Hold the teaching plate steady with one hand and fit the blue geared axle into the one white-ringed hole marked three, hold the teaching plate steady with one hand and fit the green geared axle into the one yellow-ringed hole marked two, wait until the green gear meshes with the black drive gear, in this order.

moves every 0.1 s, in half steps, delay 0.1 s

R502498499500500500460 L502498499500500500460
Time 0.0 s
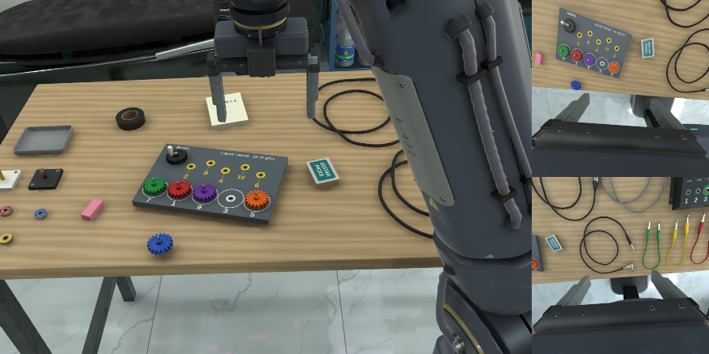C542 R585595408500600500600500500110e639521353 L496602396500600500600500500110e518518325

R486506500503494500460 L494504495500496500460
R460518506510484503460 L481512491500490500460
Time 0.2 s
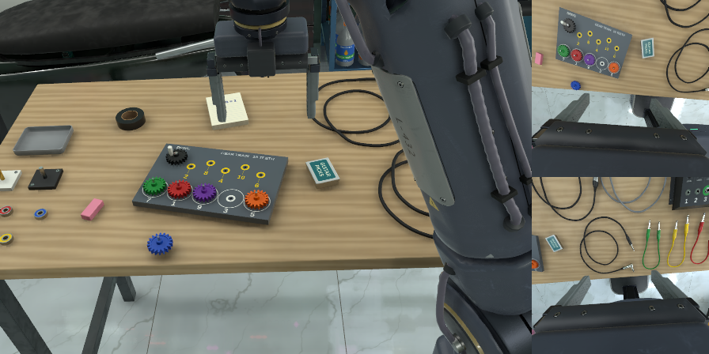C542 R585595408500600500600500500110e639521353 L495602396500600500600500500110e518518325

R435530512515476504460 L469522488500484500500
R420536515520470503460 L458528486500480500460
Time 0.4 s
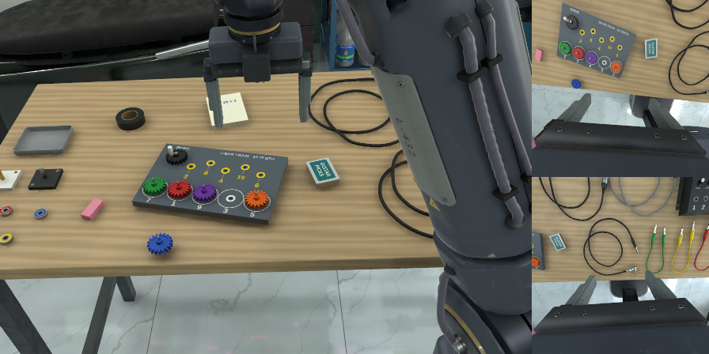C542 R580597409499600504600501507082e637522354 L493604395501600500600500505097e518518325

R413540515521468502460 L452532485501478502466
R410538515521466505460 L450534482501476502500
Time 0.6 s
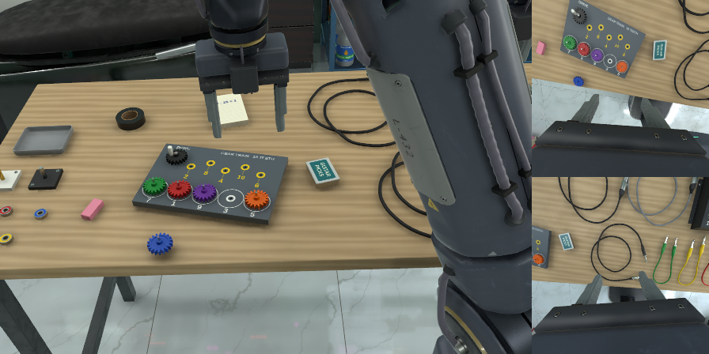C542 R571602411497599511598501519059e632524355 L488608393501600500599500512068e517518327

R410538515520466508460 L449536480500476500500
R410538515520466508463 L448536483500476500500
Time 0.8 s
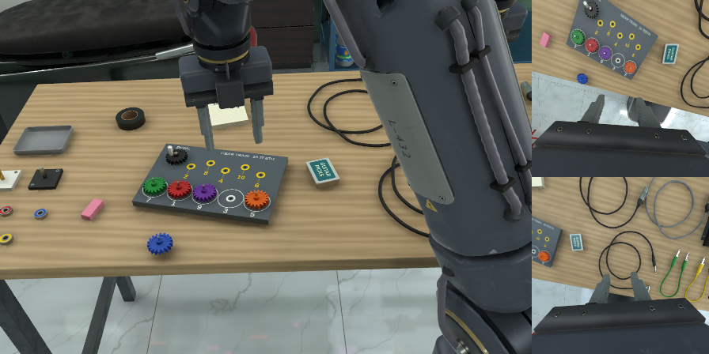C542 R558607414493598519594501534023e624528357 L481613391500600500597500523056e515520329

R408538516519466509500 L447536484501474502500
R408538516518468512500 L448534483501474502500
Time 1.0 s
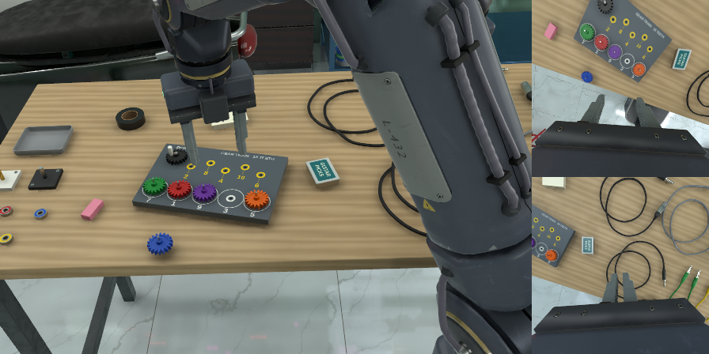C542 R549611415488596524589500545000e618532359 L475617390500600500595500532056e513521331

R408538516519466513500 L447536481500474500500
R410536515518468512500 L450534482500476500500
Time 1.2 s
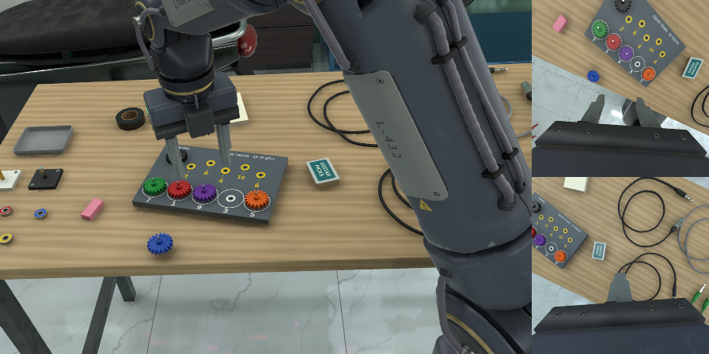C542 R539616417480594528583501556000e613536361 L469621388501600500591500541056e511523334

R409536513516468513500 L447536481501476502500
R408536512516466516500 L448536483501476502500
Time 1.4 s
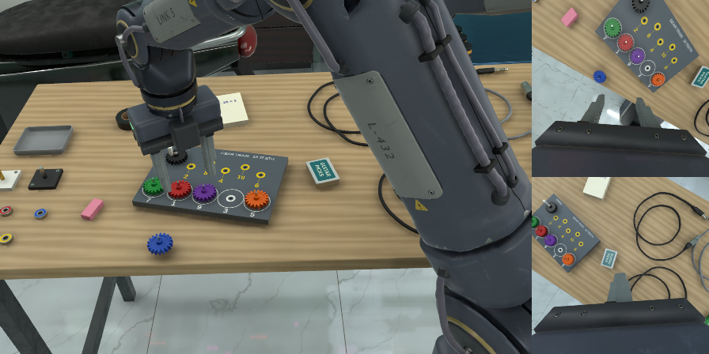C542 R529620419473591531576500565000e609541363 L464625386500600500587500549056e509525336

R406536513514466517500 L451538483500476500500
R408536512514466517500 L457538484500476500500
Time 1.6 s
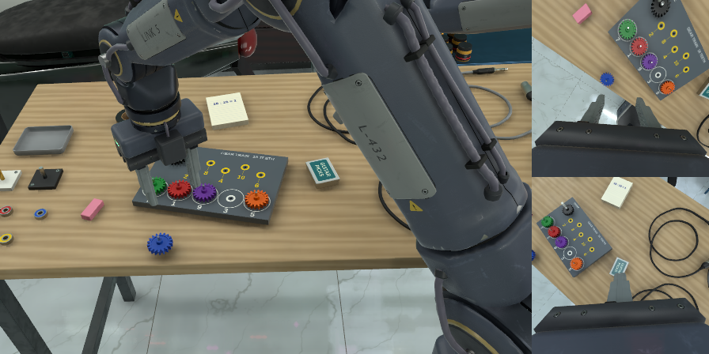C542 R521623420467589531570501572000e607544364 L459628385500600500584500555056e507526337

R410540512513466518500 L464544487501476502500
R417540510513468518500 L473548490500480503500
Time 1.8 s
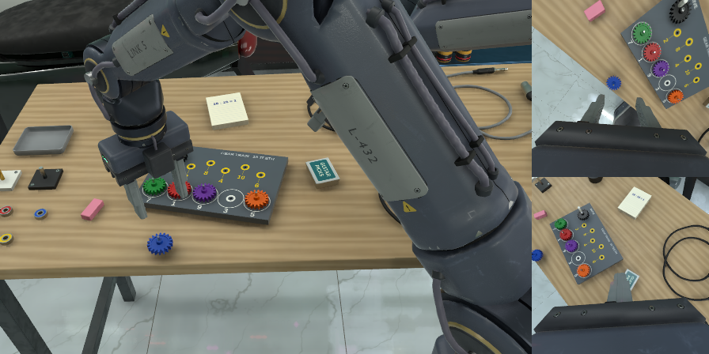C542 R511627421458585531560501580000e603551367 L455633384501600500578500562056e504529340

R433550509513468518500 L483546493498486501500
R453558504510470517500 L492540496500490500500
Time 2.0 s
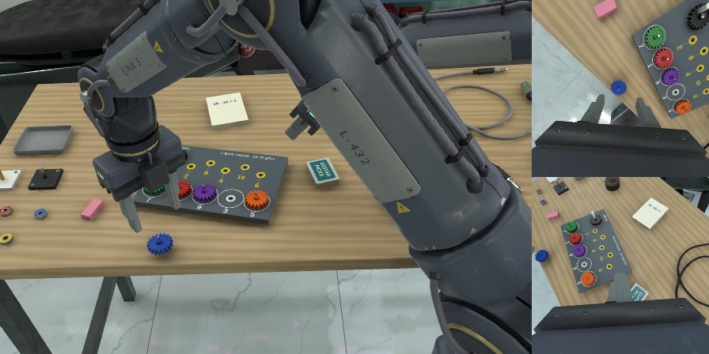C542 R501633422447580528547500588000e599563371 L452639383500600499573500568056e501533343

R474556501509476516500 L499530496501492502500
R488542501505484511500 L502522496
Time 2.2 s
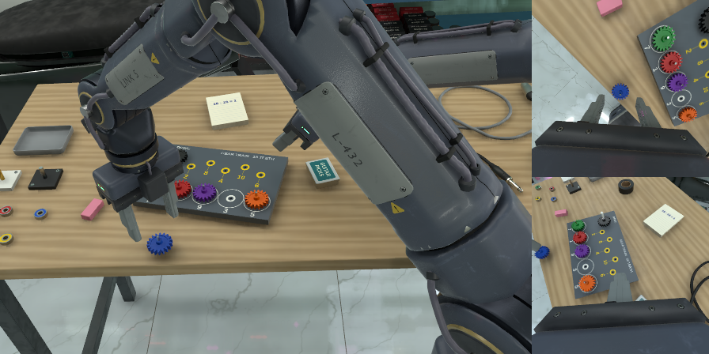C542 R498639423442577526541500591000e599567373 L451642383500600500572500570056e500534344

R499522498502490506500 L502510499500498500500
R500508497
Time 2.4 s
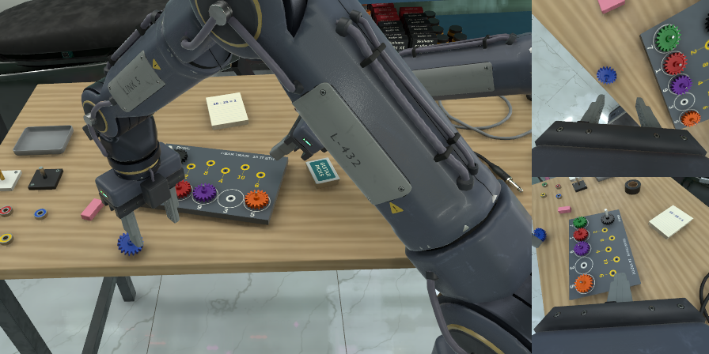C542 R497643423438575524536500593000e599572375 L451645382499600500571501571056e500535345

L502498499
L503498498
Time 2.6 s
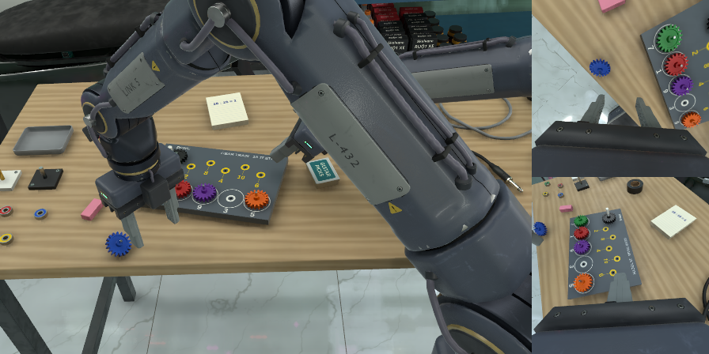C542 R497643423437575523535500594000e600573376 L451645383500600499570500571056e499536345

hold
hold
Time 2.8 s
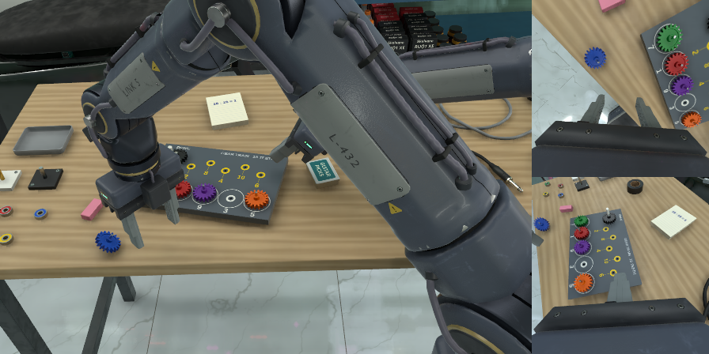C542 R497643423437575523535500594000e600573376 L451645382500600500570500571056e499536345

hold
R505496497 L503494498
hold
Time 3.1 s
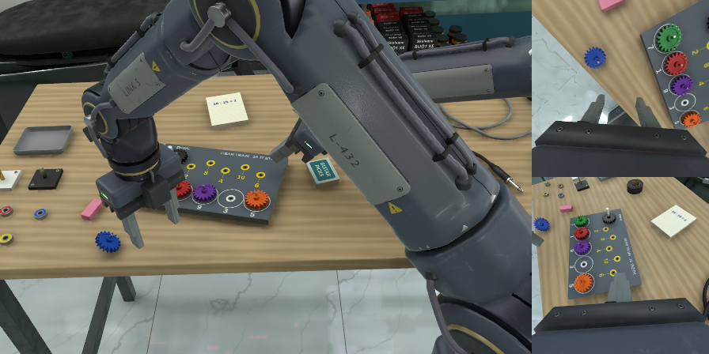C542 R497643423437575523535500594000e600573376 L451645382500600500570500571056e499536345

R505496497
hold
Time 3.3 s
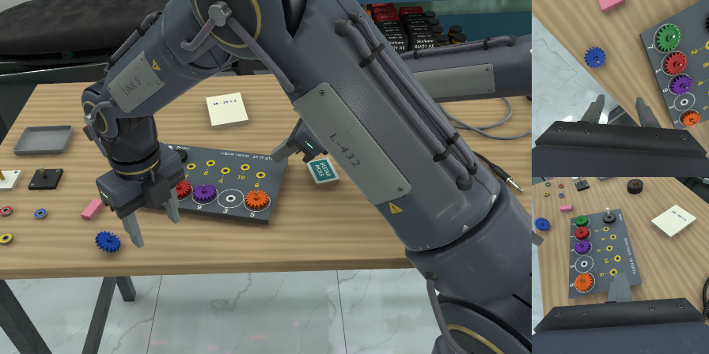C542 R497643423437575523535500594000e600572376 L451644382500600500570500571056e500535345

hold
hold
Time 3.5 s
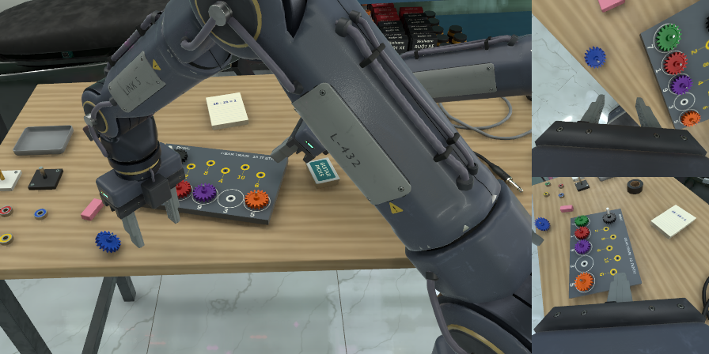C542 R497643423437575523535500594000e600572376 L451644382500600500570500571056e499535345

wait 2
L493500500503488510500
L481500501506476518500
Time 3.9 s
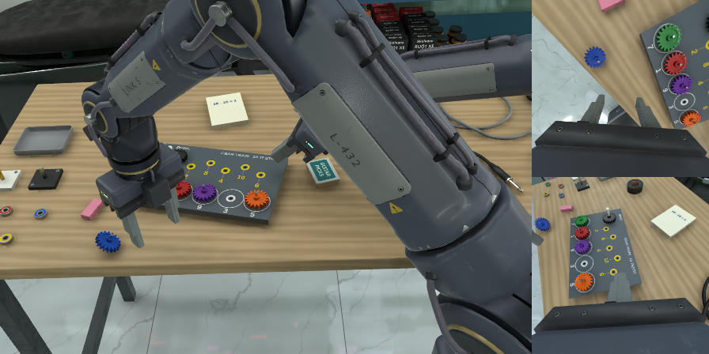C542 R497643422437575523535500594000e600572376 L451645383497600500568502573056e500535345

L475498503505472521500
L475500503503472522500
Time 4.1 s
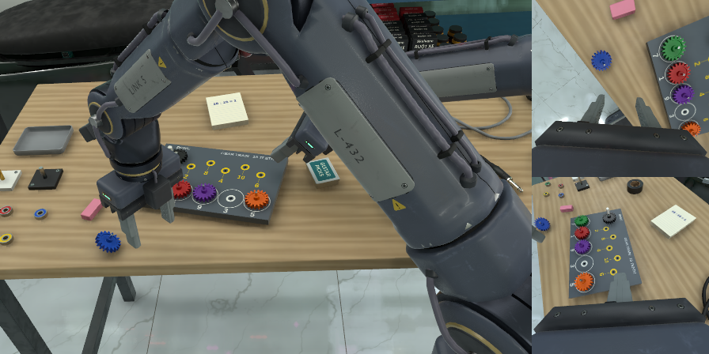C542 R497643422437575523535500594000e600572376 L448645383490599501560505580056e501534346

R502498499 L475500503503472522500
L475500503503472522500
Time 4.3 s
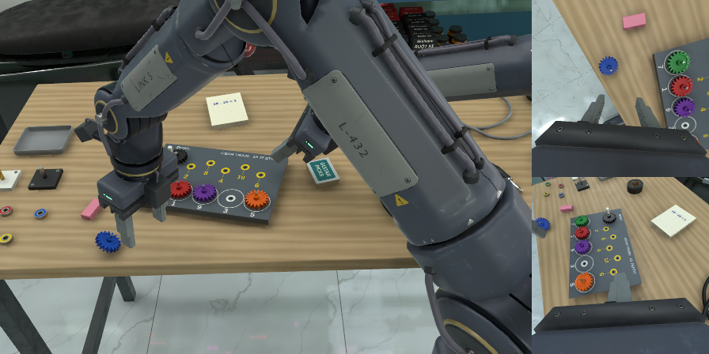C542 R497643423437575523535500594000e600572376 L445645383482598501551509586056e503534348

L474500501503472522500
L476498500503472522500
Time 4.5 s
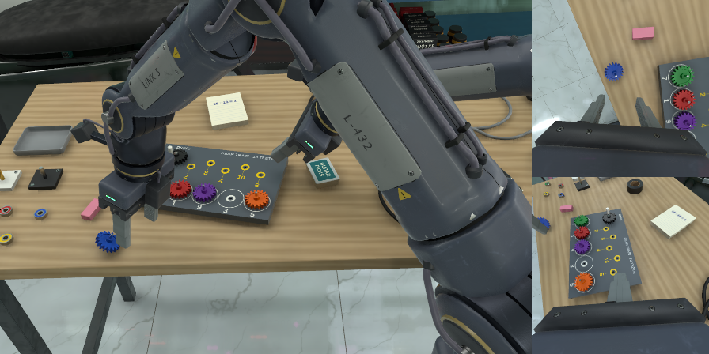C542 R497643423437575523535500594000e600572376 L442645384474596500541511591056e505535351

L476498500505472524500
L477498502505472524500
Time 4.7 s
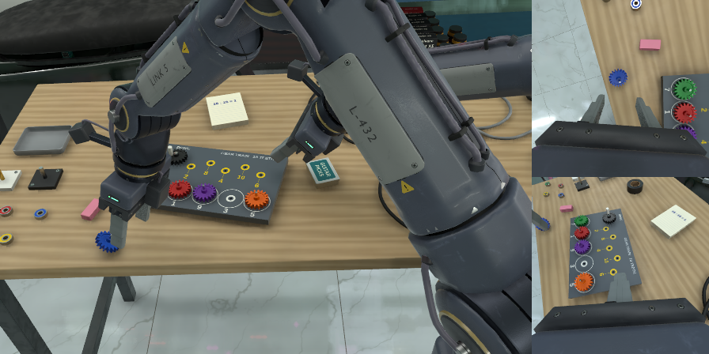C542 R497643423437575523535500594000e600572376 L439645384466594498530513595056e508535355

L477500502503472522500
L476498500503472522500
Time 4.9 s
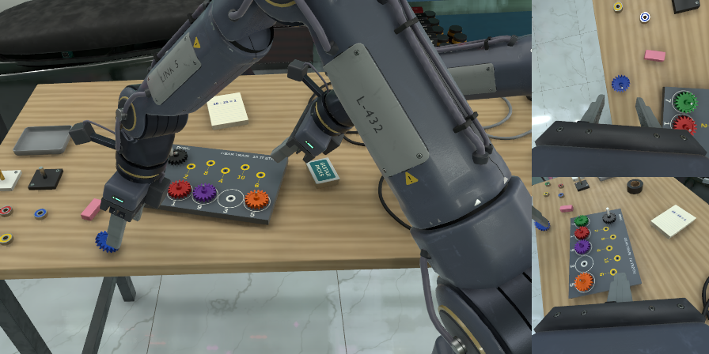C542 R497643423437575523535500594000e600572376 L437645384459591495519513597056e511537360

L477498499505472524500
L477498499505472524500
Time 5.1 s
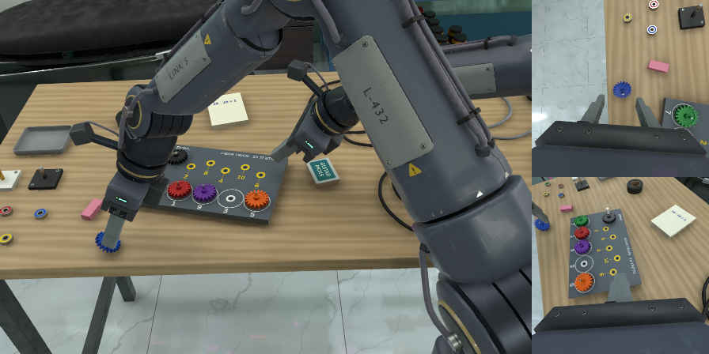C542 R497643423438575523535500594000e600572376 L434646384452587492507513599056e514540366

L478498501505472521500
L480496499504476519500
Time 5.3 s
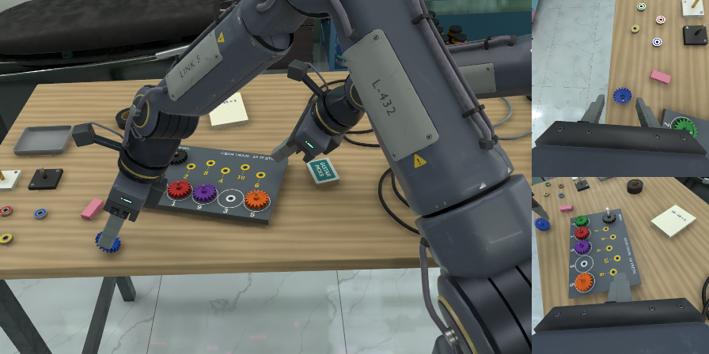C542 R497643423437575523535500594000e600572376 L431646385447584488496511599056e517543371

L487496499502486513500
hold
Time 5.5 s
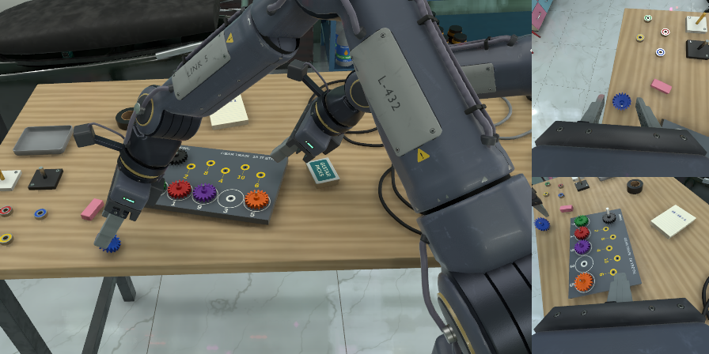C542 R497643423437575523535500594000e600572376 L430645385443581486490510599056e520546375

hold
L503498498500500500500
hold
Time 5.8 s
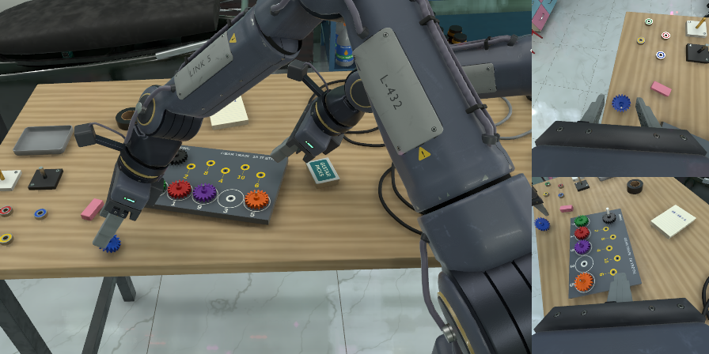C542 R497643423437575523535500594000e600572376 L430645385443581485489510599056e520546375

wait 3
R502512499501500502500 L500506497
R502526499 L500514497
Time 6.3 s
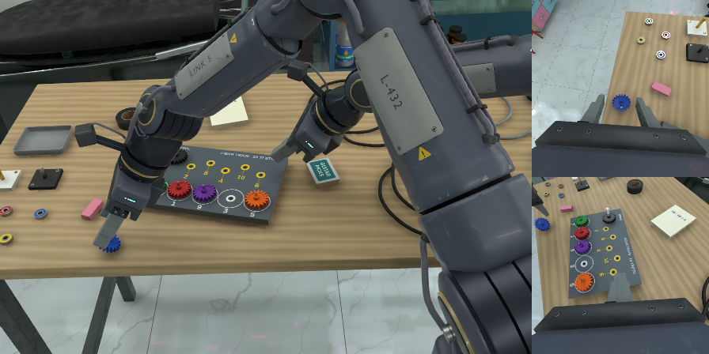C542 R497643423437574523535500594000e600573376 L430645385443581485489510599056e520546375

R500530500 L502522499
R500520500 L502524499
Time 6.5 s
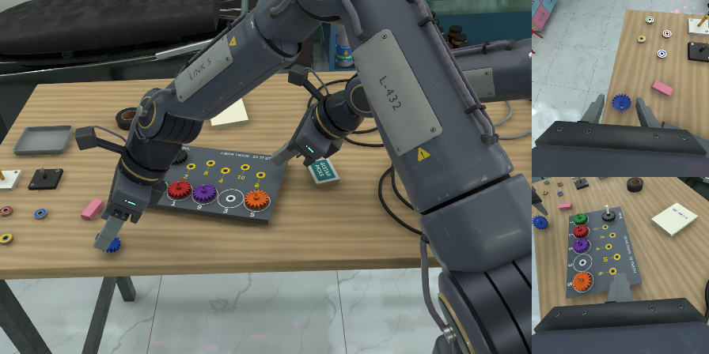C542 R497646423437574523535500594000e600574377 L430647385443581485489510599056e519547376

R500516497 L502522499
R502512496 L502516499
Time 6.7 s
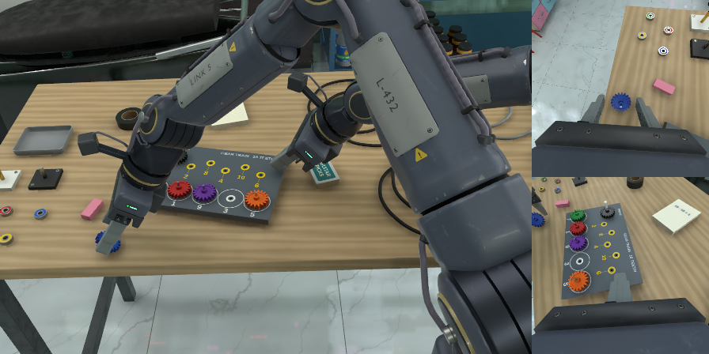C542 R497648423437574523535500594000e599576377 L430650385443581485489510599056e519549377

R503508498 L502510499
R503506498 L502506499
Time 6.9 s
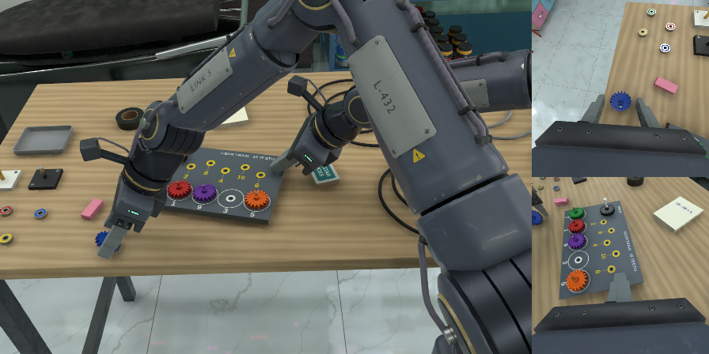C542 R497650423437574523535500594000e599577377 L430652385443581485489510599056e518551378

L502502499
hold
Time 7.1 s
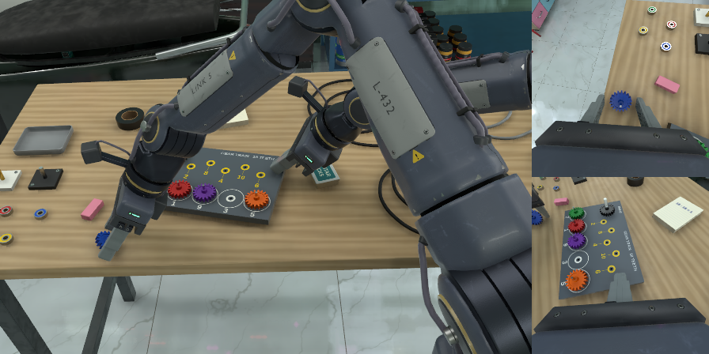C542 R497650423437574524535500594000e599577377 L430653385443581485489510599056e518552378

L500498497500500500460
L500498497500500500460
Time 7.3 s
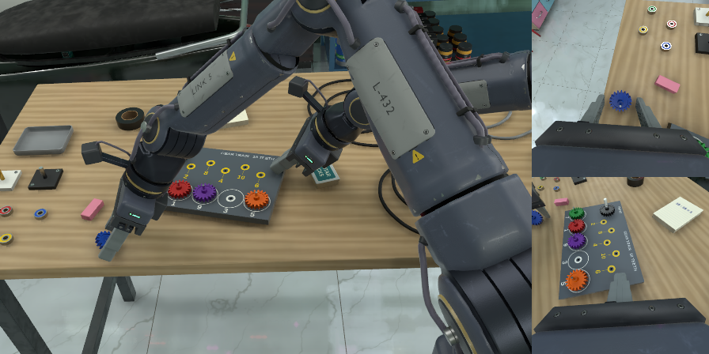C542 R497650423437574524535500594000e599577377 L430653385443581485489510599056e518552378

L502498499500500500460
hold
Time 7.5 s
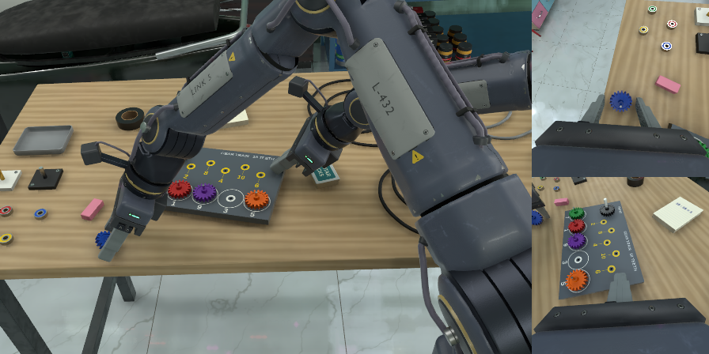C542 R497650423437574524535500594000e599577377 L429653385443581485489510599048e518552378

L502496499501500502460
hold
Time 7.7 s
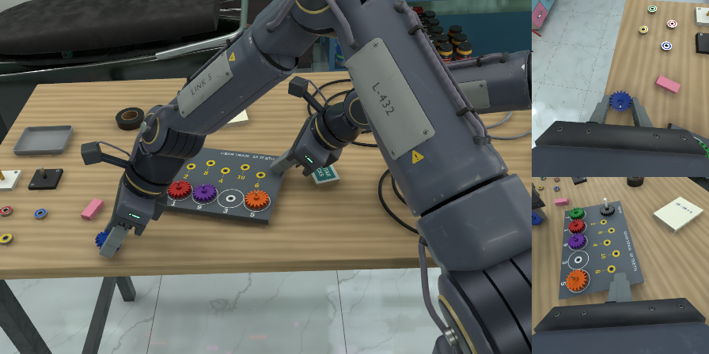C542 R497650423437574524535500594000e599577377 L429653385443581486489510599038e518552378

L502498499
hold
hold
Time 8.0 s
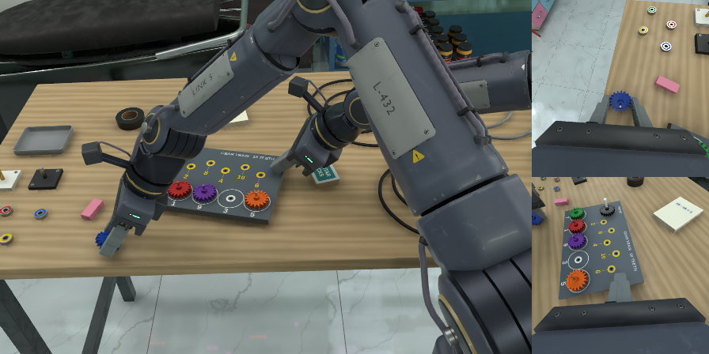C542 R497650423437574524535500594000e599577377 L429653385442580486489510599038e518552378

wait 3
L502488499
L502476499
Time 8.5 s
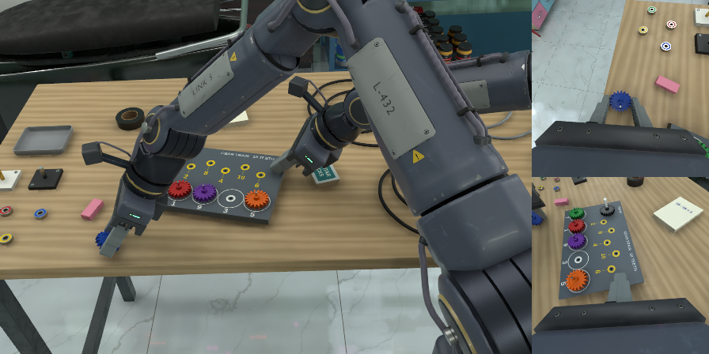C542 R497650423437574524535500594000e599577377 L429653385442580486489510599038e519551378

L503452498
L507434500499502498500
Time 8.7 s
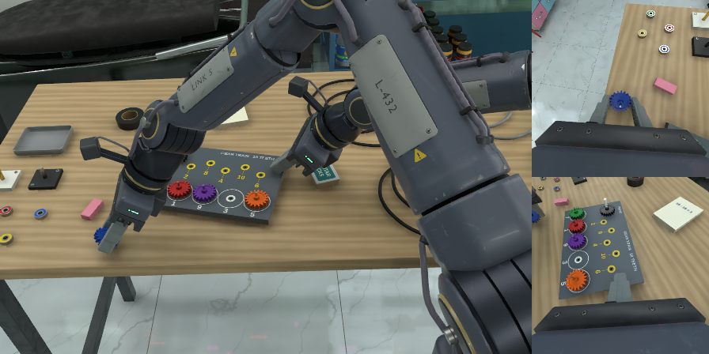C542 R497650423437574524535500594000e599577377 L430648385442580486489510599038e519548376

L521436509500510493500
L537450518502518486500
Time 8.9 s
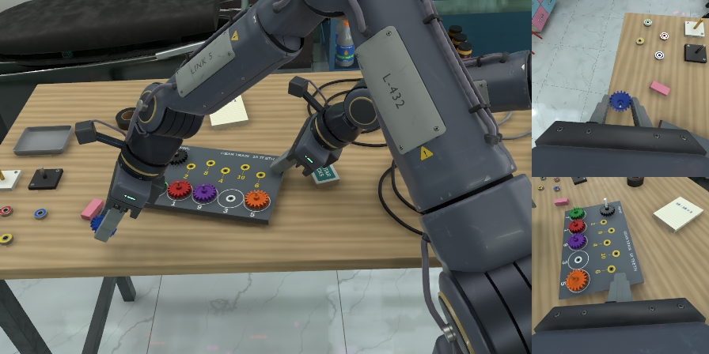C542 R497650423436574524535500594000e599577377 L431641386444582487492510599038e521542372

L552460525503526480500
L559470527501530477500
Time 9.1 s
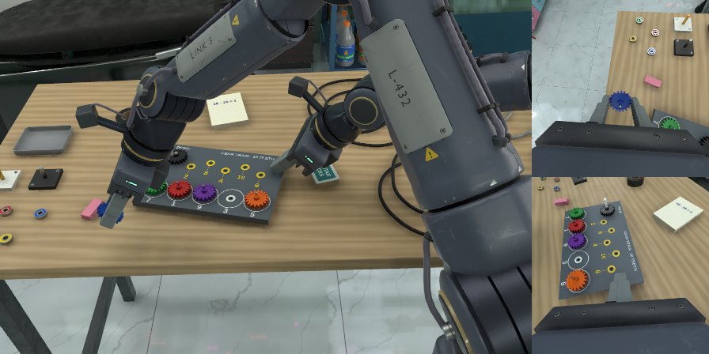C542 R497650423436574524535500594000e599577377 L436637388449585493502509600038e520536366

L560478529501530477500
L561482528501530477500
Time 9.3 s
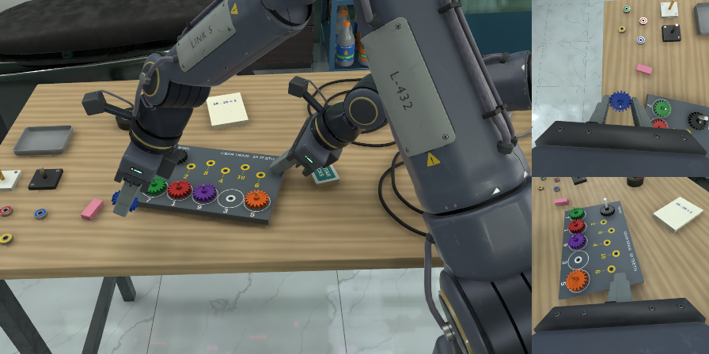C542 R497650423437574524535500594000e599577377 L443635392455589499514508599038e519531360

L561488528500530476500
L561492528498530477500
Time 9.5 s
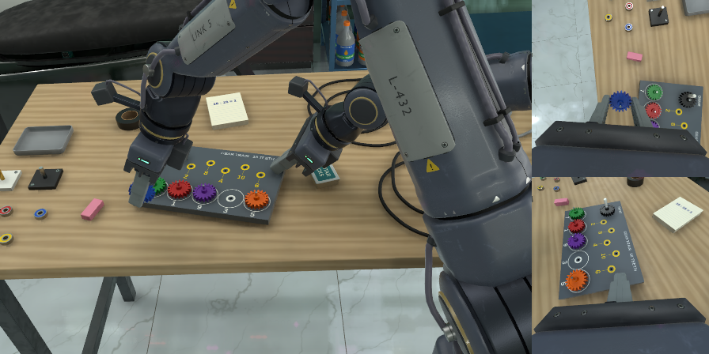C542 R497650423436574524535500594000e599577377 L449634395463593503526507596038e518529355

L560496526497530478500
L562500525495530476500
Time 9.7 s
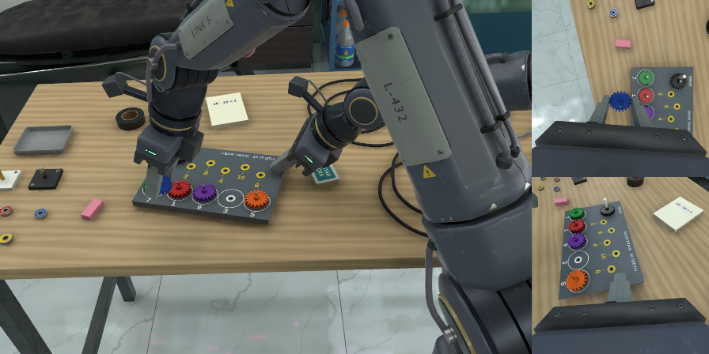C542 R497650423437574524535500594000e599577377 L456633398472596506537506593038e517528352

L562506525494530477500
L562512522492530479500
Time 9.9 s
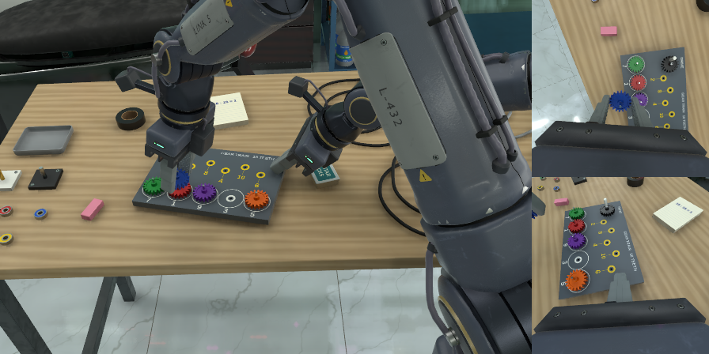C542 R497650423437574524535500594000e599577377 L460634400478597506545504589038e516528351

L562516522491530480500
L561520520491530480500
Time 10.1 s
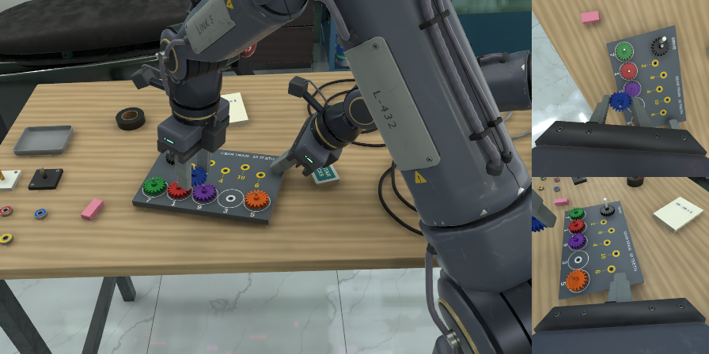C542 R497650423437574524535500594000e599577377 L468636403488599505557503582038e514529352

L556528519491528480500
L545534515493522483500
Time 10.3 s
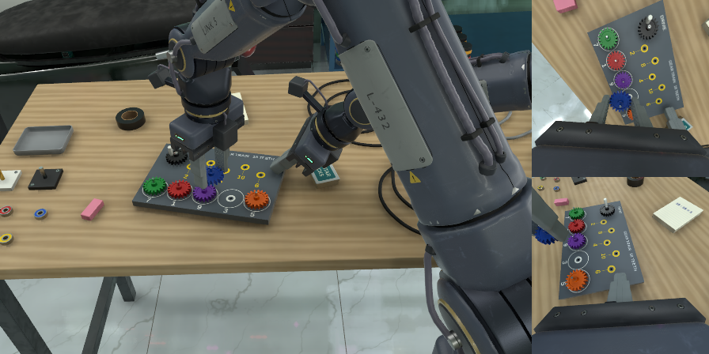C542 R497650423436574524535500594000e599577377 L474639405496600502566501575038e513531354

L527538507496514491500
L513536501
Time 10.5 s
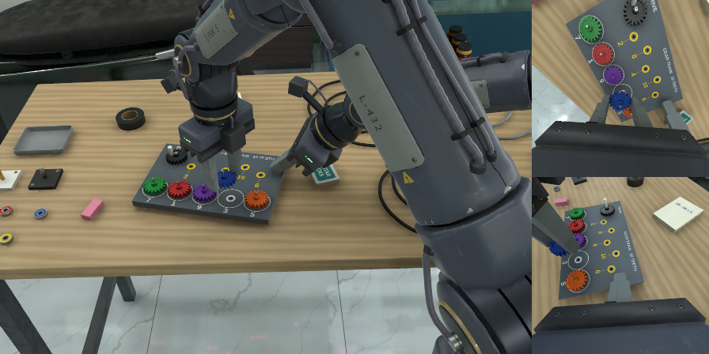C542 R497650423437574524535500594000e599577377 L477642406500600500570500572038e512533356

L504524499
L503512500
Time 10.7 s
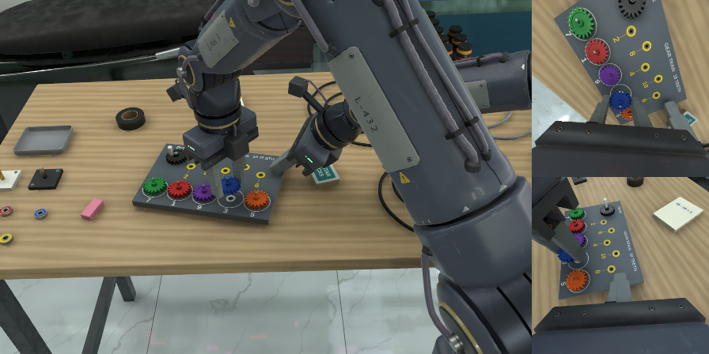C542 R497650423437574524535500594000e599577377 L478646406500600500570500571038e511535358

L502504499
hold
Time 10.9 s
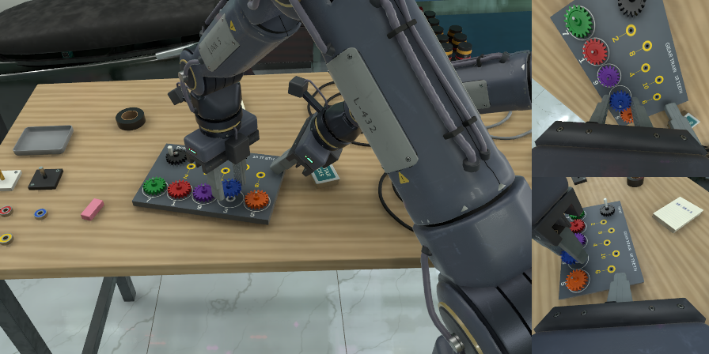C542 R497650423437574524535500594000e599577377 L478647407500600500570500571038e511535359

hold
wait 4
L502502499
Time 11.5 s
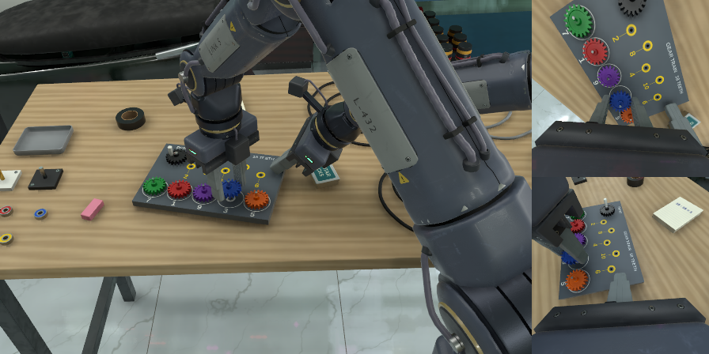C542 R497650423436574524535500594000e599577377 L478647406500600500570500571038e511535359

L502504499
L502504499
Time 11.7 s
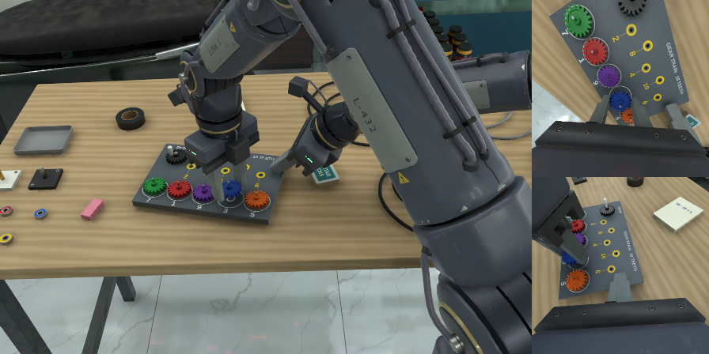C542 R497650423437574524535500594000e599577377 L478648407500600500570500571038e511536359

L500504497
L500504497
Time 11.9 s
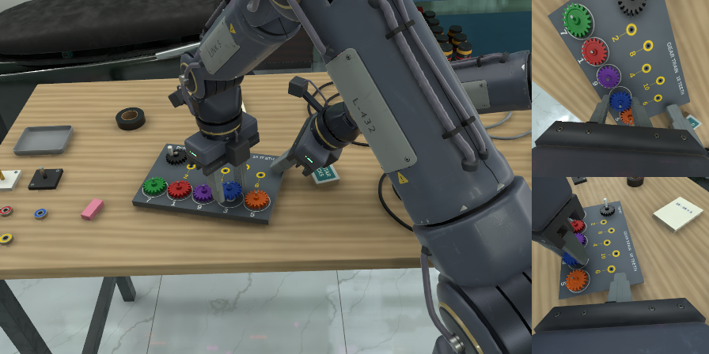C542 R497650423437574524535500594000e599577377 L478648406500600500570500571038e511536359

L502504499
hold
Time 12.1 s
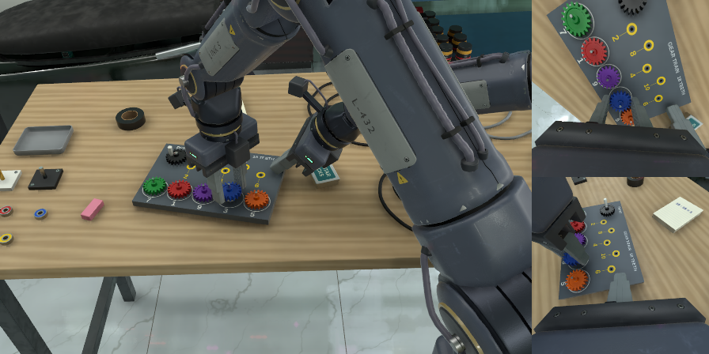C542 R497650423436574524535500594000e599577377 L478649406500600500570500571038e511536360

L502500499
hold
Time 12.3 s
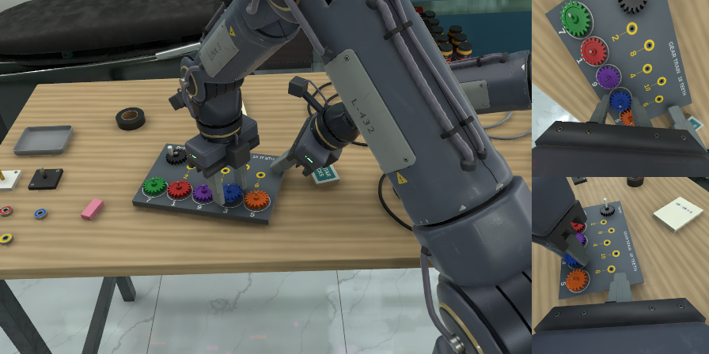C542 R497650423437574524535500594000e599577377 L478649406500600500570500571038e511537360

hold
L502502499
L502504499
L502506499
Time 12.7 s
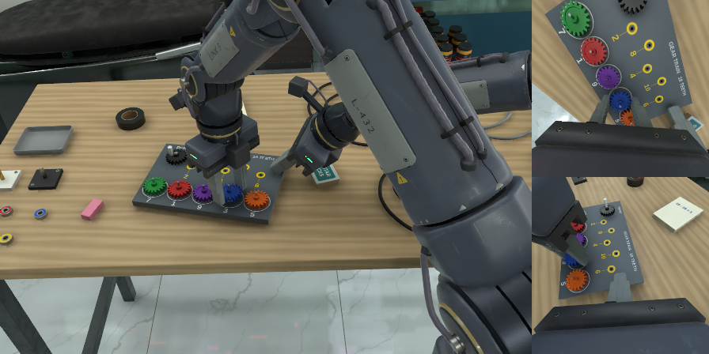C542 R497650423437574524535500594000e599577377 L478650406500600500570500571038e511537360

L502506499
L502506499
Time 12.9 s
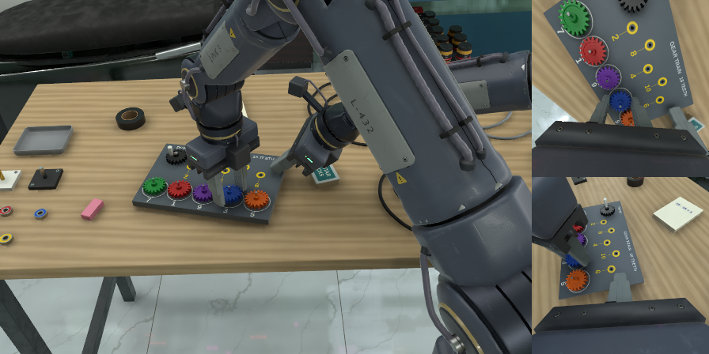C542 R497650423437574524535500594000e599577377 L478650406500600500570500571038e510537360

L502504499500500500518
hold
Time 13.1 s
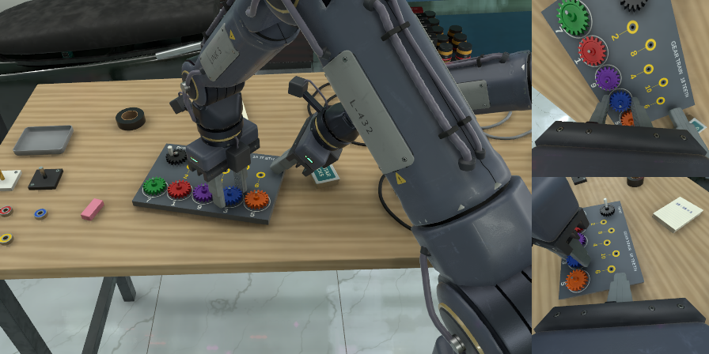C542 R497650423437574524535500594000e599577377 L478651406500600500570500571038e510538361

L502500499
hold
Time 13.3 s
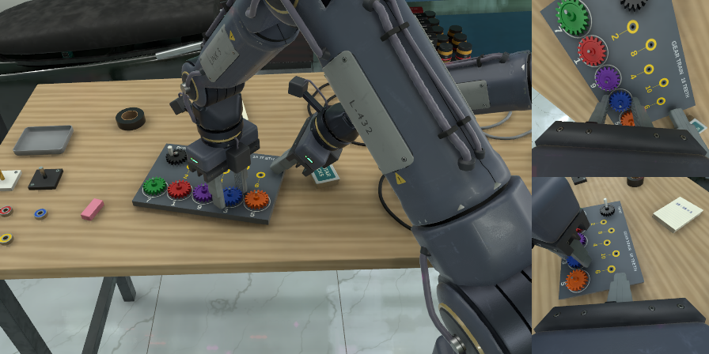C542 R497650423437574524535500594000e599577377 L478651407500600500570500571054e510538361

hold
hold
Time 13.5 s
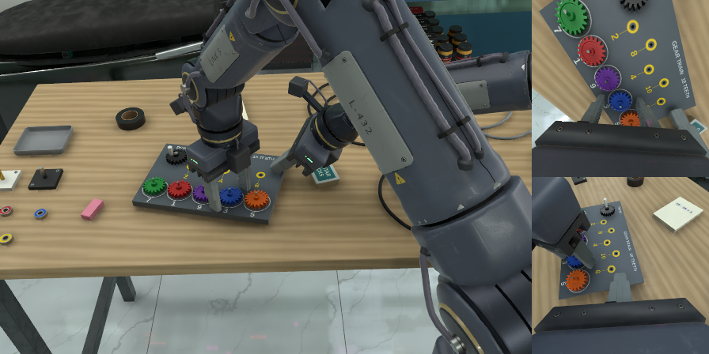C542 R497650423437574524535500594000e599577377 L478652407500600500570500571056e510538361

L500478497
L499456498
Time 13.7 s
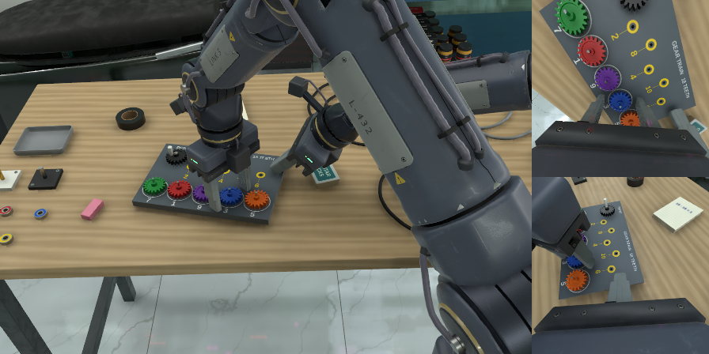C542 R497650423437574524535500594000e599577377 L478651406500600500570500571056e510538361

L481444504500496500500
L457448509500492500500
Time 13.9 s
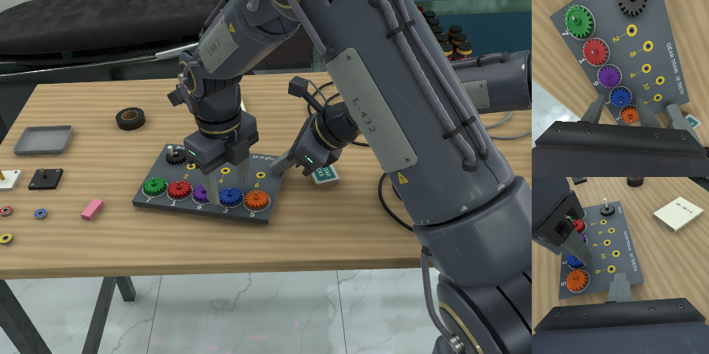C542 R497650423436574524535500594000e599577377 L476644407500600500570500572056e511535358

L432468514500488500500
L415486519500486500500
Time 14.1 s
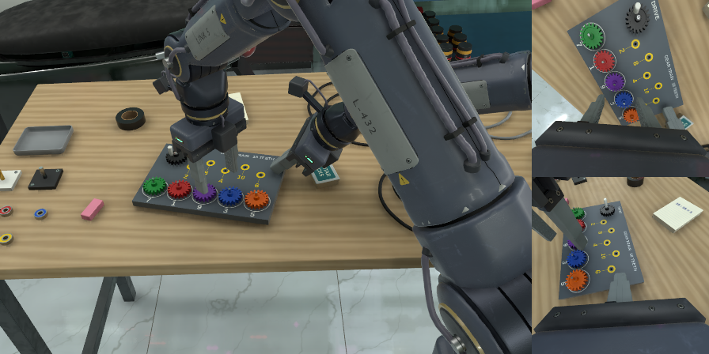C542 R497650423436574524535500594000e599577377 L471641408500600500567500574056e511535358

L409498520500484500500
L411498519501484502500
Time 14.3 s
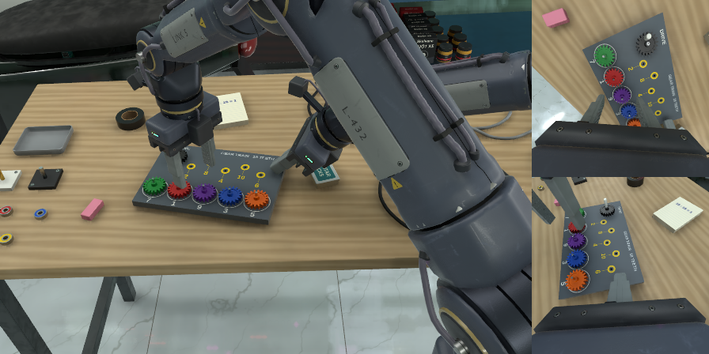C542 R497650423437574524535500594000e599577377 L459640411501600500562500578056e505542361

L418498516501484502500
L432502514501486502500
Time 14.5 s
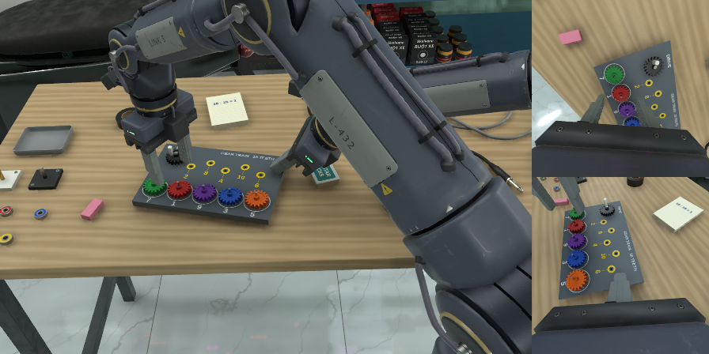C542 R497650423437574524535500594000e599577377 L450640413501600500557500582056e501548363

L457510509
L482516503
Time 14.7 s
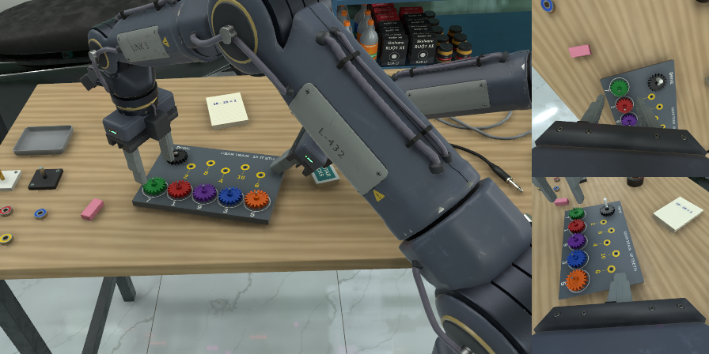C542 R497650423437574524535500594000e599577377 L445642414500600500555500584056e499553365

L497510500
hold
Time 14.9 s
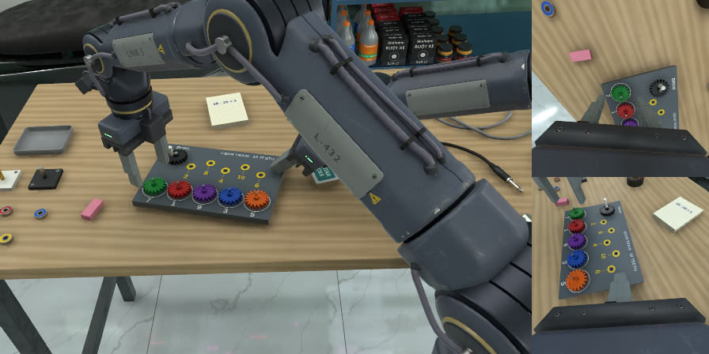C542 R497650423437574524535500594000e599577377 L444643414500600500555500584056e498554365

hold
hold
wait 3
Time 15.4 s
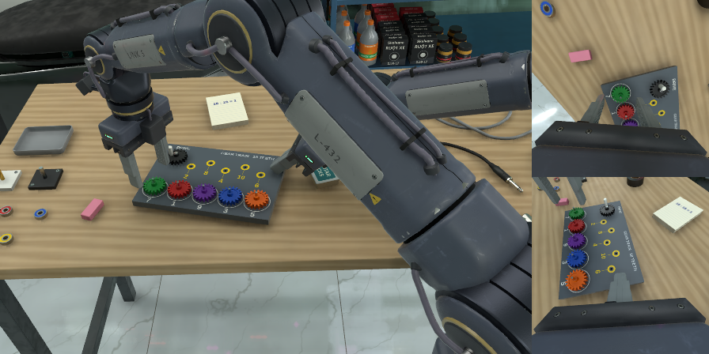C542 R497650423437574524535500594000e599577377 L444643414500600500555500584056e498554365

L502506499
L502516499
L503524498
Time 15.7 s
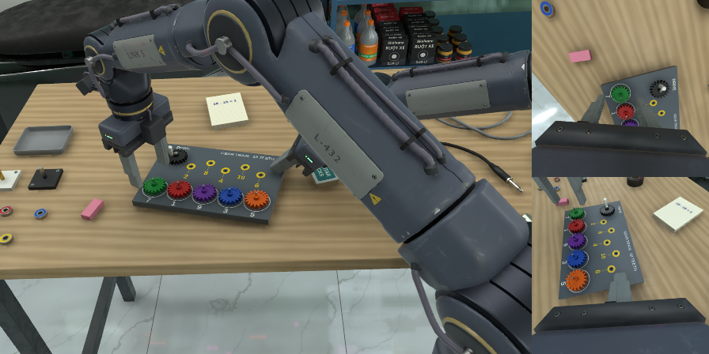C542 R497650423437574524535500594000e599577377 L444644414500600500555500584056e498555366

L503526498
L503522498
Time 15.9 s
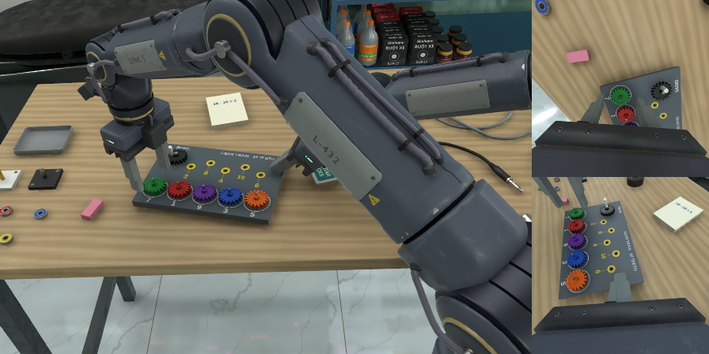C542 R497650423437574524535500594000e599577377 L444647414500600500555500584056e497556366

L502518499
L502510499
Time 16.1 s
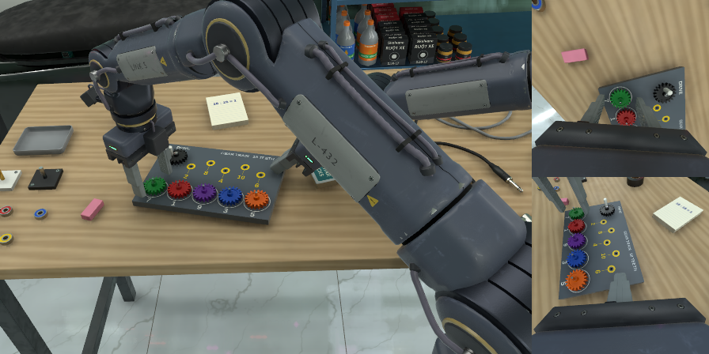C542 R497650423437574524535500594000e599577377 L444650414500600500555500584056e497557367

L502506499
hold
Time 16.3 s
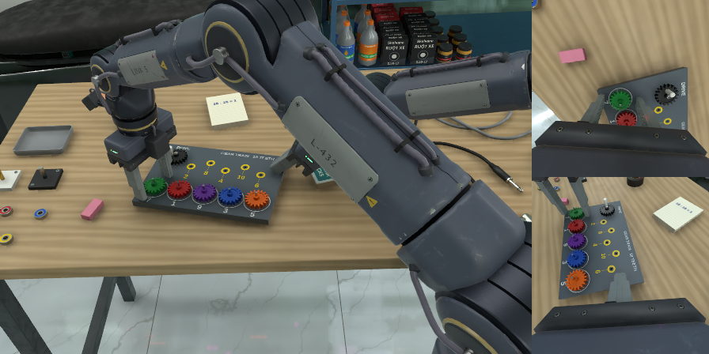C542 R497650423437574524535500594000e599577377 L444651414500600500555500584056e497558367

hold
L502498499500500500460
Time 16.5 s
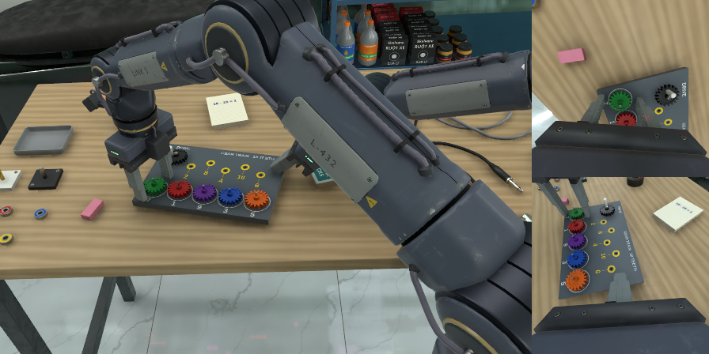C542 R497650423437574524535500594000e599577377 L444651415500600500555500584056e497558367

L502498499500500500460
L502498499500500500460
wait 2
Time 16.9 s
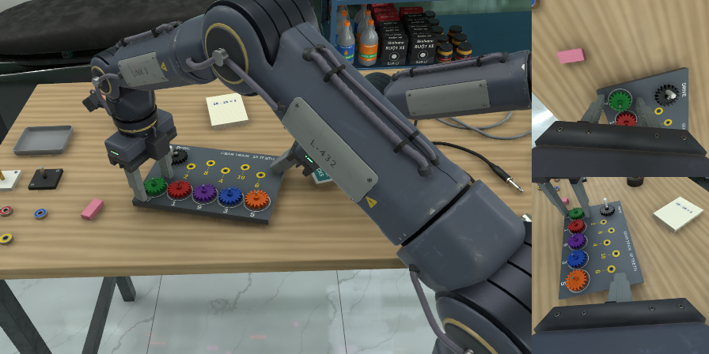C542 R497650423437574524535500594000e599577377 L444651415500600500555500584049e497558367

L500498497500500500460
L502498499500500500490
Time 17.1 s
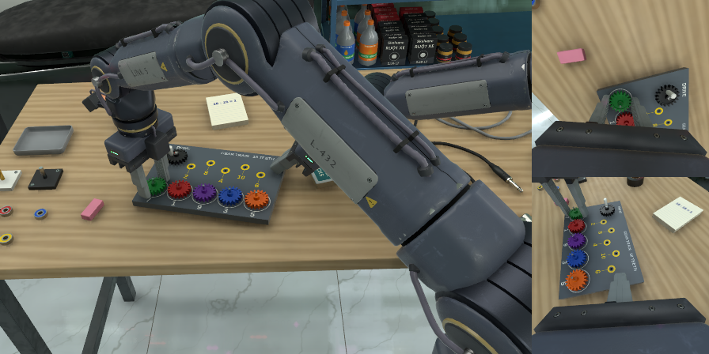C542 R497650423437574524535500594000e599577377 L444651415500600500555500584038e497558367

L503498498500500500490
L503498498500500500490
hold
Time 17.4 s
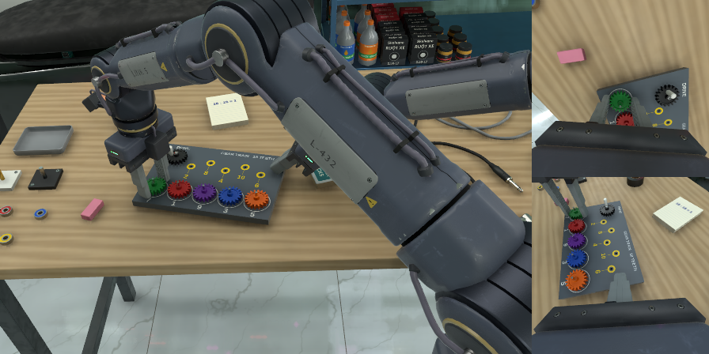C542 R497650423437574524535500594000e599577377 L444651415500600500555500584038e497558367

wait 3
L502492499
L502488499
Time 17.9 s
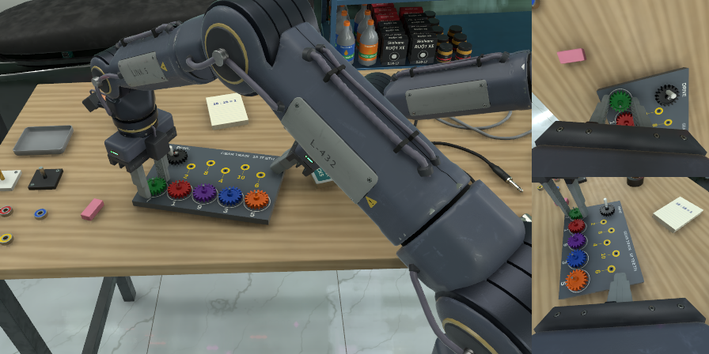C542 R497650423437574524535500594000e599577377 L444651415500600500555500584038e497558367

L502480499
L503470498
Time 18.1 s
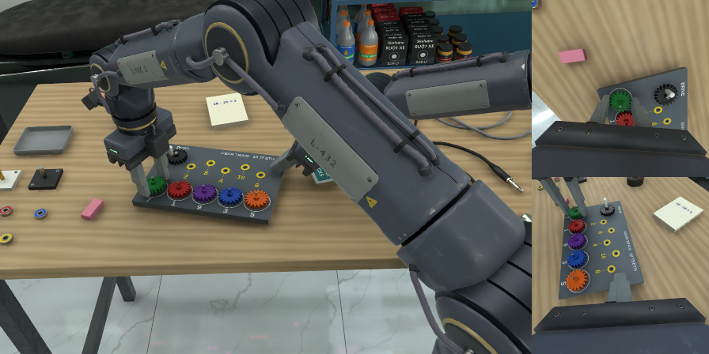C542 R497650423437574524535500594000e599577377 L444649415500600500555500584038e497557367

L507454503
L515442511501500502500
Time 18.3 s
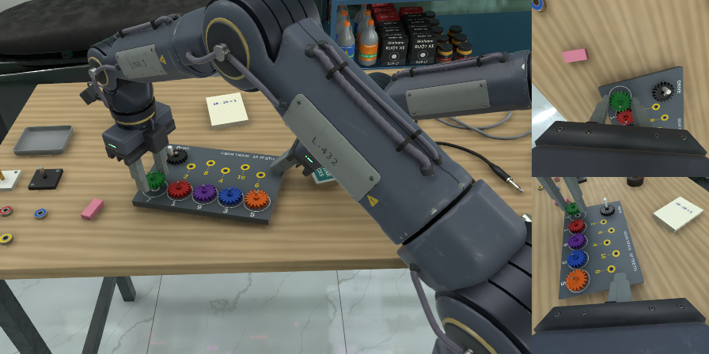C542 R497650423437574524535500594000e599577377 L445645415500600500555500584038e498555366

L539454534502500503500
L558480554502500503500
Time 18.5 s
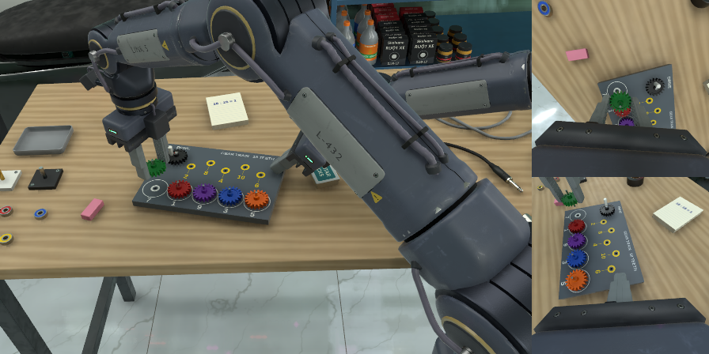C542 R497650423437574524535500594000e599577377 L448640418499600501555500584038e501552366

L562504559502500503500
L551518547502500503500
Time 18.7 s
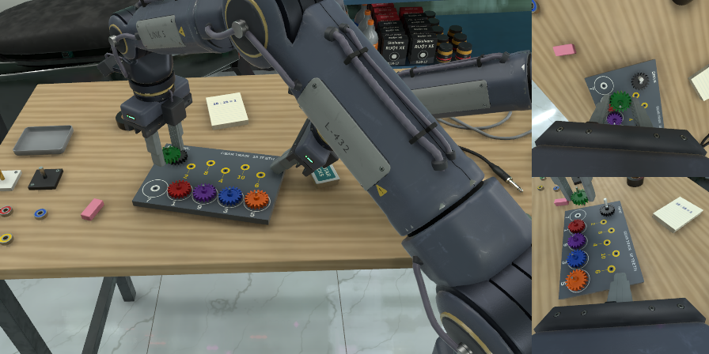C542 R497650423437574524535500594000e599577377 L455640425498600501555500584038e504552369

L530528525
L514532510
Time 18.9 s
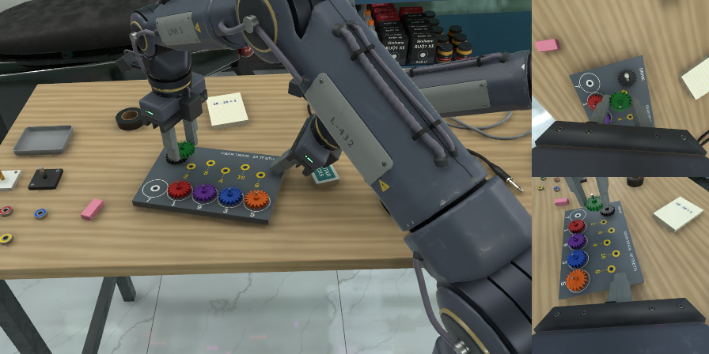C542 R497650423437574524535500594000e599577377 L458642428497600502555500584038e505552370

L504524499
L502512499
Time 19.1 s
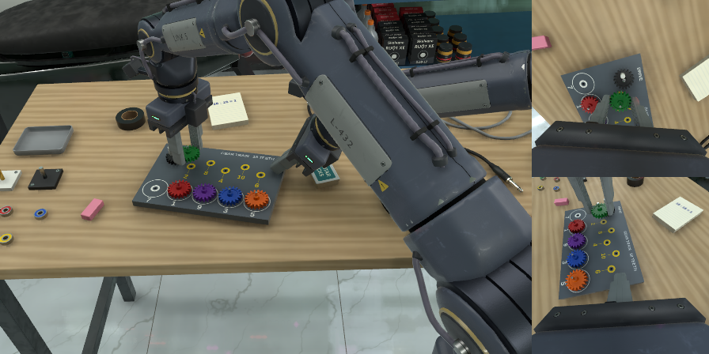C542 R497650423437574524535500594000e599577377 L458646428497600502555500584038e506554372

hold
hold
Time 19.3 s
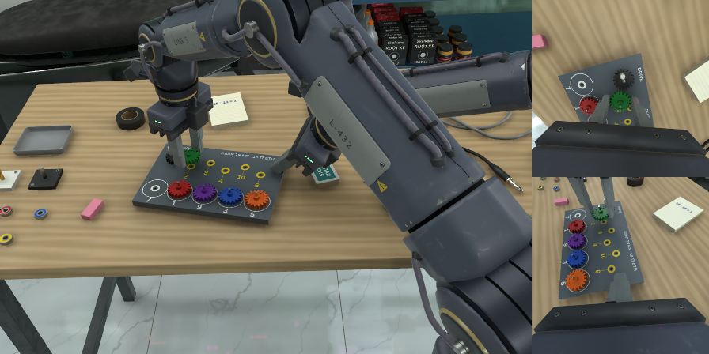C542 R497650423437574524535500594000e599577377 L458647428497600502555500584038e505555372

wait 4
L502502496
L502506496
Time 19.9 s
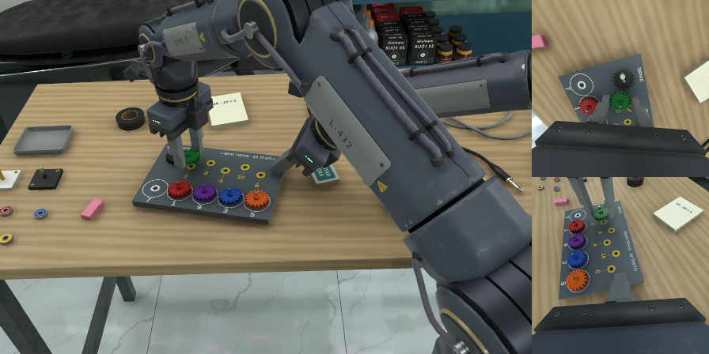C542 R497650423437574524535500594000e599577377 L458647428497600502555500584038e505555372

L503506498499500498500
L502504499
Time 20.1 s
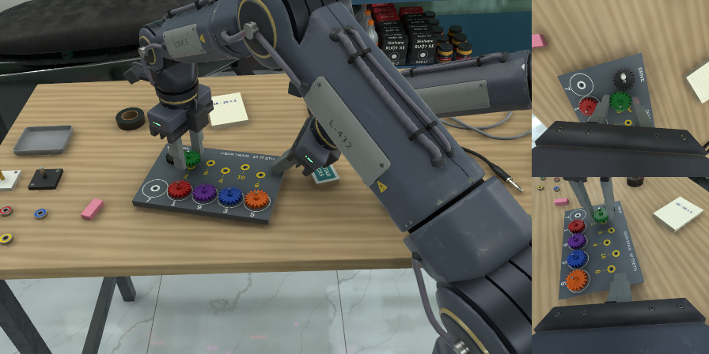C542 R497650423437574524535500594000e599577377 L458648428498600502555500584038e505555372

L502504499
L502504499
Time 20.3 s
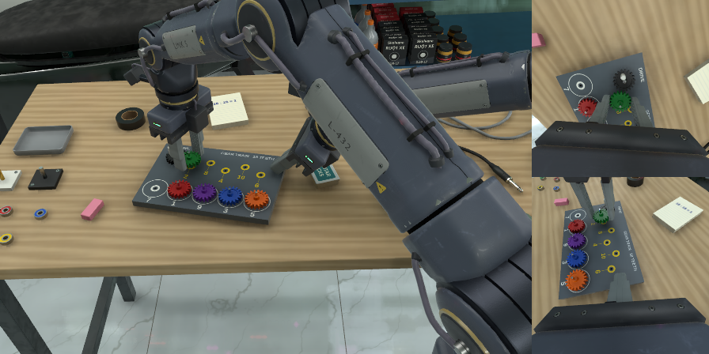C542 R497650423437574524535500594000e599577377 L458648428498600501555500584038e505556372

hold
hold
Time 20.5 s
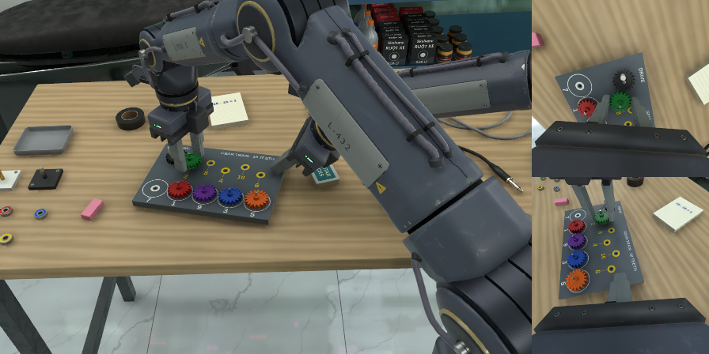C542 R497650423437574524535500594000e599577377 L458649428498600501555500584038e505556373

hold
L502498499
L502500499
L502502499
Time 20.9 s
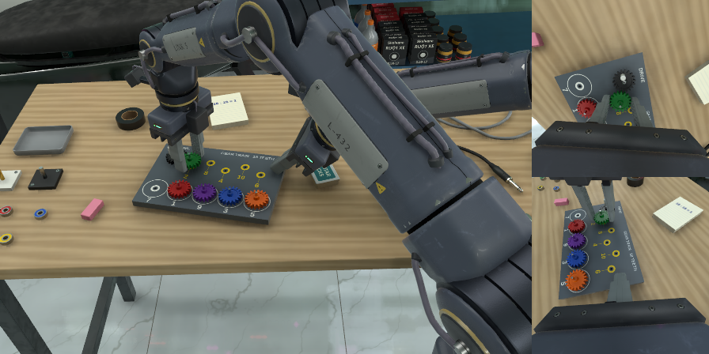C542 R497650423437574524535500594000e599577377 L458649428498600501555500584038e505556373

L500502497
hold
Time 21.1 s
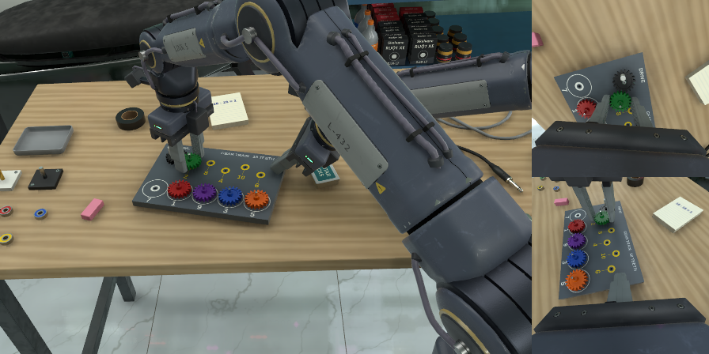C542 R497650423437574524535500594000e599577377 L458650428498600501555500584038e505557373

L502500499
hold
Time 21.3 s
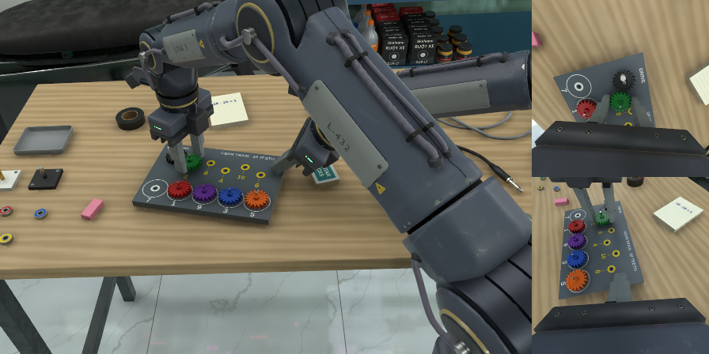C542 R497650423437574524535500594000e599577377 L458650428498600501555500584038e505557373

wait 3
L500500497499500498500
L500504497497500495500
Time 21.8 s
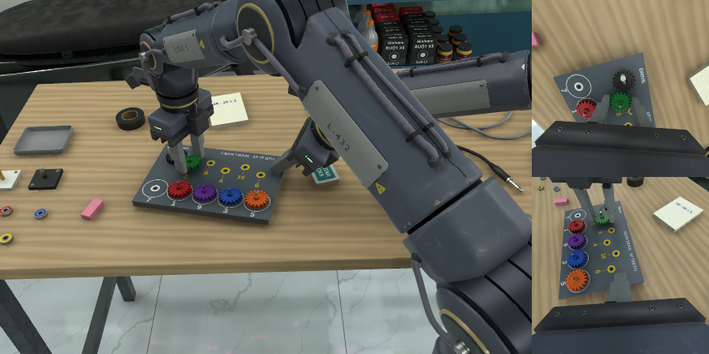C542 R497650423437574524535500594000e599577377 L458650428499600501555500584038e504557373

L500506497497500495500
L502506499499500498518
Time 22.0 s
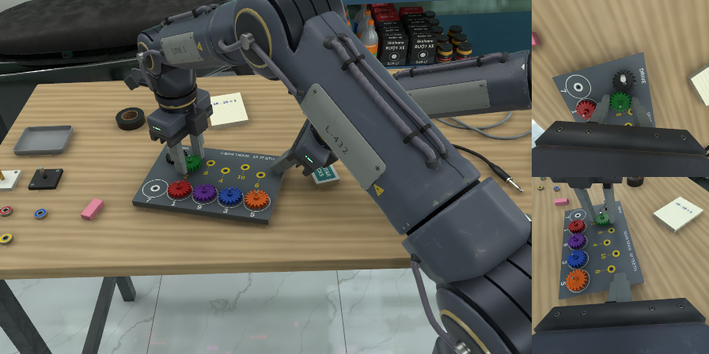C542 R497650423437574524535500594000e599577377 L458651428501600500555500584038e504559373

L502502499500500500500
hold
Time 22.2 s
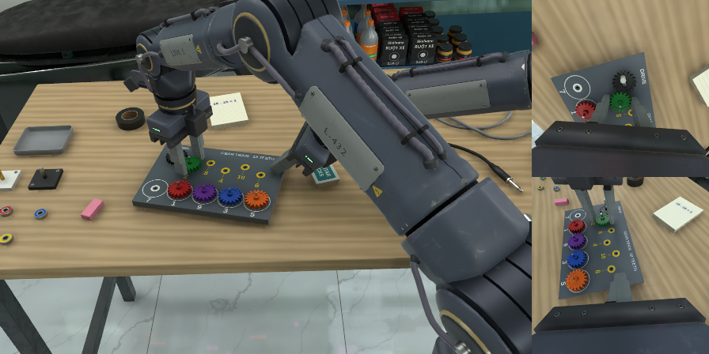C542 R497650423437574524535500594000e599577377 L458651428501600500555500584038e503559374

hold
hold
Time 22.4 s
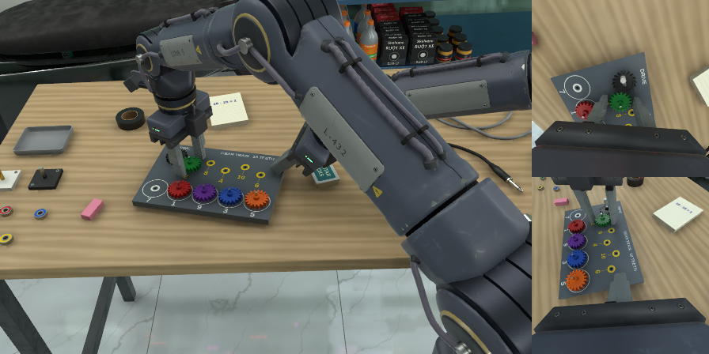C542 R497650423437574524535500594000e599577377 L458651428501600499555500584052e503559374

hold
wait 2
R502488499 L503480498
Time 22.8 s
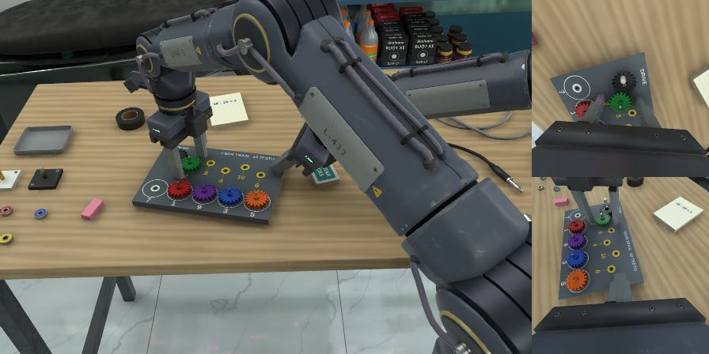C542 R497650423437574524535500594000e599577377 L458652428501600500555500584056e503560374

R503468498502500499540 L502460496500500500540
R504440495500500500540 L504438495500500500540
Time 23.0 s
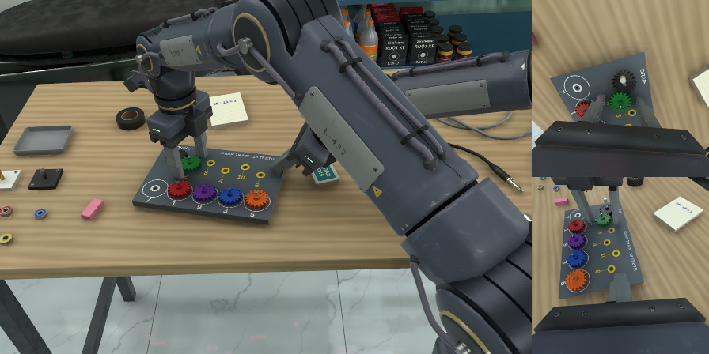C542 R497649423437574523535500594000e599575377 L458649428501600500555500584056e504557373

R509426491500500500540 L509426491500500500540
R520422486500500500540 L514422482500500500540
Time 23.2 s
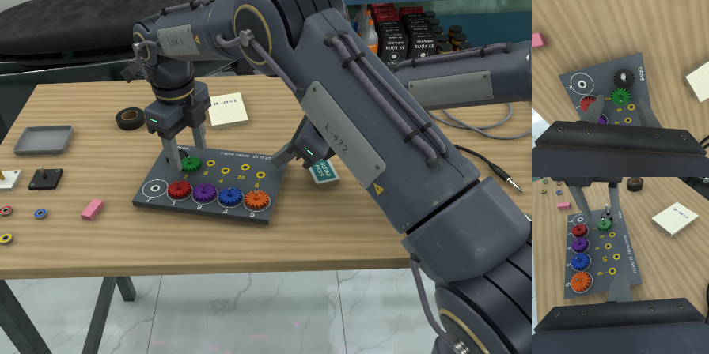C542 R497642423437574523535500594010e601570376 L459643428501600500555500584072e505553371

R529422479500500500540 L520422473500500500531
R534428476500500500540 L526428467
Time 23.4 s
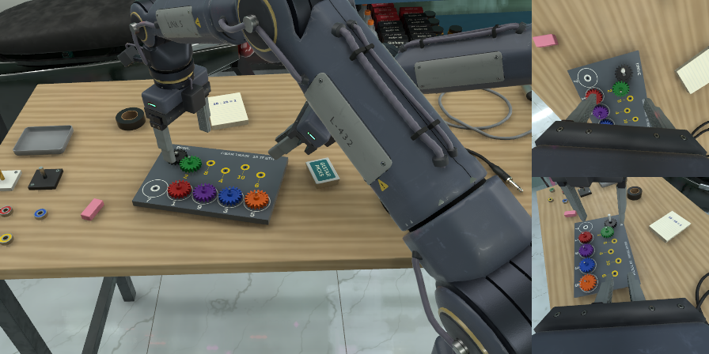C542 R499634421437574524535500594039e604562375 L460635426501600500555500584101e507547367

R533440477500500500540 L527440469
R526454481500500500540 L523454474
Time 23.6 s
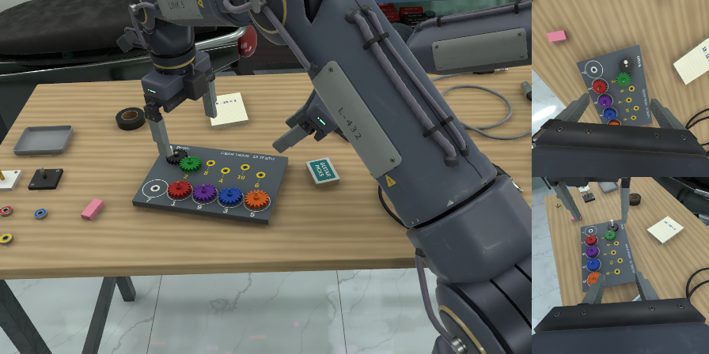C542 R503627419437574524535500594068e608555374 L463627423501600500555500584110e509541364

R520466486500500500535 L516466481
R510482490 L509482489
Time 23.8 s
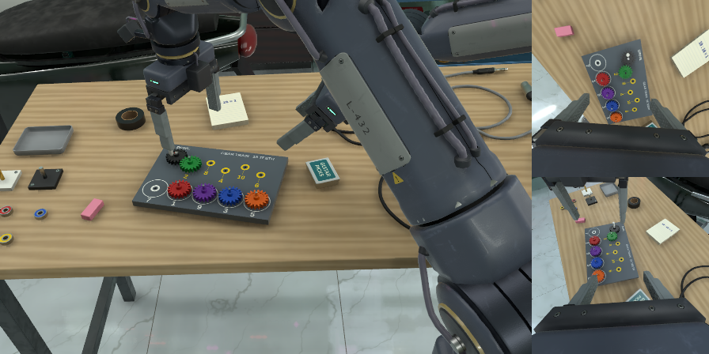C542 R505622417437574524535500594097e610551373 L465623420501600500555499584110e511538361

hold
R503498498
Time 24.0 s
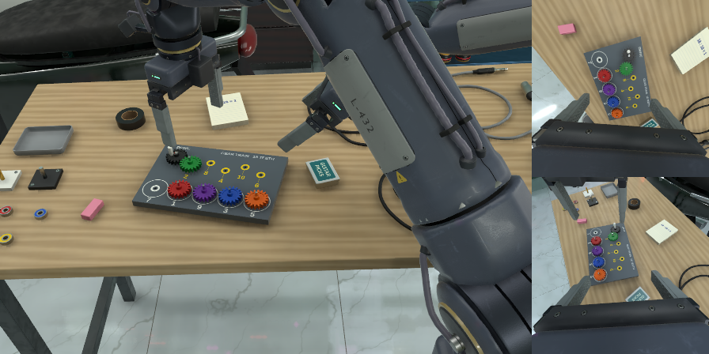C542 R506621416437574524535500594110e611551372 L465622419501600500555500584110e511537361

hold
hold
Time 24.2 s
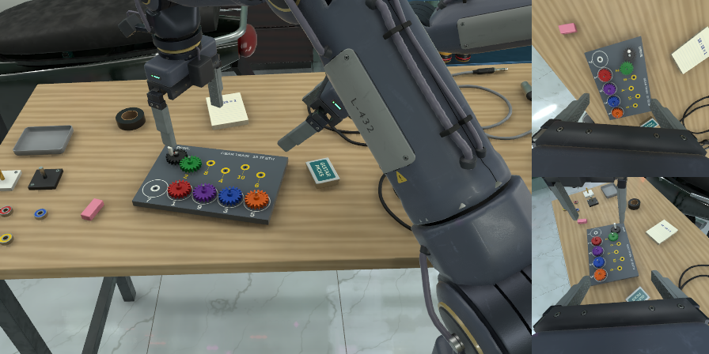C542 R506621416437574524535500594110e611551373 L465622419501600499555500584110e511538361

hold
hold
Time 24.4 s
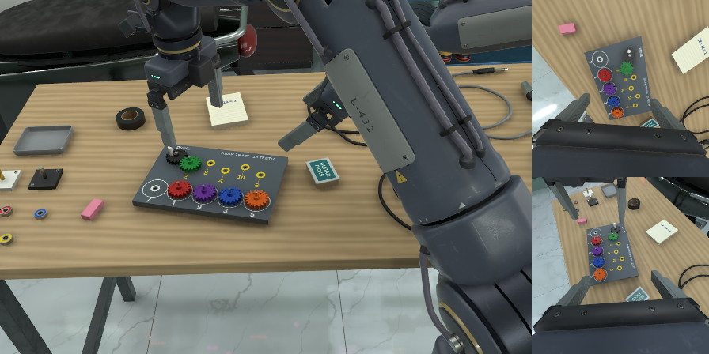C542 R506621416437574524535500594110e611551373 L465622419501600499555500584110e511538361

hold
hold
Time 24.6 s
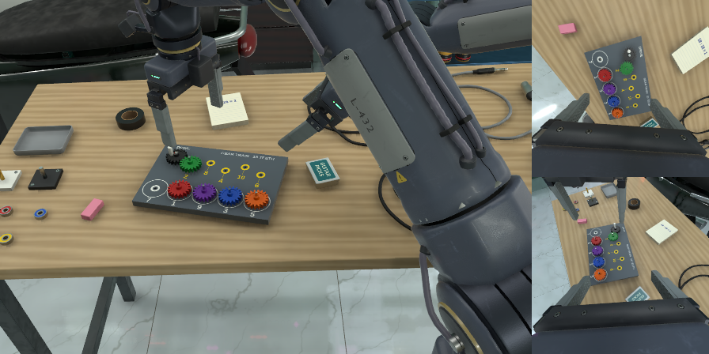C542 R506621416437574524535500594110e611551373 L465622419501600499555500584110e511538361

hold
hold
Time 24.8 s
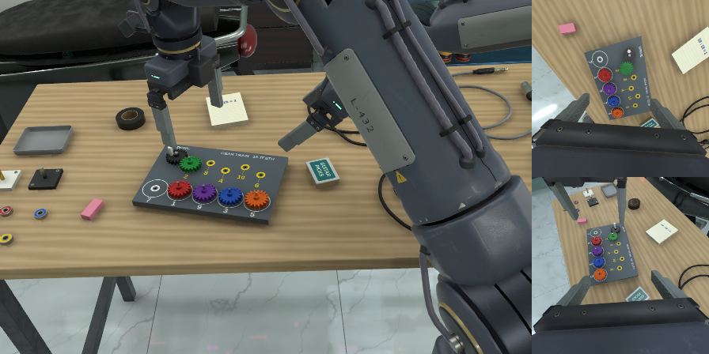C542 R506621416437574524535500594110e611551373 L465622419501600499555500584110e511538361

hold
hold
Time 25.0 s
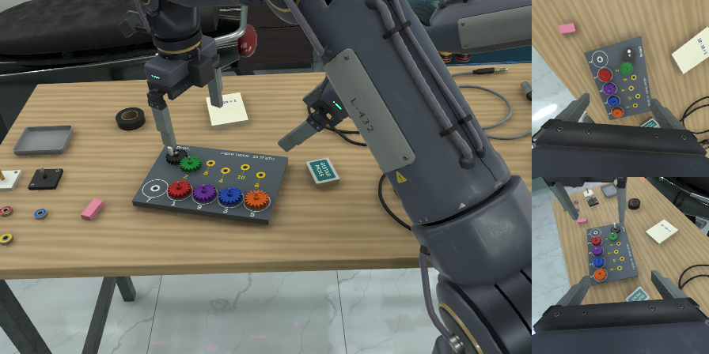C542 R506621416437574524535500594110e611551373 L465622419501600499555500584110e511538361

hold
hold
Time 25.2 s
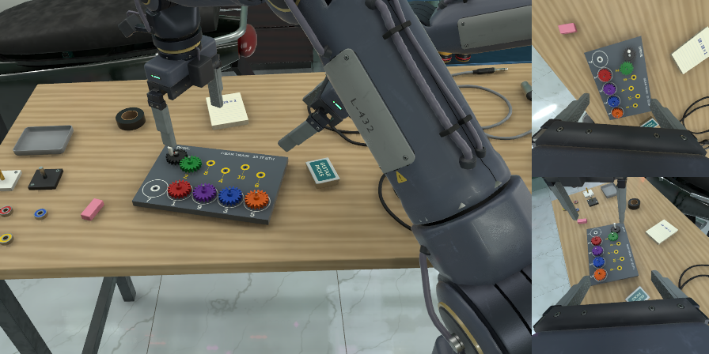C542 R506621416437574524535500594110e611551373 L465622419501600499555500584110e511538361

hold
hold
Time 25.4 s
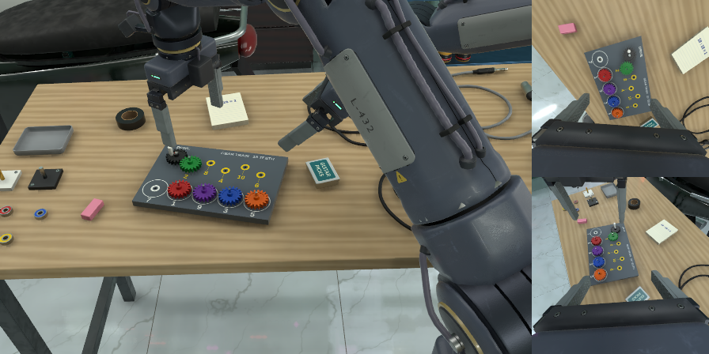C542 R506621416437574524535500594110e611551373 L465622419501600499555500584110e511538361

done
